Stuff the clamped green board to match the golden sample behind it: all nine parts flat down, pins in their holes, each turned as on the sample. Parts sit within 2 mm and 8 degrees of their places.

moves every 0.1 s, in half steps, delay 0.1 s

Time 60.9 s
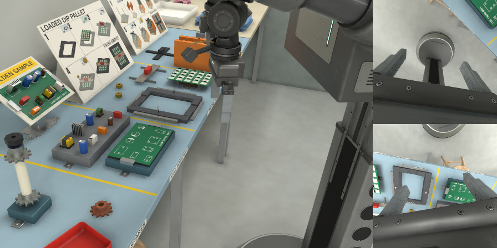C531 R523603512500600500513500401110e509502564 L524607445500600500488500599110e519517388

hold
B500500504
B500500515
B500500531
L502500496 B500500547
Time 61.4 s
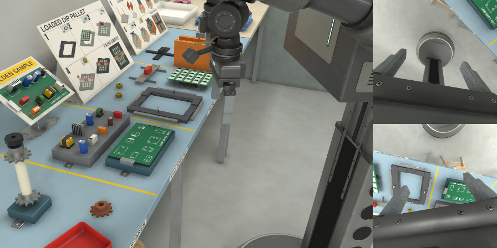C531 R522603509500600499517499401110e505502559 L525607442500600500483500599110e523517384

L501500494 B500500558
R501500494 L501500494 B500500567
B500500572
B500500572
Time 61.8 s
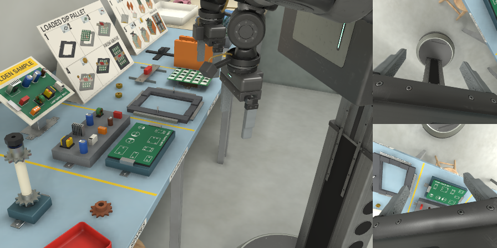C531 R518603490500600500535500406110e492502536 L534607425500600500465500594110e543517368

B500500570
B500500564
B500500556
B500500544
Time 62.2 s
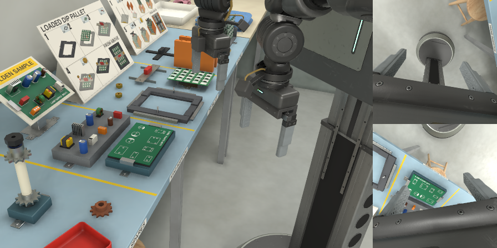C531 R518603471500600500553500415110e483502512 L547607410500600500447500585110e566517357

B500500528
B500500513
R497500505 L497500505
hold
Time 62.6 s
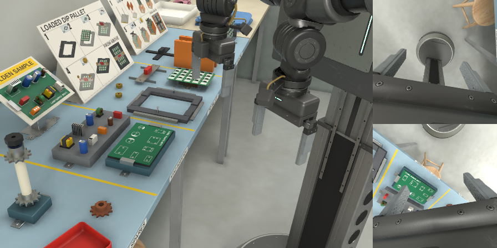C531 R519603466500600500557500418110e482502505 L551607407500600500443500582110e572517354

hold
hold
hold
R487502502498508504500
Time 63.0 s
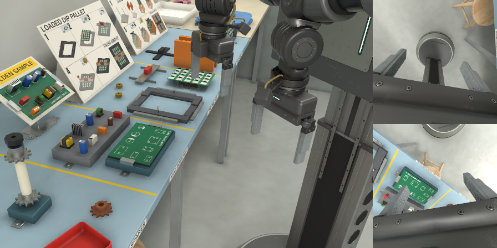C531 R518603466500600500557500418110e482502505 L550607407500600500443500582110e572517355

R469506507496518507500
R441510514493534510500
R417514517490548515500
R394518521489560521500
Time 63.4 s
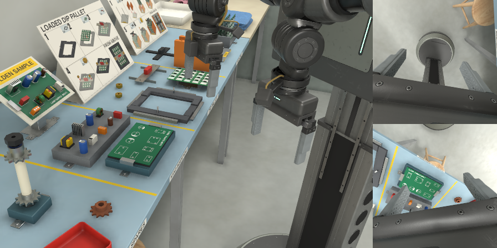C531 R507605469492600496537499407110e479505512 L550607407500600500443500582110e572517355

R386518524491564527500e486518536
R382518527492568528500e493510521
R381518528496568529500e493512505
R390516529500564527500e493516492
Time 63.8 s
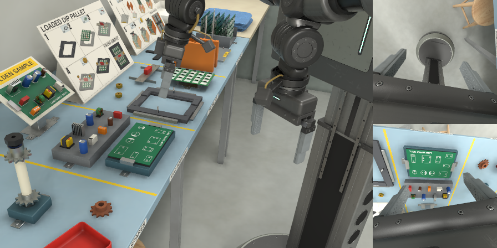C531 R483609474473596499490497401110e477508518 L550607407500600500443500582110e572517355

R400514527502558526500
R426510520503542520500
R455506513502526513500
R479502505
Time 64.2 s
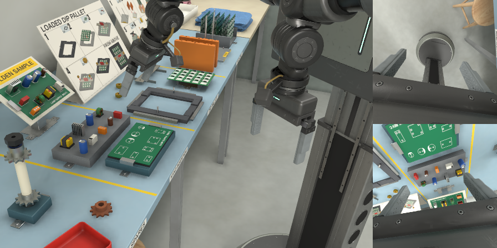C531 R467612479462592512460495408110e476511515 L550607407500600500443500582110e572517355

R495500502501504503500
hold
hold
R491506509497512496460
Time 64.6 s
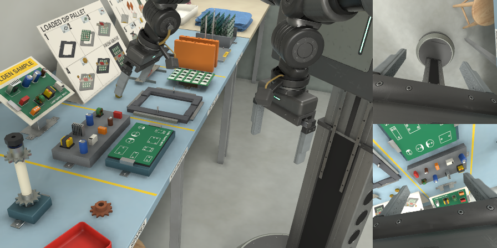C531 R466612479461591513458495409110e475512514 L550607407500600500443500582110e572517355

R481516524497526494460
R462534548491552486460
R445550566488576480460
R432568579482594479460
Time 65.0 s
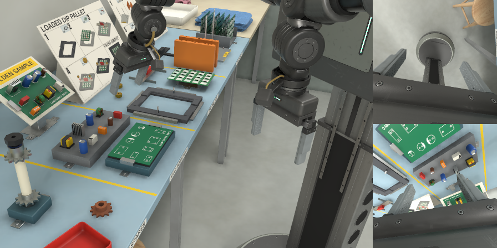C531 R459618488476595519429496430072e472519525 L550607407500600500443500582110e572517355

R425578583476600481460e489568591
R423582584473604486460e494584598
R423578579472600492472e500590595
R434570567475586496500e506586580
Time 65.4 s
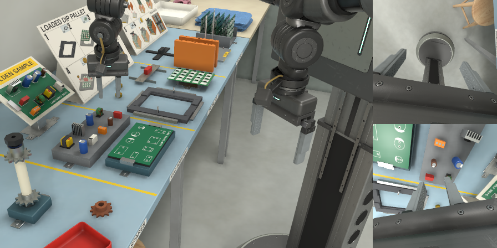C531 R443635505499599510400499497025e471536544 L550607407500600500443500582110e572517355

R447556549479564501500
R469538529487540502500
R486520510494518503500
hold
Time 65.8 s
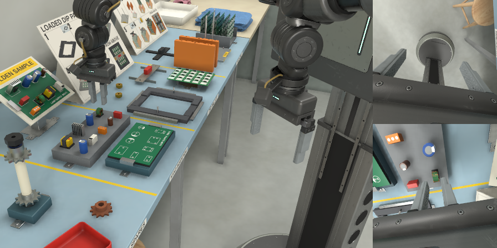C531 R435644513500600500405500530025e472545551 L550607407500600500443500582110e572517355

R499502497
hold
hold
R501514498
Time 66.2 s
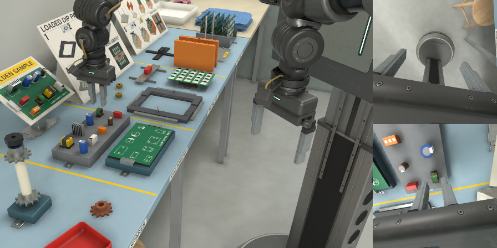C531 R435644512500600500405500530025e472545552 L550607407500600500443500582110e572517355

R501528498
R501538498
R500538500500500500475
R500528500
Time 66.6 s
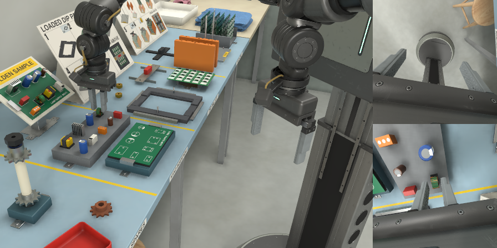C531 R435651512500600500405500530025e471549550 L550607407500600500443500582110e572517355

R500514500
hold
R500504500
R500504500
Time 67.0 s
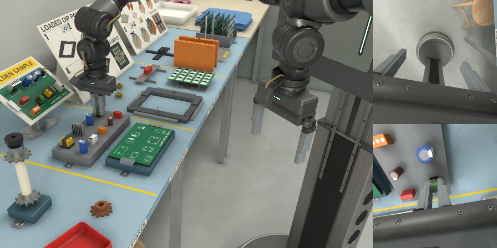C531 R435653512500600500405500530012e471550549 L550607407500600500443500582110e572517355

hold
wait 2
R500492500
R503478499
R509458491500492500500
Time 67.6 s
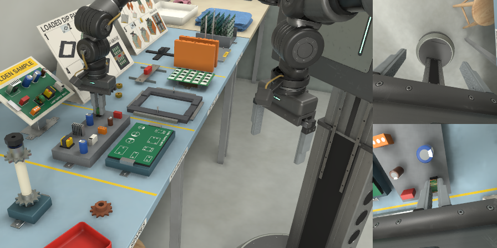C531 R435651512500600500405500530012e472549550 L550607407500600500443500582110e572517355

R522448480501480498500
R539458460500460500500
R556478444500444500500
R569492428501428498500
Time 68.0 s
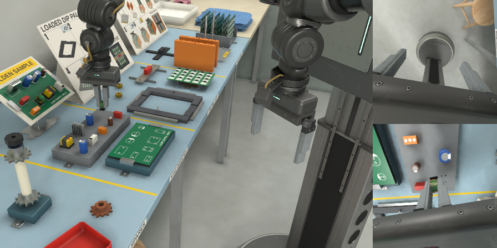C531 R443643505499600500400499504012e472544550 L550607407500600500443500582110e572517355

R578498419501418498500
R583500415500414500500e488484444
R586500414498414499500
R585500416498416499500
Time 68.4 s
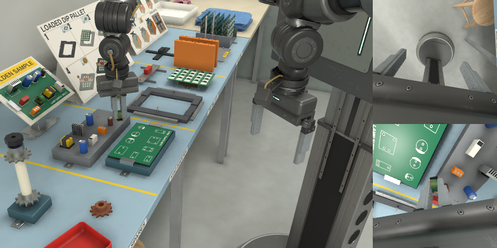C531 R459643487500600500416500446012e469541538 L550607407500600500443500582110e572517355

R583506419500418500500
R576520424500424500500
R564532434500434500500
R545532453501452498500
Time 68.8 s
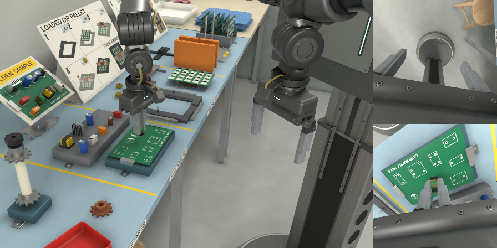C531 R475647471500600500457500410012e468543521 L550607407500600500443500582110e572517355

R529524470500470500500
R514512487498486499500
hold
hold
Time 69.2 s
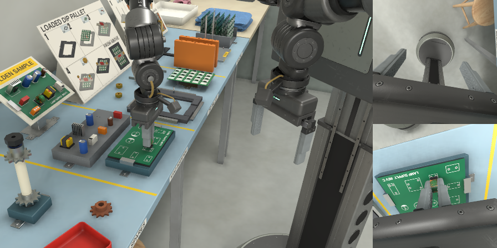C531 R479650467500600500471500404012e468545516 L550607407500600500443500582110e572517355

hold
R500506500
R499510502
R501512503
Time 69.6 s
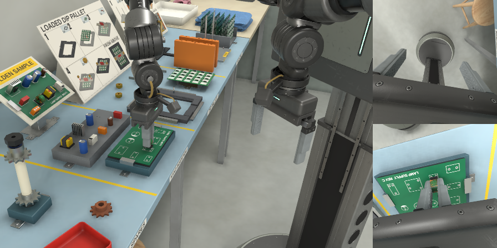C531 R479651467500600500470500404012e468546516 L550607407500600500443500582110e572517355

R501510503
R502508501
Re501498494
R500500500
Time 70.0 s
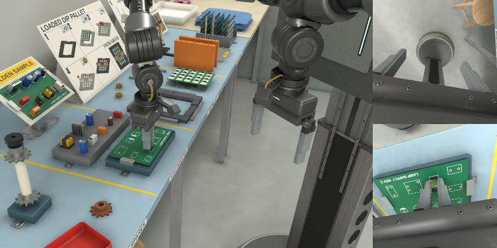C531 R479653468500600500470500405012e468547516 L550607407500600500443500582110e572517355

hold
R500500500500502500506
hold
R500502500500500500511
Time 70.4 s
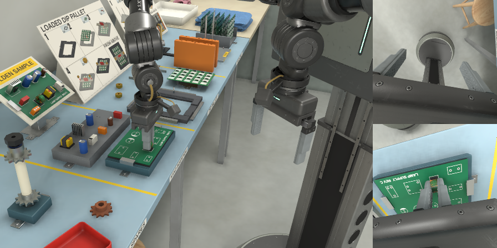C531 R479653468500600500470500405012e468546516 L550607407500600500443500582110e572517355

hold
hold
R501488498
R500476500
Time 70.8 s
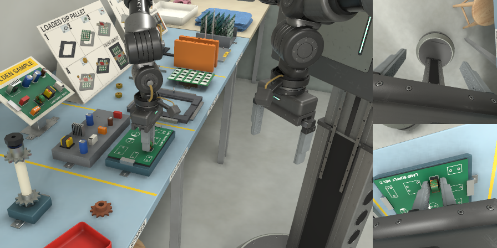C531 R479652468500600500470500405023e468546516 L550607407500600500443500582110e572517355

R500470500
R499470502500502500500
R494480508500512500500
R482492518500526500505
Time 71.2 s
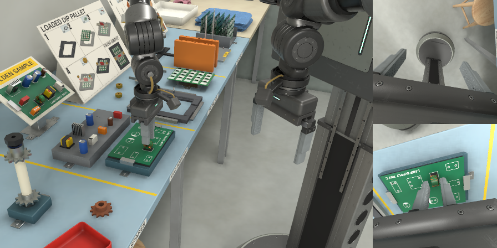C531 R478646468500600500467500406023e468542518 L550607407500600500443500582110e572517355

R465500533500548500500
R449502550500570500500
R435502563500590500500
R428500569500600500500e504504570
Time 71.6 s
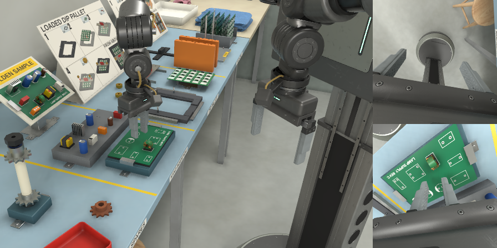C531 R468647478500600500427500432028e468544529 L550607407500600500443500582110e572517355

R425500569500604500500e506502566
R428500569500602500500
R432500566500596500500
R440500559502584501500
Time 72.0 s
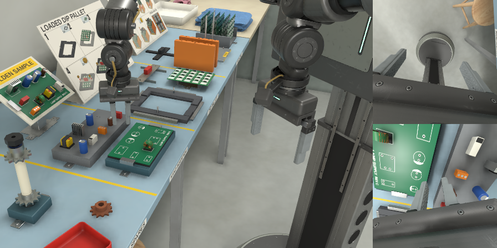C531 R453647492500600499400500498028e470545542 L550607407500600500443500582110e572517355

R455500542502560501500
R474500525500538500500
R488498510500518500500
hold
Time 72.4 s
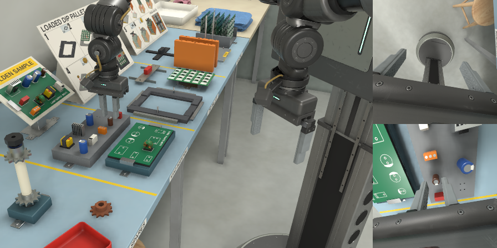C531 R447647498501600500405501530028e470547546 L550607407500600500443500582110e572517355

hold
hold
R500512500
R500524500
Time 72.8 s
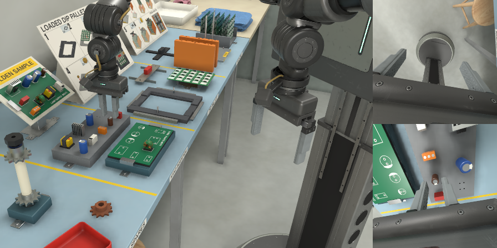C531 R447647498500600500405500530028e470547546 L550607407500600500443500582110e572517355

R498530499
R499528497500500500472
R501520498
R502512501
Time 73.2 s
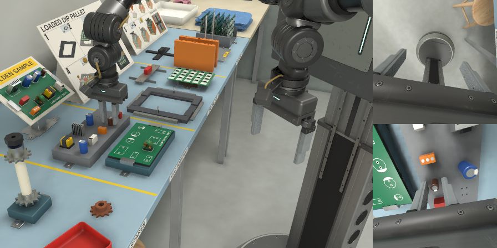C531 R446653498500600500405500530018e470550544 L550607407500600500443500582110e572517355

hold
hold
hold
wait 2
R500490500
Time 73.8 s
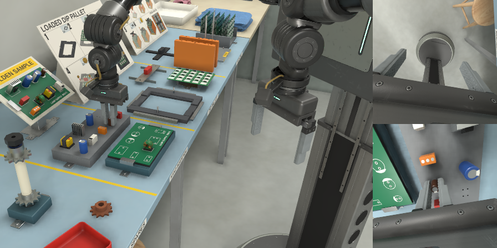C531 R446653498500600500405500530014e470551544 L550607407500600500443500582110e572517355

R502478501500502500500
R506462501500512500500
R514458498500524500500
R527468496500548500500e503486515
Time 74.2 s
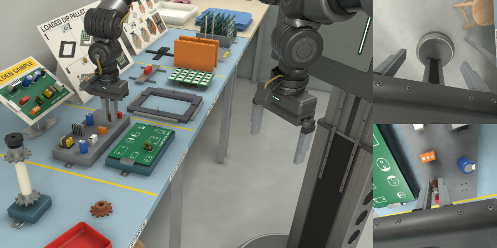C531 R448647498500600500408500538014e471547546 L550607407500600500443500582110e572517355

R539488498500572500500e504496513 Le501500498
R548498498500590500500
R554500496501600498500
R556500497501606498500
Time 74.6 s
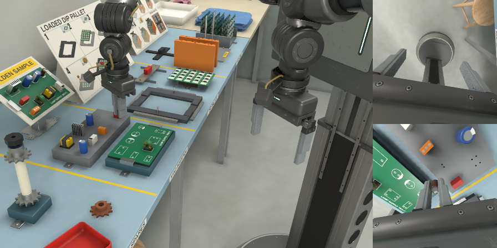C531 R457645497500600500446500584014e471548550 L550607407500600500443500582110e572517355

R556502497500604500500
R552512496500596500500e502512505
R545522496501586498500
R532524499501562498500
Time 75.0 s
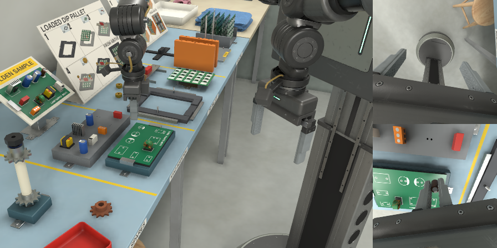C531 R468648497500600500513500599014e472551551 L550607407500600500443500582110e572517355

R522522498500538500500
R510512498500518500500
hold
R500500500
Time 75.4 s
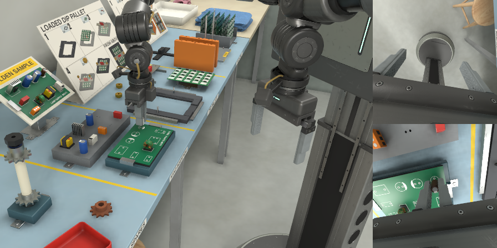C531 R471650497500600500530500595014e472554550 L550607407500600500443500582110e572517355

R500500500
hold
R498504499
R498510499
R498512499
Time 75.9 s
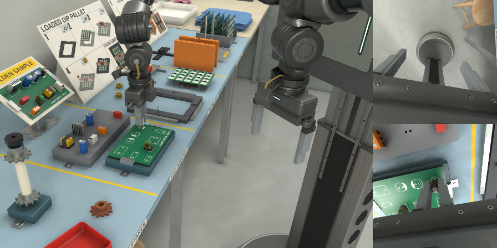C531 R470651496500600500530500596014e472554550 L550607407500600500443500582110e572517355

R500512500
hold
hold
hold
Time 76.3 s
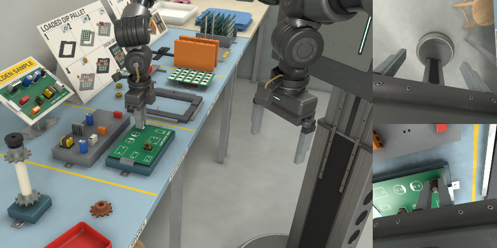C531 R470653496500600500530500596014e472555550 L550607407500600500443500582110e572517355

R500502500500500500506
R500504500500500500512
hold
hold
hold
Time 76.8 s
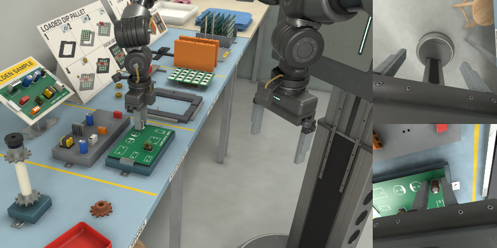C531 R470654496500600500530500596026e472556550 L550607407500600500443500582110e572517355

R500498500
R500488500
R499474502
R492454507500500500497
R479444514
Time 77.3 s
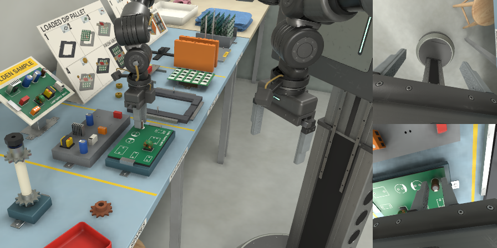C531 R470650497500600500529500596026e472553551 L550607407500600500443500582110e572517355

R457454530
R439476543500502500500
R429504549e508494527
R431522545e506500514
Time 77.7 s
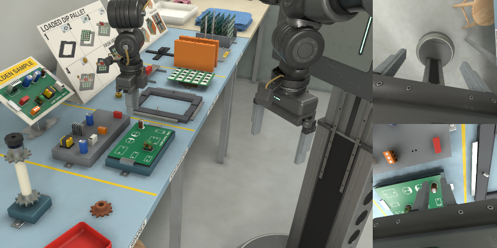C531 R460642503500600500530500595023e474549558 L550607407500600500443500582110e572517355

R449528537
R467522524
R486512510
R496504503
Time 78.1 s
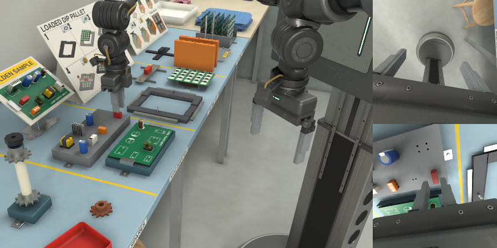C531 R450647510501600500530500595023e475551559 L550607407500600500443500582110e572517355

hold
hold
R500510500
R500520500
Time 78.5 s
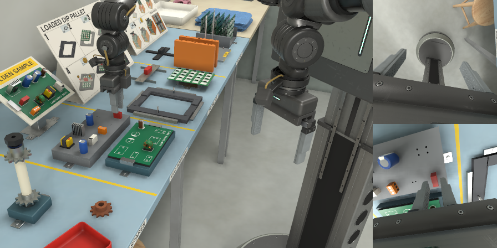C531 R450648510500600500530500595023e474551558 L550607407500600500443500582110e572517355

R500524500
R500524500500500500477
R500518500
R500510500
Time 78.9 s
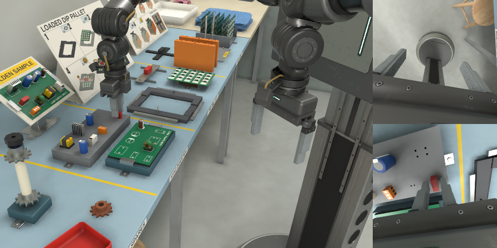C531 R450653510500600500530500595014e474553557 L550607407500600500443500582110e572517355

hold
hold
hold
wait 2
R500492500
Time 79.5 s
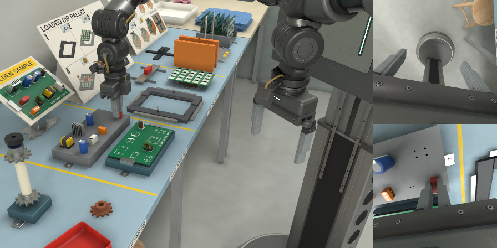C531 R450653510500600500530500595011e474554557 L550607407500600500443500582110e572517355

R501480498500502500500
R505464487500510500500
R512458472500524500500
R523466442500550500500
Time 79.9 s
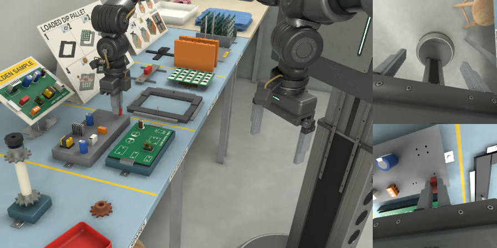C531 R451647508500600500538500592011e474551557 L550607407500600500443500582110e572517355

R534484418500572500500
R539496399500588500500e477504423
R543500387500600500500
R545500384500604500500e480500395
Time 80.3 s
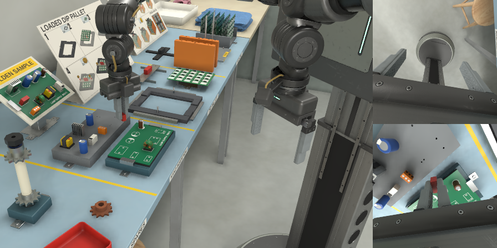C531 R459645488500600500584500554011e470552542 L550607407500600500443500582110e572517355

R546504386498604499500e485504391
R543510392498598499500
R540520406498586499500e499522407
R529524432500562500500e502512427
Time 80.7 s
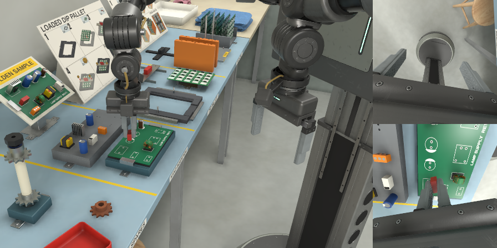C531 R468647465500600500599500488011e468554521 L550607407500600500443500582110e572517355

R517522459500540500500e503504452
R507512481498520499500
hold
R499500502500502500500
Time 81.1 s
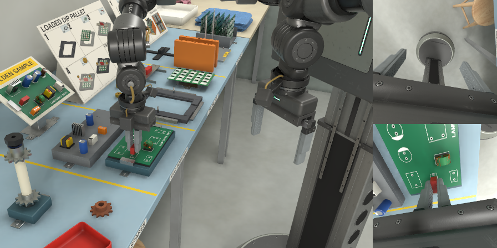C531 R470650460500600500595500470011e468555515 L550607407500600500443500582110e572517355

hold
hold
R501504498500498500500
R502508501
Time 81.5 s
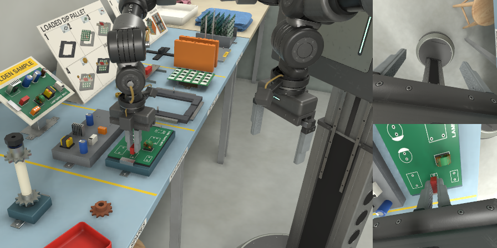C531 R470651460500600500595500470011e468555515 L550607407500600500443500582110e572517355

R501512503
R499512502
R500508500
hold
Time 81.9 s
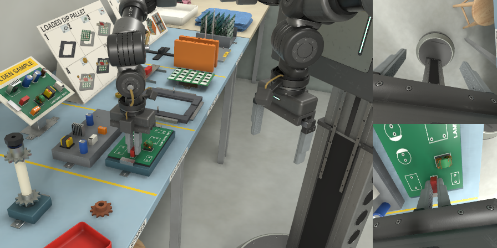C531 R470653460500600500595500470011e469557514 L550607407500600500443500582110e572517355

hold
hold
R500500500500500500506
R500504500500500500511
hold
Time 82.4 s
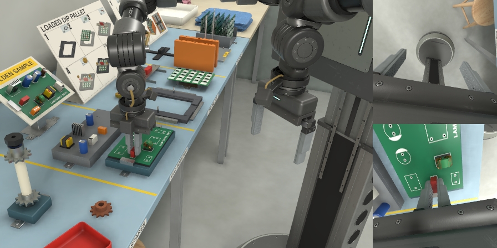C531 R470653460500600500595500470022e469557514 L550607407500600500443500582110e572517355

hold
hold
R500496500
R500486500
R500474500
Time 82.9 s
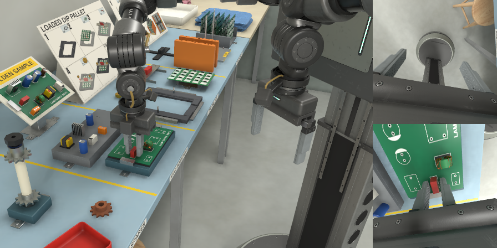C531 R470653460500600500595500470022e468557515 L550607407500600500443500582110e572517355

R500462500
R499456502500498500500
R489466503500488500500
R475484505500474500518
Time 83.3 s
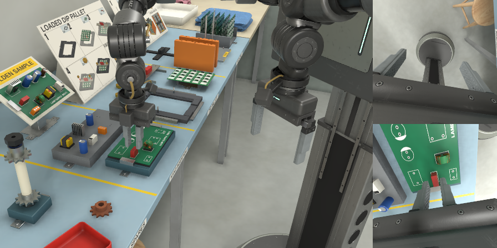C531 R469645460500600500596500471022e468552516 L550607407500600500443500582110e572517355

R446494508500452500500
R421498513500430500500
R403502517500410500500e499480493
R393502519500400500500e502476479
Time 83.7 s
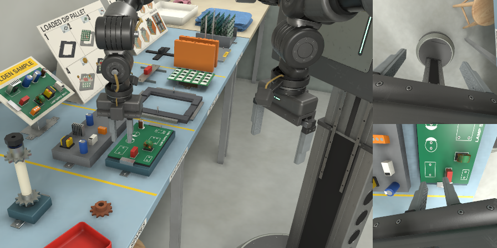C531 R457644462501600500599500511040e468549516 L550607407500600500443500582110e572517355

R387498518499394502500e503478468
R390498517499396502500e504488457
R397500516499404502500e506504449
R407502515501414503500e512526443
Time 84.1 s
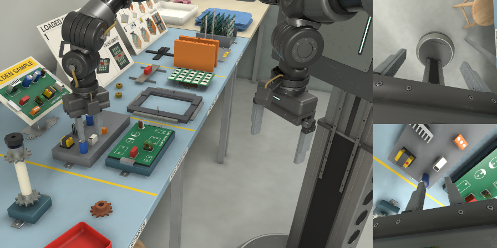C531 R434644466501600500566500575040e469547507 L550607407500600500443500582110e572517355

R434508511501436503500e510536451
R461514506499460502500e507534465
R485512503500482500500
hold
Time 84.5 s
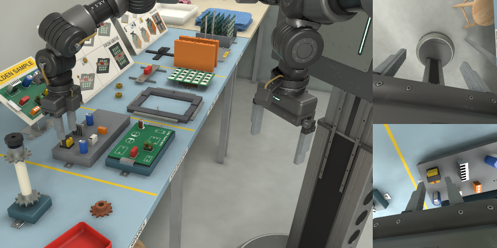C531 R421646468500600500531500595040e471553499 L550607407500600500443500582110e572517355

hold
hold
R500514500
R497526501
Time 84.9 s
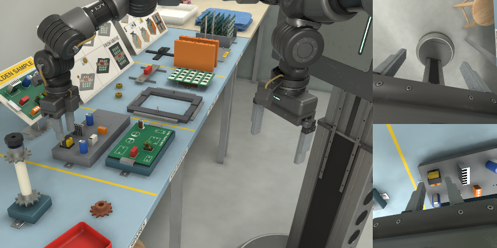C531 R421646468500600500530500595040e471554499 L550607407500600500443500582110e572517355

R500534500
R500532500500500500460
R500524500
R500510500
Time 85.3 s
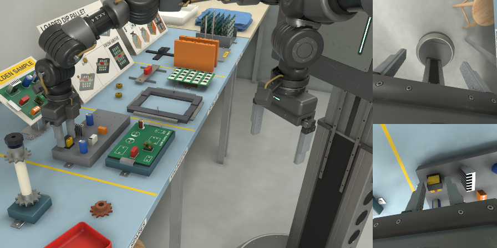C531 R421653468501600500530500595038e472559496 L550607407500600500443500582110e572517355

R500504500
hold
hold
hold
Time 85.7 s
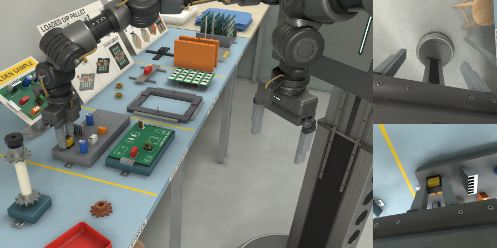C531 R421653468501600500530500595027e472559496 L550607407500600500443500582110e572517355

hold
R500490500
R503476499
R512454502499508502500
R529442506500520500500
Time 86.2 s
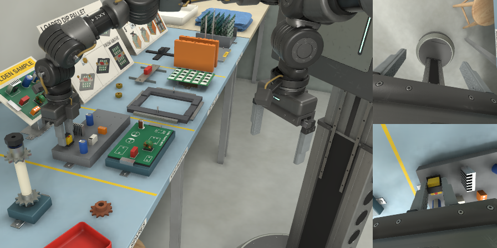C531 R422649468500600500532500595027e471555500 L550608407500600500443500582110e572517355

R553450512500538500500
R578470516501556498500
R596486519501572498500
R609494521499582497500e495500588
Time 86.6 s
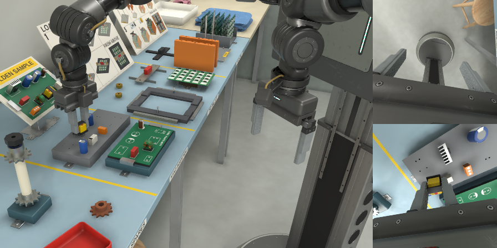C531 R437641471500600500565500576027e468549518 L550607407500600500443500582110e572517355

R616500520498586499500e498494573
R620500522501586498500e501500555
R621508523501588498500e501510541
R618518521499586497500e500506527
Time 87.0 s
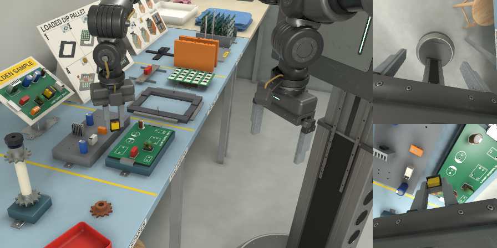C531 R461641475499600500597501524027e468549531 L550607407500600500443500582110e572517355

R605532519499578497500e502512514
R590542518500566496500e501526503
R568542513502550496500
R544530507501530498500
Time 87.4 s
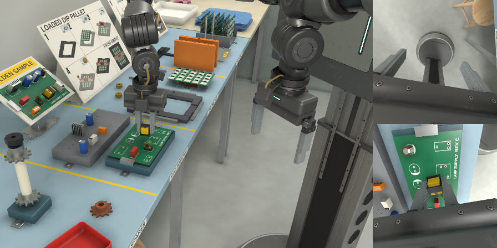C531 R479649479500600500597500476027e468553532 L550608407500600500443500582110e572517355

R519512503500514500500
R508504502
hold
hold
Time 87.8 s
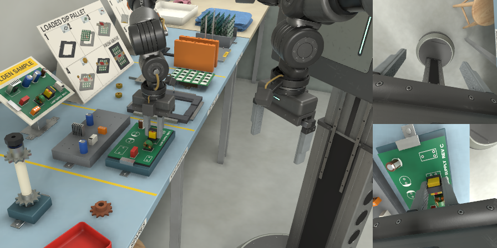C531 R482650479500600500595500470027e468555532 L550607407500600500443500582110e572517355

R500504500
R500510500
R500512500
R500512500
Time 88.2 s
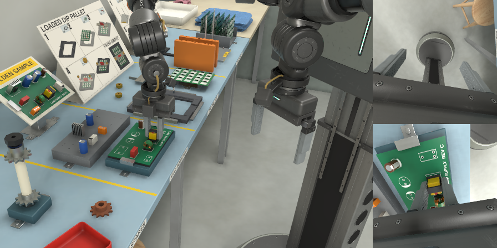C531 R482652479500600500595500470027e468556532 L550607407500600500443500582110e572517355

hold
hold
hold
R500502500500500500506
R500504500500500500512
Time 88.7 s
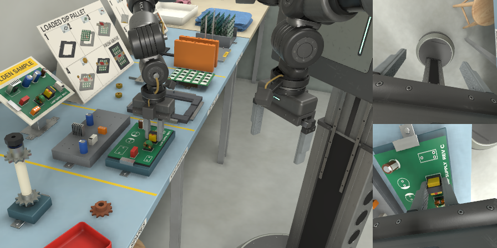C531 R482653479500600500595500470027e468557532 L550607407500600500443500582110e572517355

hold
hold
hold
R502498501
R502488501
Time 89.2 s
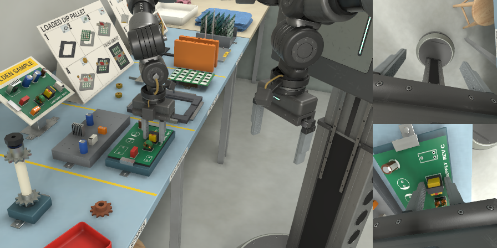C531 R482654479500600500595500470039e468557532 L550607407500600500443500582110e572517355

R500474500
R496460500500498500500
R490454502500492500492
R472464501500478500500
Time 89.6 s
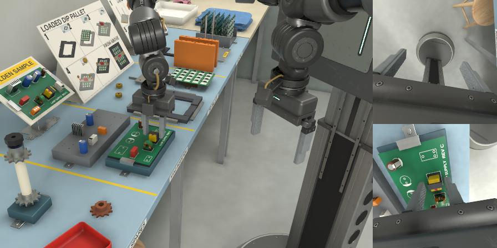C531 R481648479500600500596500471039e468552533 L550607407500600500443500582110e572517355

R451482504500460500500
R422494507500438500500
R399500508500418500500e500480504
R385500508500408500500
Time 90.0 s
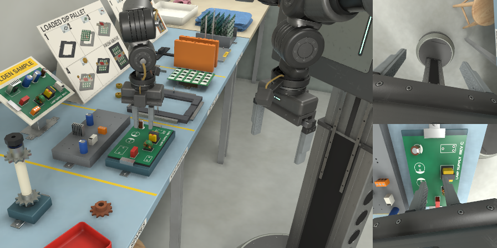C531 R469644480500600500600500505031e469549536 L550607407500600500443500582110e572517355

R384498507500404500500
R384500507499404502500
R384500507499404502500
R395500506501412503500e496486446
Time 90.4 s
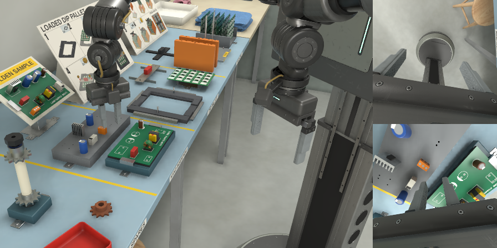C531 R445644482501600500574500567031e468546530 L550607407500600500443500582110e572517355

R407498506501424503500e497492444
R433498503499446502500e499502459
R461500502499466502500e500514478
R484500501501484503500
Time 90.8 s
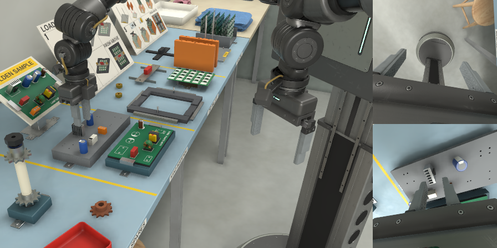C531 R427644483501600500535500594031e468547521 L550607407500600500443500582110e572517355

R495502502
R500502500500498500500
hold
hold
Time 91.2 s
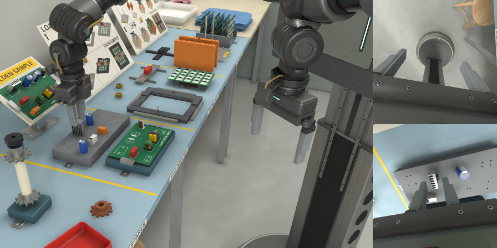C531 R426644483500600500530500595031e468547520 L550607407500600500443500582110e571516355

R500516500
R499532502
R499542502
R500540500500500500469
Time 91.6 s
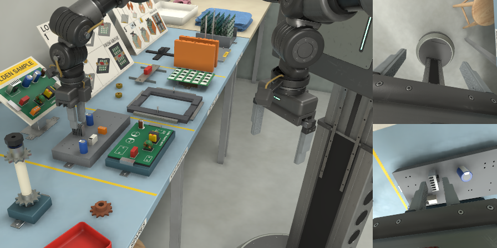C531 R426648483500600500530500595031e468551519 L550607407500600500443500582110e571516355

R501530498
R500516500
hold
hold
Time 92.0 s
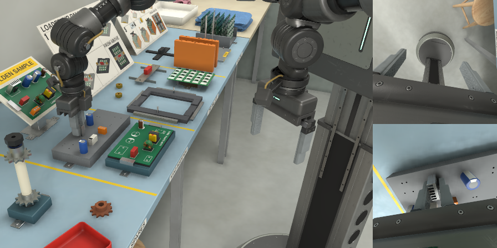C531 R426653483500600500530500595018e468554517 L550607407500600500443500582110e571516355

hold
hold
hold
R499492502
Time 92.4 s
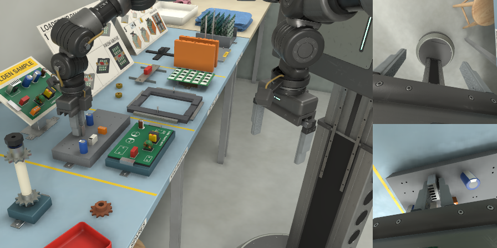C531 R426653483500600500530500595018e468554517 L550607407500600500443500582110e571516355

R502480501500502500500
R509464496500512500500
R521456491500526500500
R538466479500550500500
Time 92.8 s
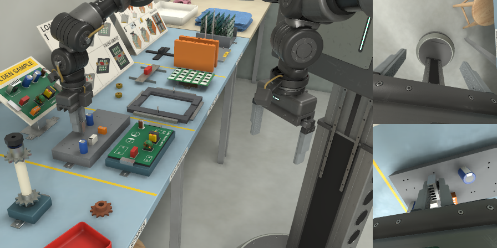C531 R428647482500600500538500592018e468550521 L550607407500600500443500582110e571516355

R556484471500572500500
R569496464500588500500
R572500461501598498500
R579502457501606498500e503514499
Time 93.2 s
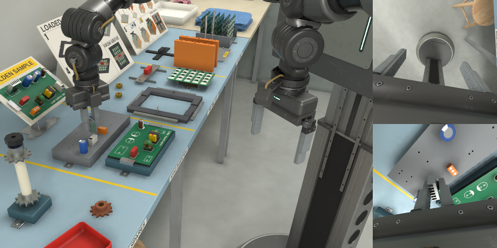C531 R441645475500600500584500555018e468552524 L550607407500600500443500582110e571516355

R579502456501606498500e501516489
R573510459500596500500e501512485
R562520467498584499500e501514485
R546524477498564499500
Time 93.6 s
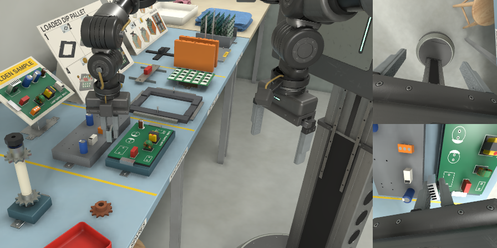C531 R456647467499600500599501488018e468554522 L550607407500600500443500582110e572516355

R528522485499540497500
R513514493501518498500
R505506498500506500500
hold
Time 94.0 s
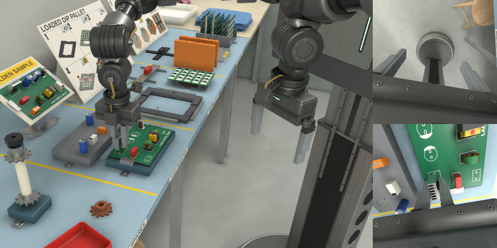C531 R460650465500600500595500470018e468557520 L550607407500600500443500582110e572517355

hold
R500504500
R499508502
R499512502
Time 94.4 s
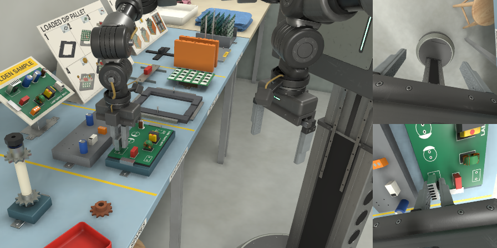C531 R460651465500600500595500470018e468558520 L550607407500600500443500582110e572517355

R500512500
hold
hold
hold
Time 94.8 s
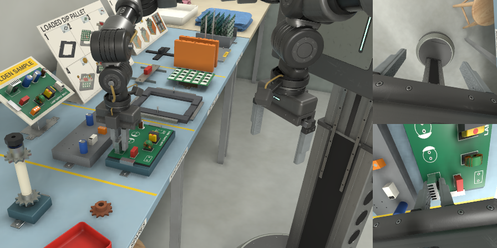C531 R460653465500600500595500470018e469559520 L550607407500600500443500582110e572517355

R499502502500500500505
R499504502500500500511
hold
R500498500
R501488498
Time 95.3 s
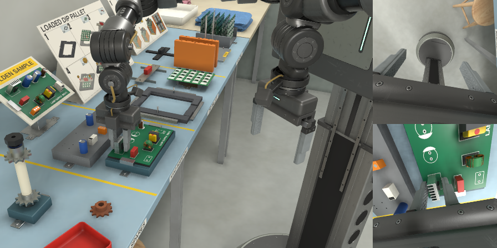C531 R460653465500600500595500470029e469559520 L550607407500600500443500582110e572517355

R501474498
R500454500e496464503
R500440500500500500505e496442503
R490448497e495442493
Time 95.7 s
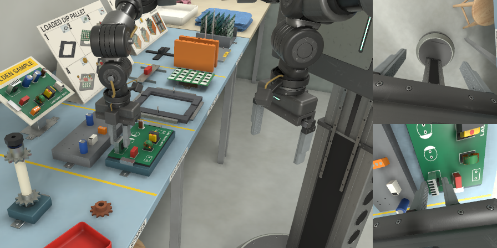C531 R459646465500600500595500470029e468552521 L550607407500600500443500582110e571516355

R475466496e499454488
R447484493
R422494486
R413508486
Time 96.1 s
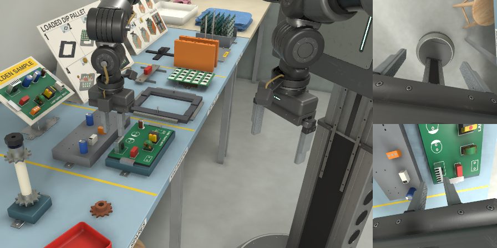C531 R452640464500600500595500470034e468546516 L550607407500600500443500582110e571516355

R414514487
R438518490
R461518493
R483512498
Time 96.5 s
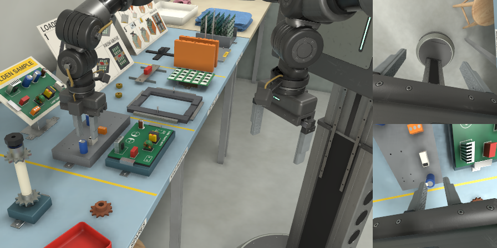C531 R436643461501600500595499470034e469550506 L550607407500600500443500582110e571516355

R496506500
hold
R500500500
R500502500
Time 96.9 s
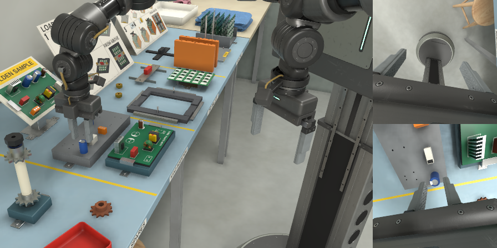C531 R435644461500600500595500470034e469550506 L550607407500600500443500582110e571516355

R500514500
R500530500
R500540500
R500540500500502500466
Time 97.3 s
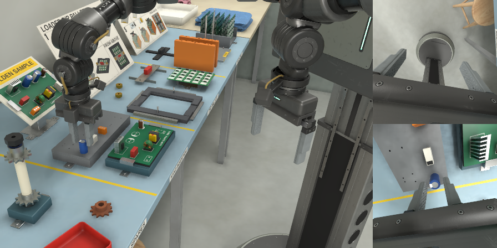C531 R435650461500600500595500470034e470554504 L550607407500600500443500582110e571516355

R500528500
R502516501500500500500
hold
hold
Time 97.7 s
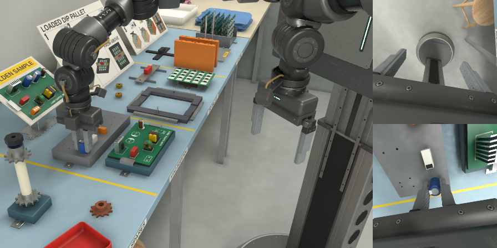C531 R435653461500600500595500470021e470556504 L550607407500600500443500582110e571516355

R500508500
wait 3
R500496500
R502482501500498500500
R508464506500488500500
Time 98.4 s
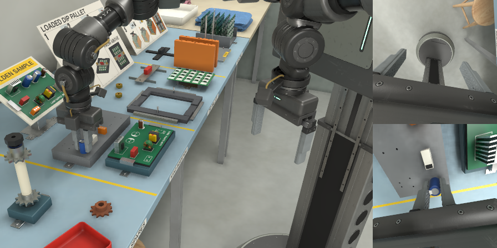C531 R435652461500600500595500470021e470555504 L550607407500600500443500582110e571516355

R519454515500474500500
R537466528500452500500
R553484541500430500500
R565496552500412500500
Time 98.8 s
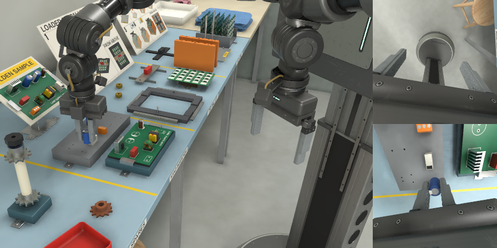C531 R440645466499600500600501496021e468548515 L550607407500600500443500582110e571516355

R571500558501400498500e497470571
R575500559501396498500e500468565
R576500558501398498500
R572510553500404500500
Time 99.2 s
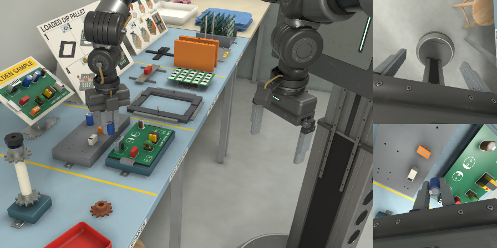C531 R455645477500600500578500563021e468543530 L550607407500600500443500582110e571516355

R563524548501418498500
R543526534501440498500e504524536 Le502500501
R527522521500462500500
R512512511500482500500
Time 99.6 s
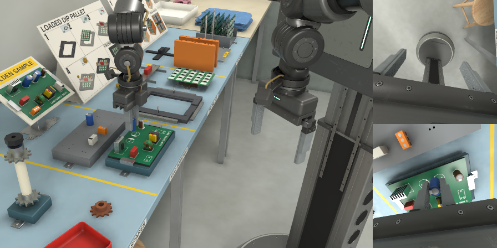C531 R467649486500600500535500594021e469546537 L550607407500600500443500582110e571516355

hold
hold
hold
R500506500
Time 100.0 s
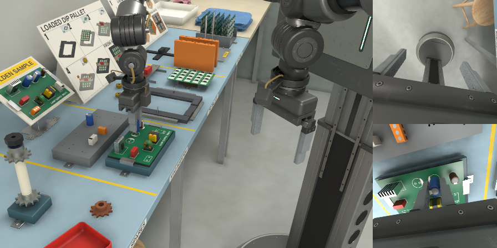C531 R468650487500600500531500595021e469546538 L550607407500600500443500582110e571516355

R500510500
R500512500
R499510497
R501506498
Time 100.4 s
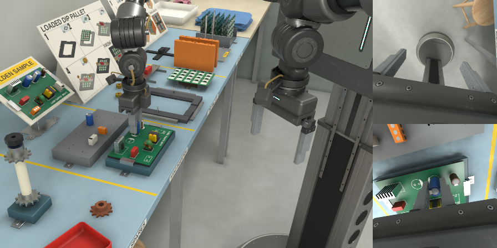C531 R468652487500600500531500595021e469548537 L550607407500600500443500582110e571516355

R500502500
hold
hold
R500502500500500500506
R500504500500500500511
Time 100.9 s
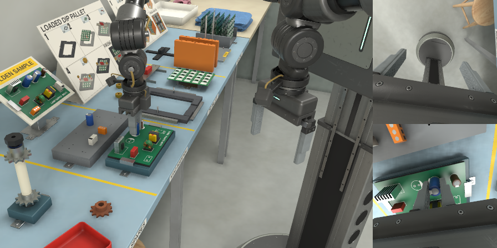C531 R467653487500600500531500595021e469548537 L550607407500600500443500582110e571516355

hold
hold
hold
R501498498
R501488498
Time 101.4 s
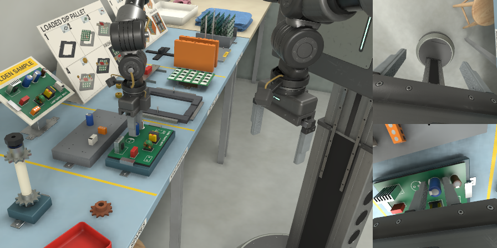C531 R467653487500600500531500595032e469548537 L550607407500600500443500582110e571516355

R500476500
R488462505
R473456508500500500503
R449468516
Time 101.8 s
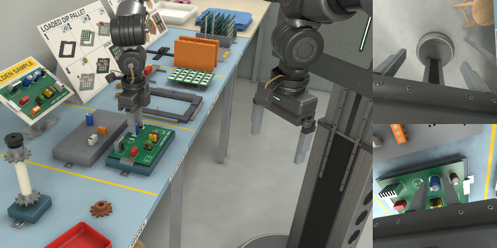C531 R466647487500600500531500595032e469544539 L550607407500600500443500582110e571516355

R424486524
R401496530
R390500533
R396500531500498500500e497500485
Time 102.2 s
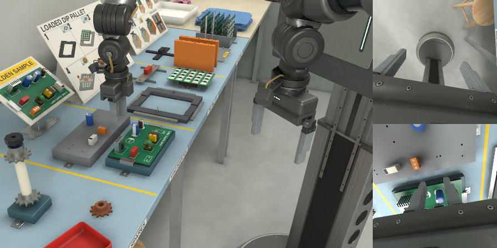C531 R449644492500600500531500595035e469544541 L550607407500600500443500582110e571516355

R411500528e496500478
R436498519e496500478
R460498511e498508487
R482500504
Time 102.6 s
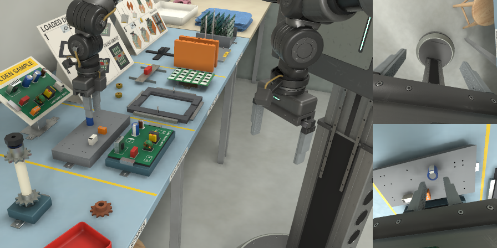C531 R432644498501600500530500595035e469544536 L550607407500600500443500582110e571516355

hold
hold
hold
R500514500
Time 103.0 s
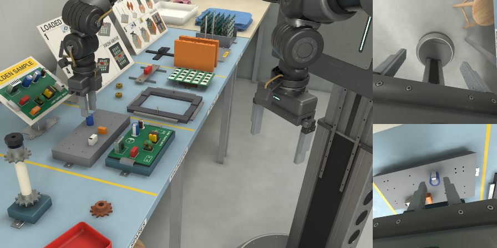C531 R431644498500600500530500595035e469545536 L550607407500600500443500582110e572516355

R500530500
R500540500
R499540502500500500465
R498528499
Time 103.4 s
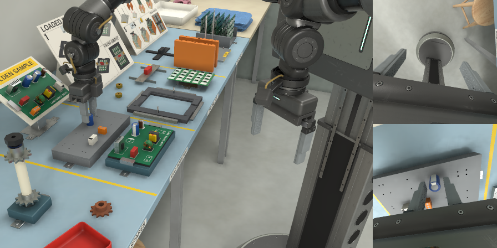C531 R431652498500600500530500595035e468549534 L550607407500600500443500582110e572516355

R500516500
hold
hold
hold
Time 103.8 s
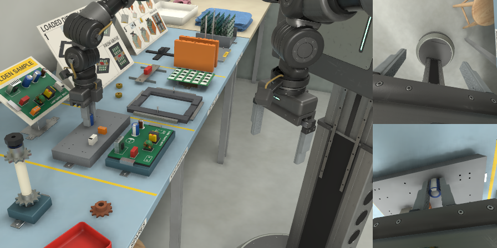C531 R431654498500600500530500595021e468551534 L550607407500600500443500582110e572516355

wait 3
R500488500
R503476499500502500500
R510464494500512500500
R520460488500524500500
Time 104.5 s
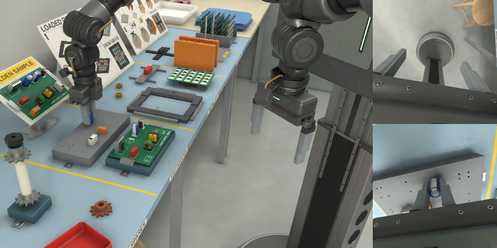C531 R431651498500600500531500595021e469548536 L550607407500600500443500582110e572516355

R537470476500548500500
R553486467500572500500
R569498459500590500500
R576500454500600500500e499510497
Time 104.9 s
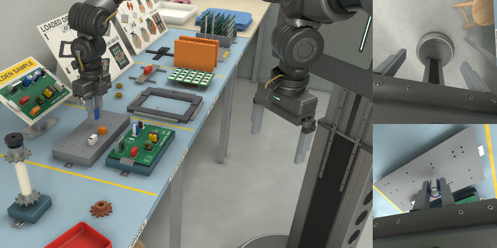C531 R440646493499600500566500575021e469548539 L550607407500600500443500582110e572516355

R579502453501604498500
R580502451499606497500
R575512456499598497500
R565520462500586500500
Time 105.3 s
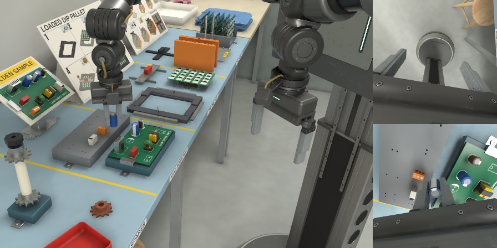C531 R456646483500600500599500510021e469552536 L550607407500600500443500582110e572516355

R546524472500562500500
R527522483500540500500
R514514491498520499500
hold
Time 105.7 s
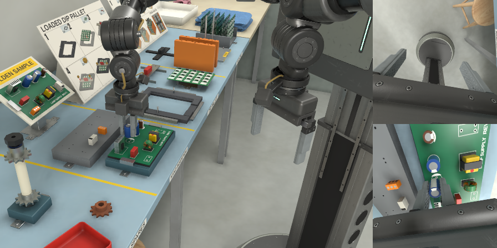C531 R464651477500600500596500471021e469557532 L550607407500600500443500582110e572516355

hold
hold
R499504502
R499510502
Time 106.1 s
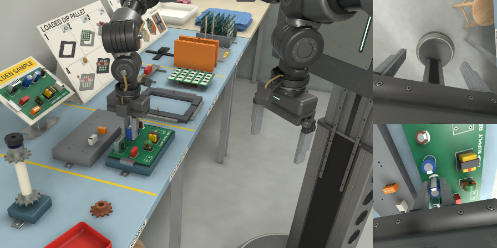C531 R465651477500600500595500470021e469557533 L550607407500600500443500582110e572516355

R501512503
R502512501
hold
hold
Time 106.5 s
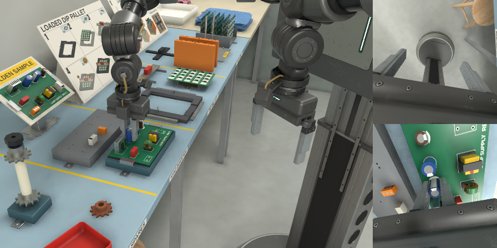C531 R465654478500600500595500470021e469559533 L550607407500600500443500582110e572516355

hold
R500502500500498500506
R500504500500498500511
hold
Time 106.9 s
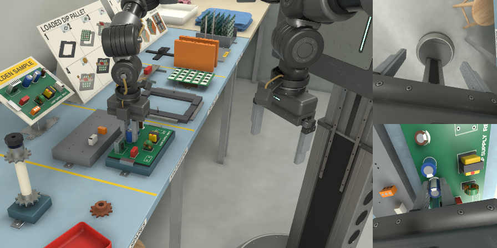C531 R465654478500600500596500471032e469559532 L550607407500600500443500582110e572516355

R500498500
R500488500e498486499
R500474500
R500454500
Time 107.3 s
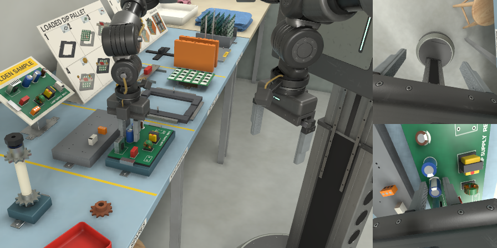C531 R464652478500600500596500471032e469557533 L550607407500600500443500582110e572516355

R498444499501502498494e497462501
R488454496e497462494
R473472495500500500500
R446490492
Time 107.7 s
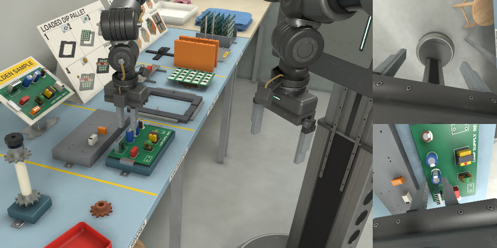C531 R462643477500600500595500470026e468550533 L550608407500600500443500582110e571517355

R420498485
R409514484
R411526485
R431528489
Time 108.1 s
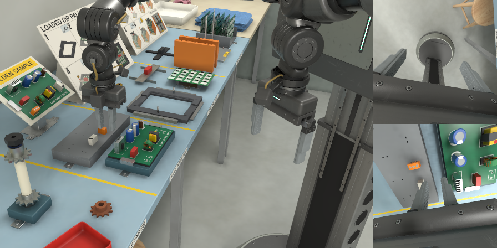C531 R444645474501600500595499470026e468551525 L550607407500600500443500582110e572516355

R458524494
R481514497
hold
hold
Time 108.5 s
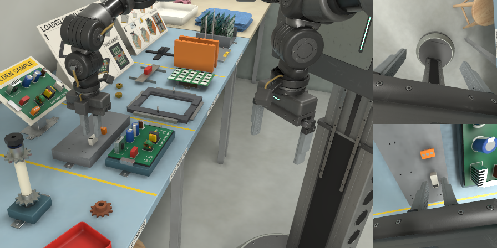C531 R439648473500600500595500470026e468553520 L550607407500600500443500582110e572516355

hold
R500510500
R500520500
R502524501
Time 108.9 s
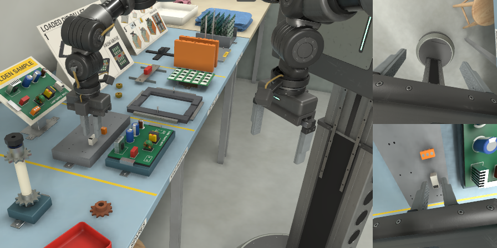C531 R439650473500600500595500470026e468555520 L550607407500600500443500582110e572516355

R499524502500502500474
R499516502
R502510501
hold
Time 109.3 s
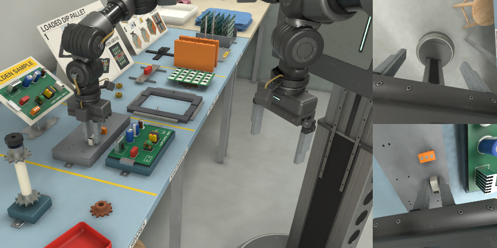C531 R439653473500600500595500469012e468557519 L550607407500600500443500582110e572516355

hold
R500502500
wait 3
R500490500
R502476501500498500500
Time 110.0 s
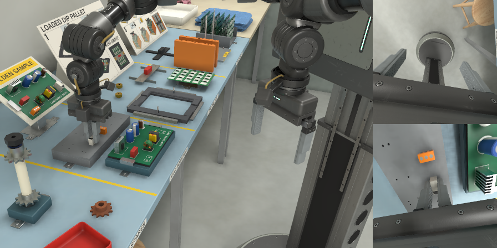C531 R439653473500600500595500470012e468557519 L550607407500600500443500582110e572516355

R510454503500490500500e498462517
R523442508500478500500
R545448517500458500500
R566470525500438500500
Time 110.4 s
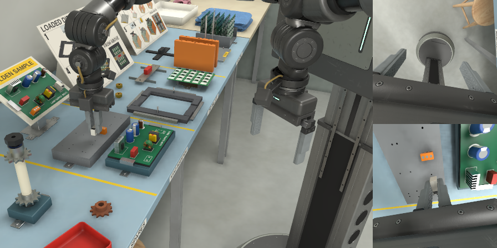C531 R444643475500600500599500486012e468549525 L550607407500600500443500582110e572516355

R584488535501422498500
R595496538501410498500
R601500539501404498500e504486549
R601502539500402500500e506488544
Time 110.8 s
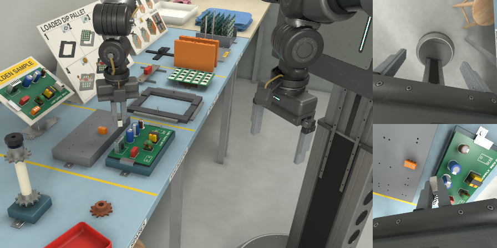C531 R462641483500600500588500547012e469546537 L550607407500600500443500582110e572516355

R598506537500406500500e506496532
R594516536501412498500
R576528528501430498500
R556542522501448498500
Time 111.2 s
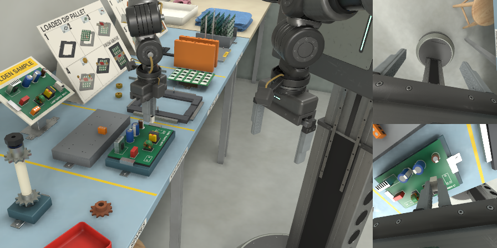C531 R481645490500600500544500590012e470547542 L550607407500600500443500582110e572516355

R532538512501468498500
R515528506500486500500
hold
hold
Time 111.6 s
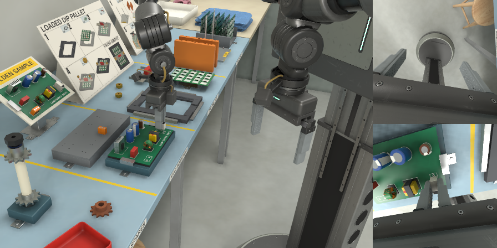C531 R486651492500600500531500595012e470551542 L550607407500600500443500582110e572516355

R500500500
hold
hold
R498504499
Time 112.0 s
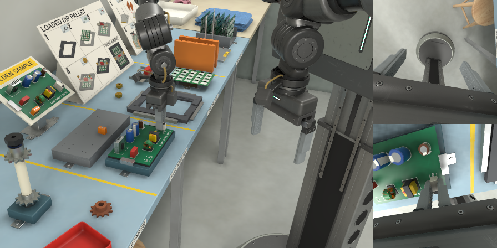C531 R486651492500600500531500595012e470552542 L550607407500600500443500582110e572516355

R498508499500498500500
R499512497
R501512498
hold
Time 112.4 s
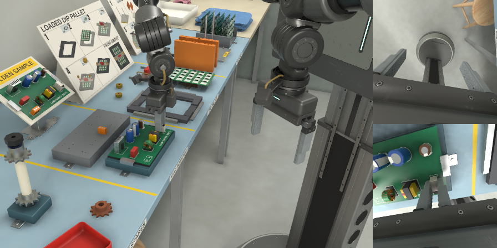C531 R486653492500600500530500595012e470553541 L550607407500600500443500582110e572516355

R500502500
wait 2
R500500500500500500506
R500502500500500500511
hold
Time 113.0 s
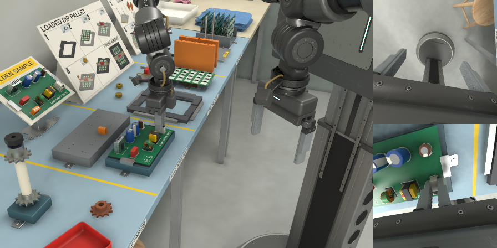C531 R486653492500600500530500595013e470553542 L550607407500600500443500582110e572516355

R500502500
hold
hold
R500488500
R500474500
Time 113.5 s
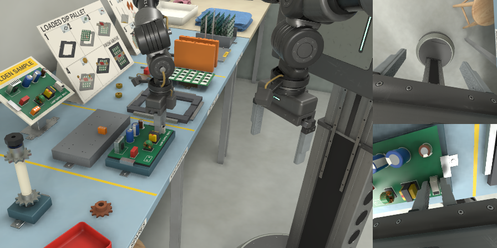C531 R485653492500600500530500595023e470553542 L550607407500600500443500582110e572516355

R498458499
R492454498500500500503
R472464497e500470509
R451482495e501480503
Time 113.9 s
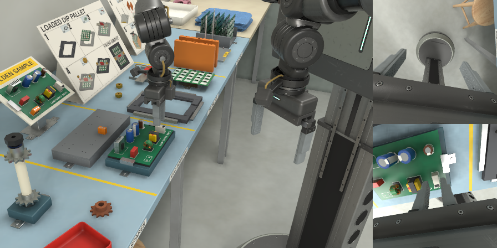C531 R483645491500600500530500595026e470547543 L550607407500600500443500582110e572516355

R421494491e499488502
R400500488e498494495
R389500487e497496485
R388502486e494496472
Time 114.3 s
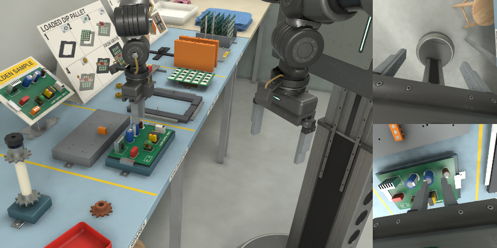C531 R464644489500600500530500595026e470546542 L550607407500600500443500582110e572517355

R396506487
R412514488
R435520491
R460520495
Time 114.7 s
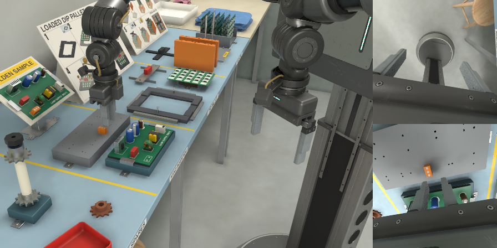C531 R445647487501600500530500595026e468547534 L550607407500600500443500582110e572516355

R483512498
R496504500
hold
hold
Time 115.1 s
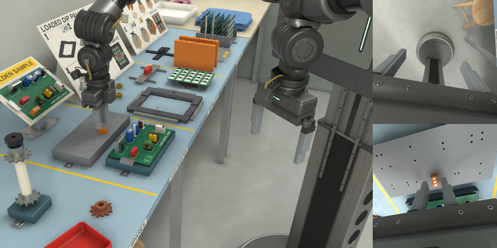C531 R443648486500600500530500595026e468548533 L550607407500600500443500582110e572516355

R500510500500502500500
R500518500
R500524500
R500522500500500500474
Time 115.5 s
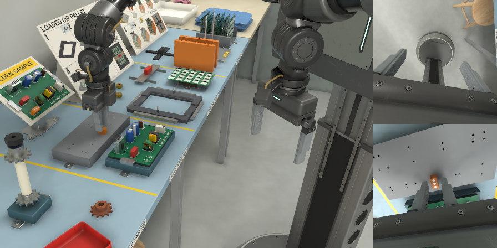C531 R443651486500600500531500595026e468550532 L550607407500600500443500582110e572516355

R500516500
R500508500
hold
hold
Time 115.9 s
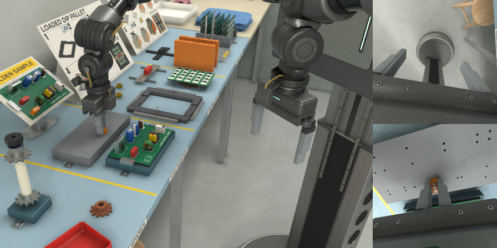C531 R443654486500600500531500595012e468552532 L550607407500600500443500582110e572516355

hold
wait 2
R500488500
R501474498500502500500
R507454495500508500500
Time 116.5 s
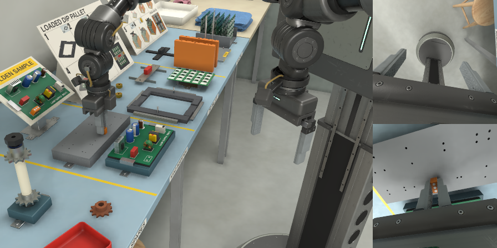C531 R443652486500600500531500595012e468550532 L550607407500600500443500582110e572516355

R517444489500518500500
R531452475500536500500
R546472463500554500500
R559488452501570498500
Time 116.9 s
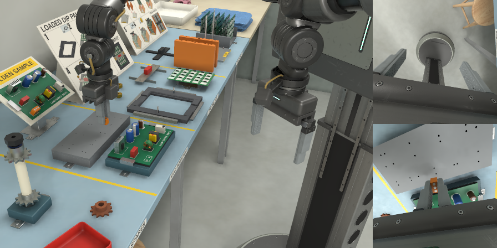C531 R447642483500600500548500587012e468547533 L550607407500600500443500582110e572516355

R568496443501582498500e499512468
R574500440501588498500e496512455
R574500440500590500500e497502449
R576508440500590500500e500502444 Le502500501
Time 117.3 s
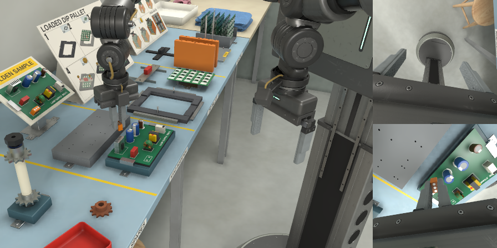C531 R461641471500600500589500546012e468549525 L550608407500600500443500582110e571516355

R573514443500588500500e502514440
R563530449500578500500e504532448
R552540457498564499500e506540454
R537538472498544499500
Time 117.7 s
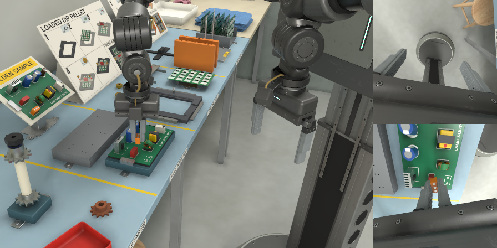C531 R476646460500600501599500488012e469554513 L550608407500600500443500582110e571516355

R523524482498528499500
R511514492500514500500
hold
hold
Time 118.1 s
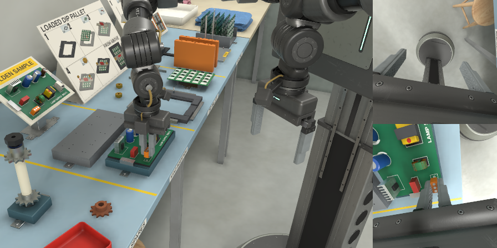C531 R480651456500600500596500470012e469557510 L550607407500600500443500582110e571516355

R499504502
R499510502
R501512503
R500510500
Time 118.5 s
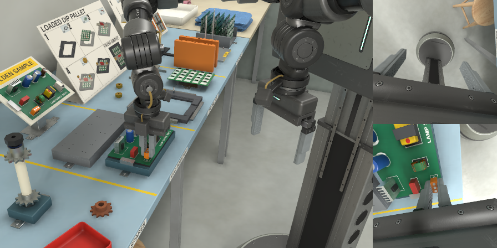C531 R480652456500600500596500471012e469558510 L550607407500600500443500582110e572516355

R500506500
hold
hold
R502502501500500500506
R502504501500500500511
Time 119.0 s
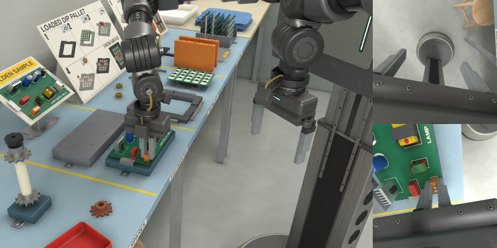C531 R480653456500600500596500471012e469559510 L550607407500600500443500582110e572516355

hold
hold
hold
hold
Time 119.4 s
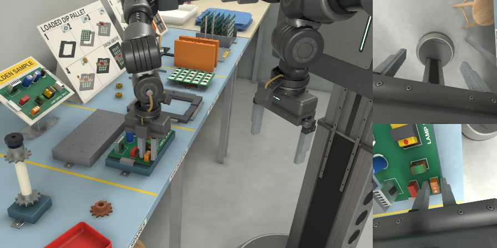C531 R480654456500600500596500471023e469559510 L550607407500600500443500582110e572516355

R500494500
R500486500
R500474500
R500462500e496462498
R500446500e496440495
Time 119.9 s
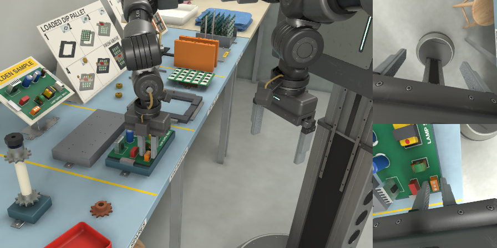C531 R480650457500600500596500470023e469555511 L550607407500600500443500582110e572516355

R501436503500500500540e497436505
R499430515500500500540e498434517
R496428534501500498540e499430533
R492432563501500498540e500432561
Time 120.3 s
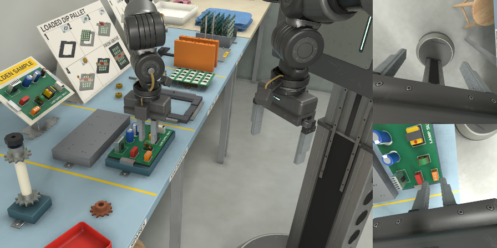C531 R480637459500600500596500471034e468541514 L550607407500600500443500582110e572516355

R488432588500500500540e504430592
R488442602500500500540e509446604
R489452598500500500540
R492468572
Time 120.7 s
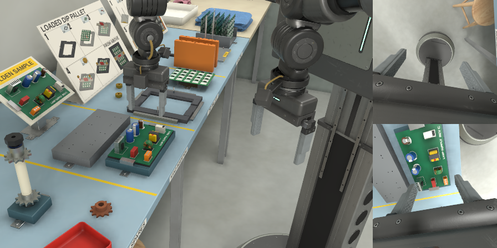C531 R477624477500600500596500470091e470530535 L550607407500600500443500582110e572516355

R494482546
R497492519
hold
hold
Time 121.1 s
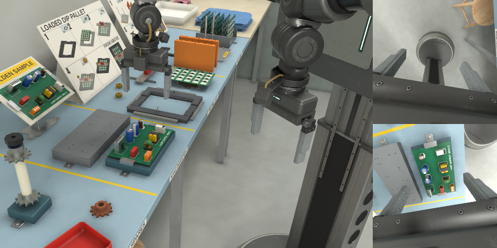C531 R476620485500600500596500470110e471529542 L550607407500600500443500582110e572516355

hold
hold
hold
hold
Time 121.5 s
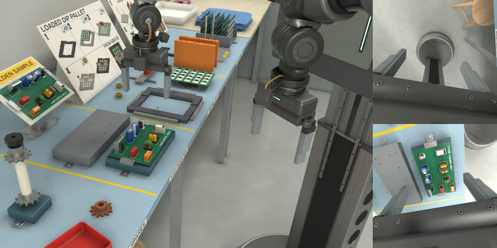C531 R476620485500600500596500470110e471529541 L550607407500600500443500582110e572516355

hold
hold
hold
hold
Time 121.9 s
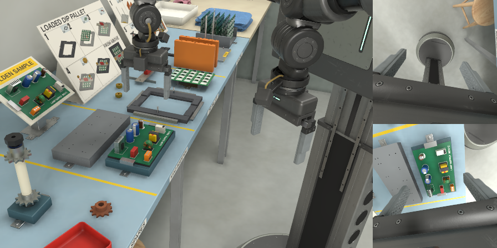C531 R476620485500600500596500470110e471529541 L550607407500600500443500582110e572516355

hold
hold
hold
hold
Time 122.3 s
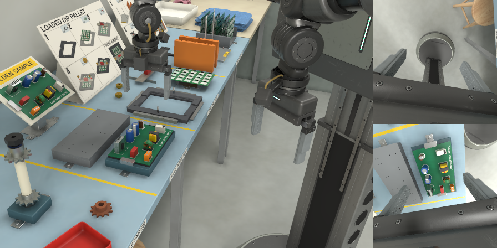C531 R476620485500600500596500470110e471529541 L550607407500600500443500582110e572516355

hold
hold
hold
hold
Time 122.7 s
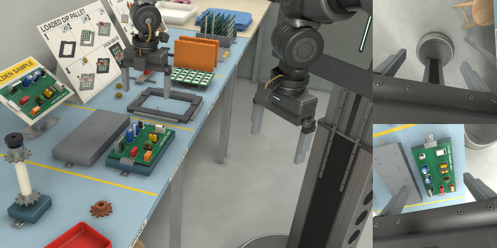C531 R476620485500600500596500470110e471529541 L550607407500600500443500582110e572516355

done
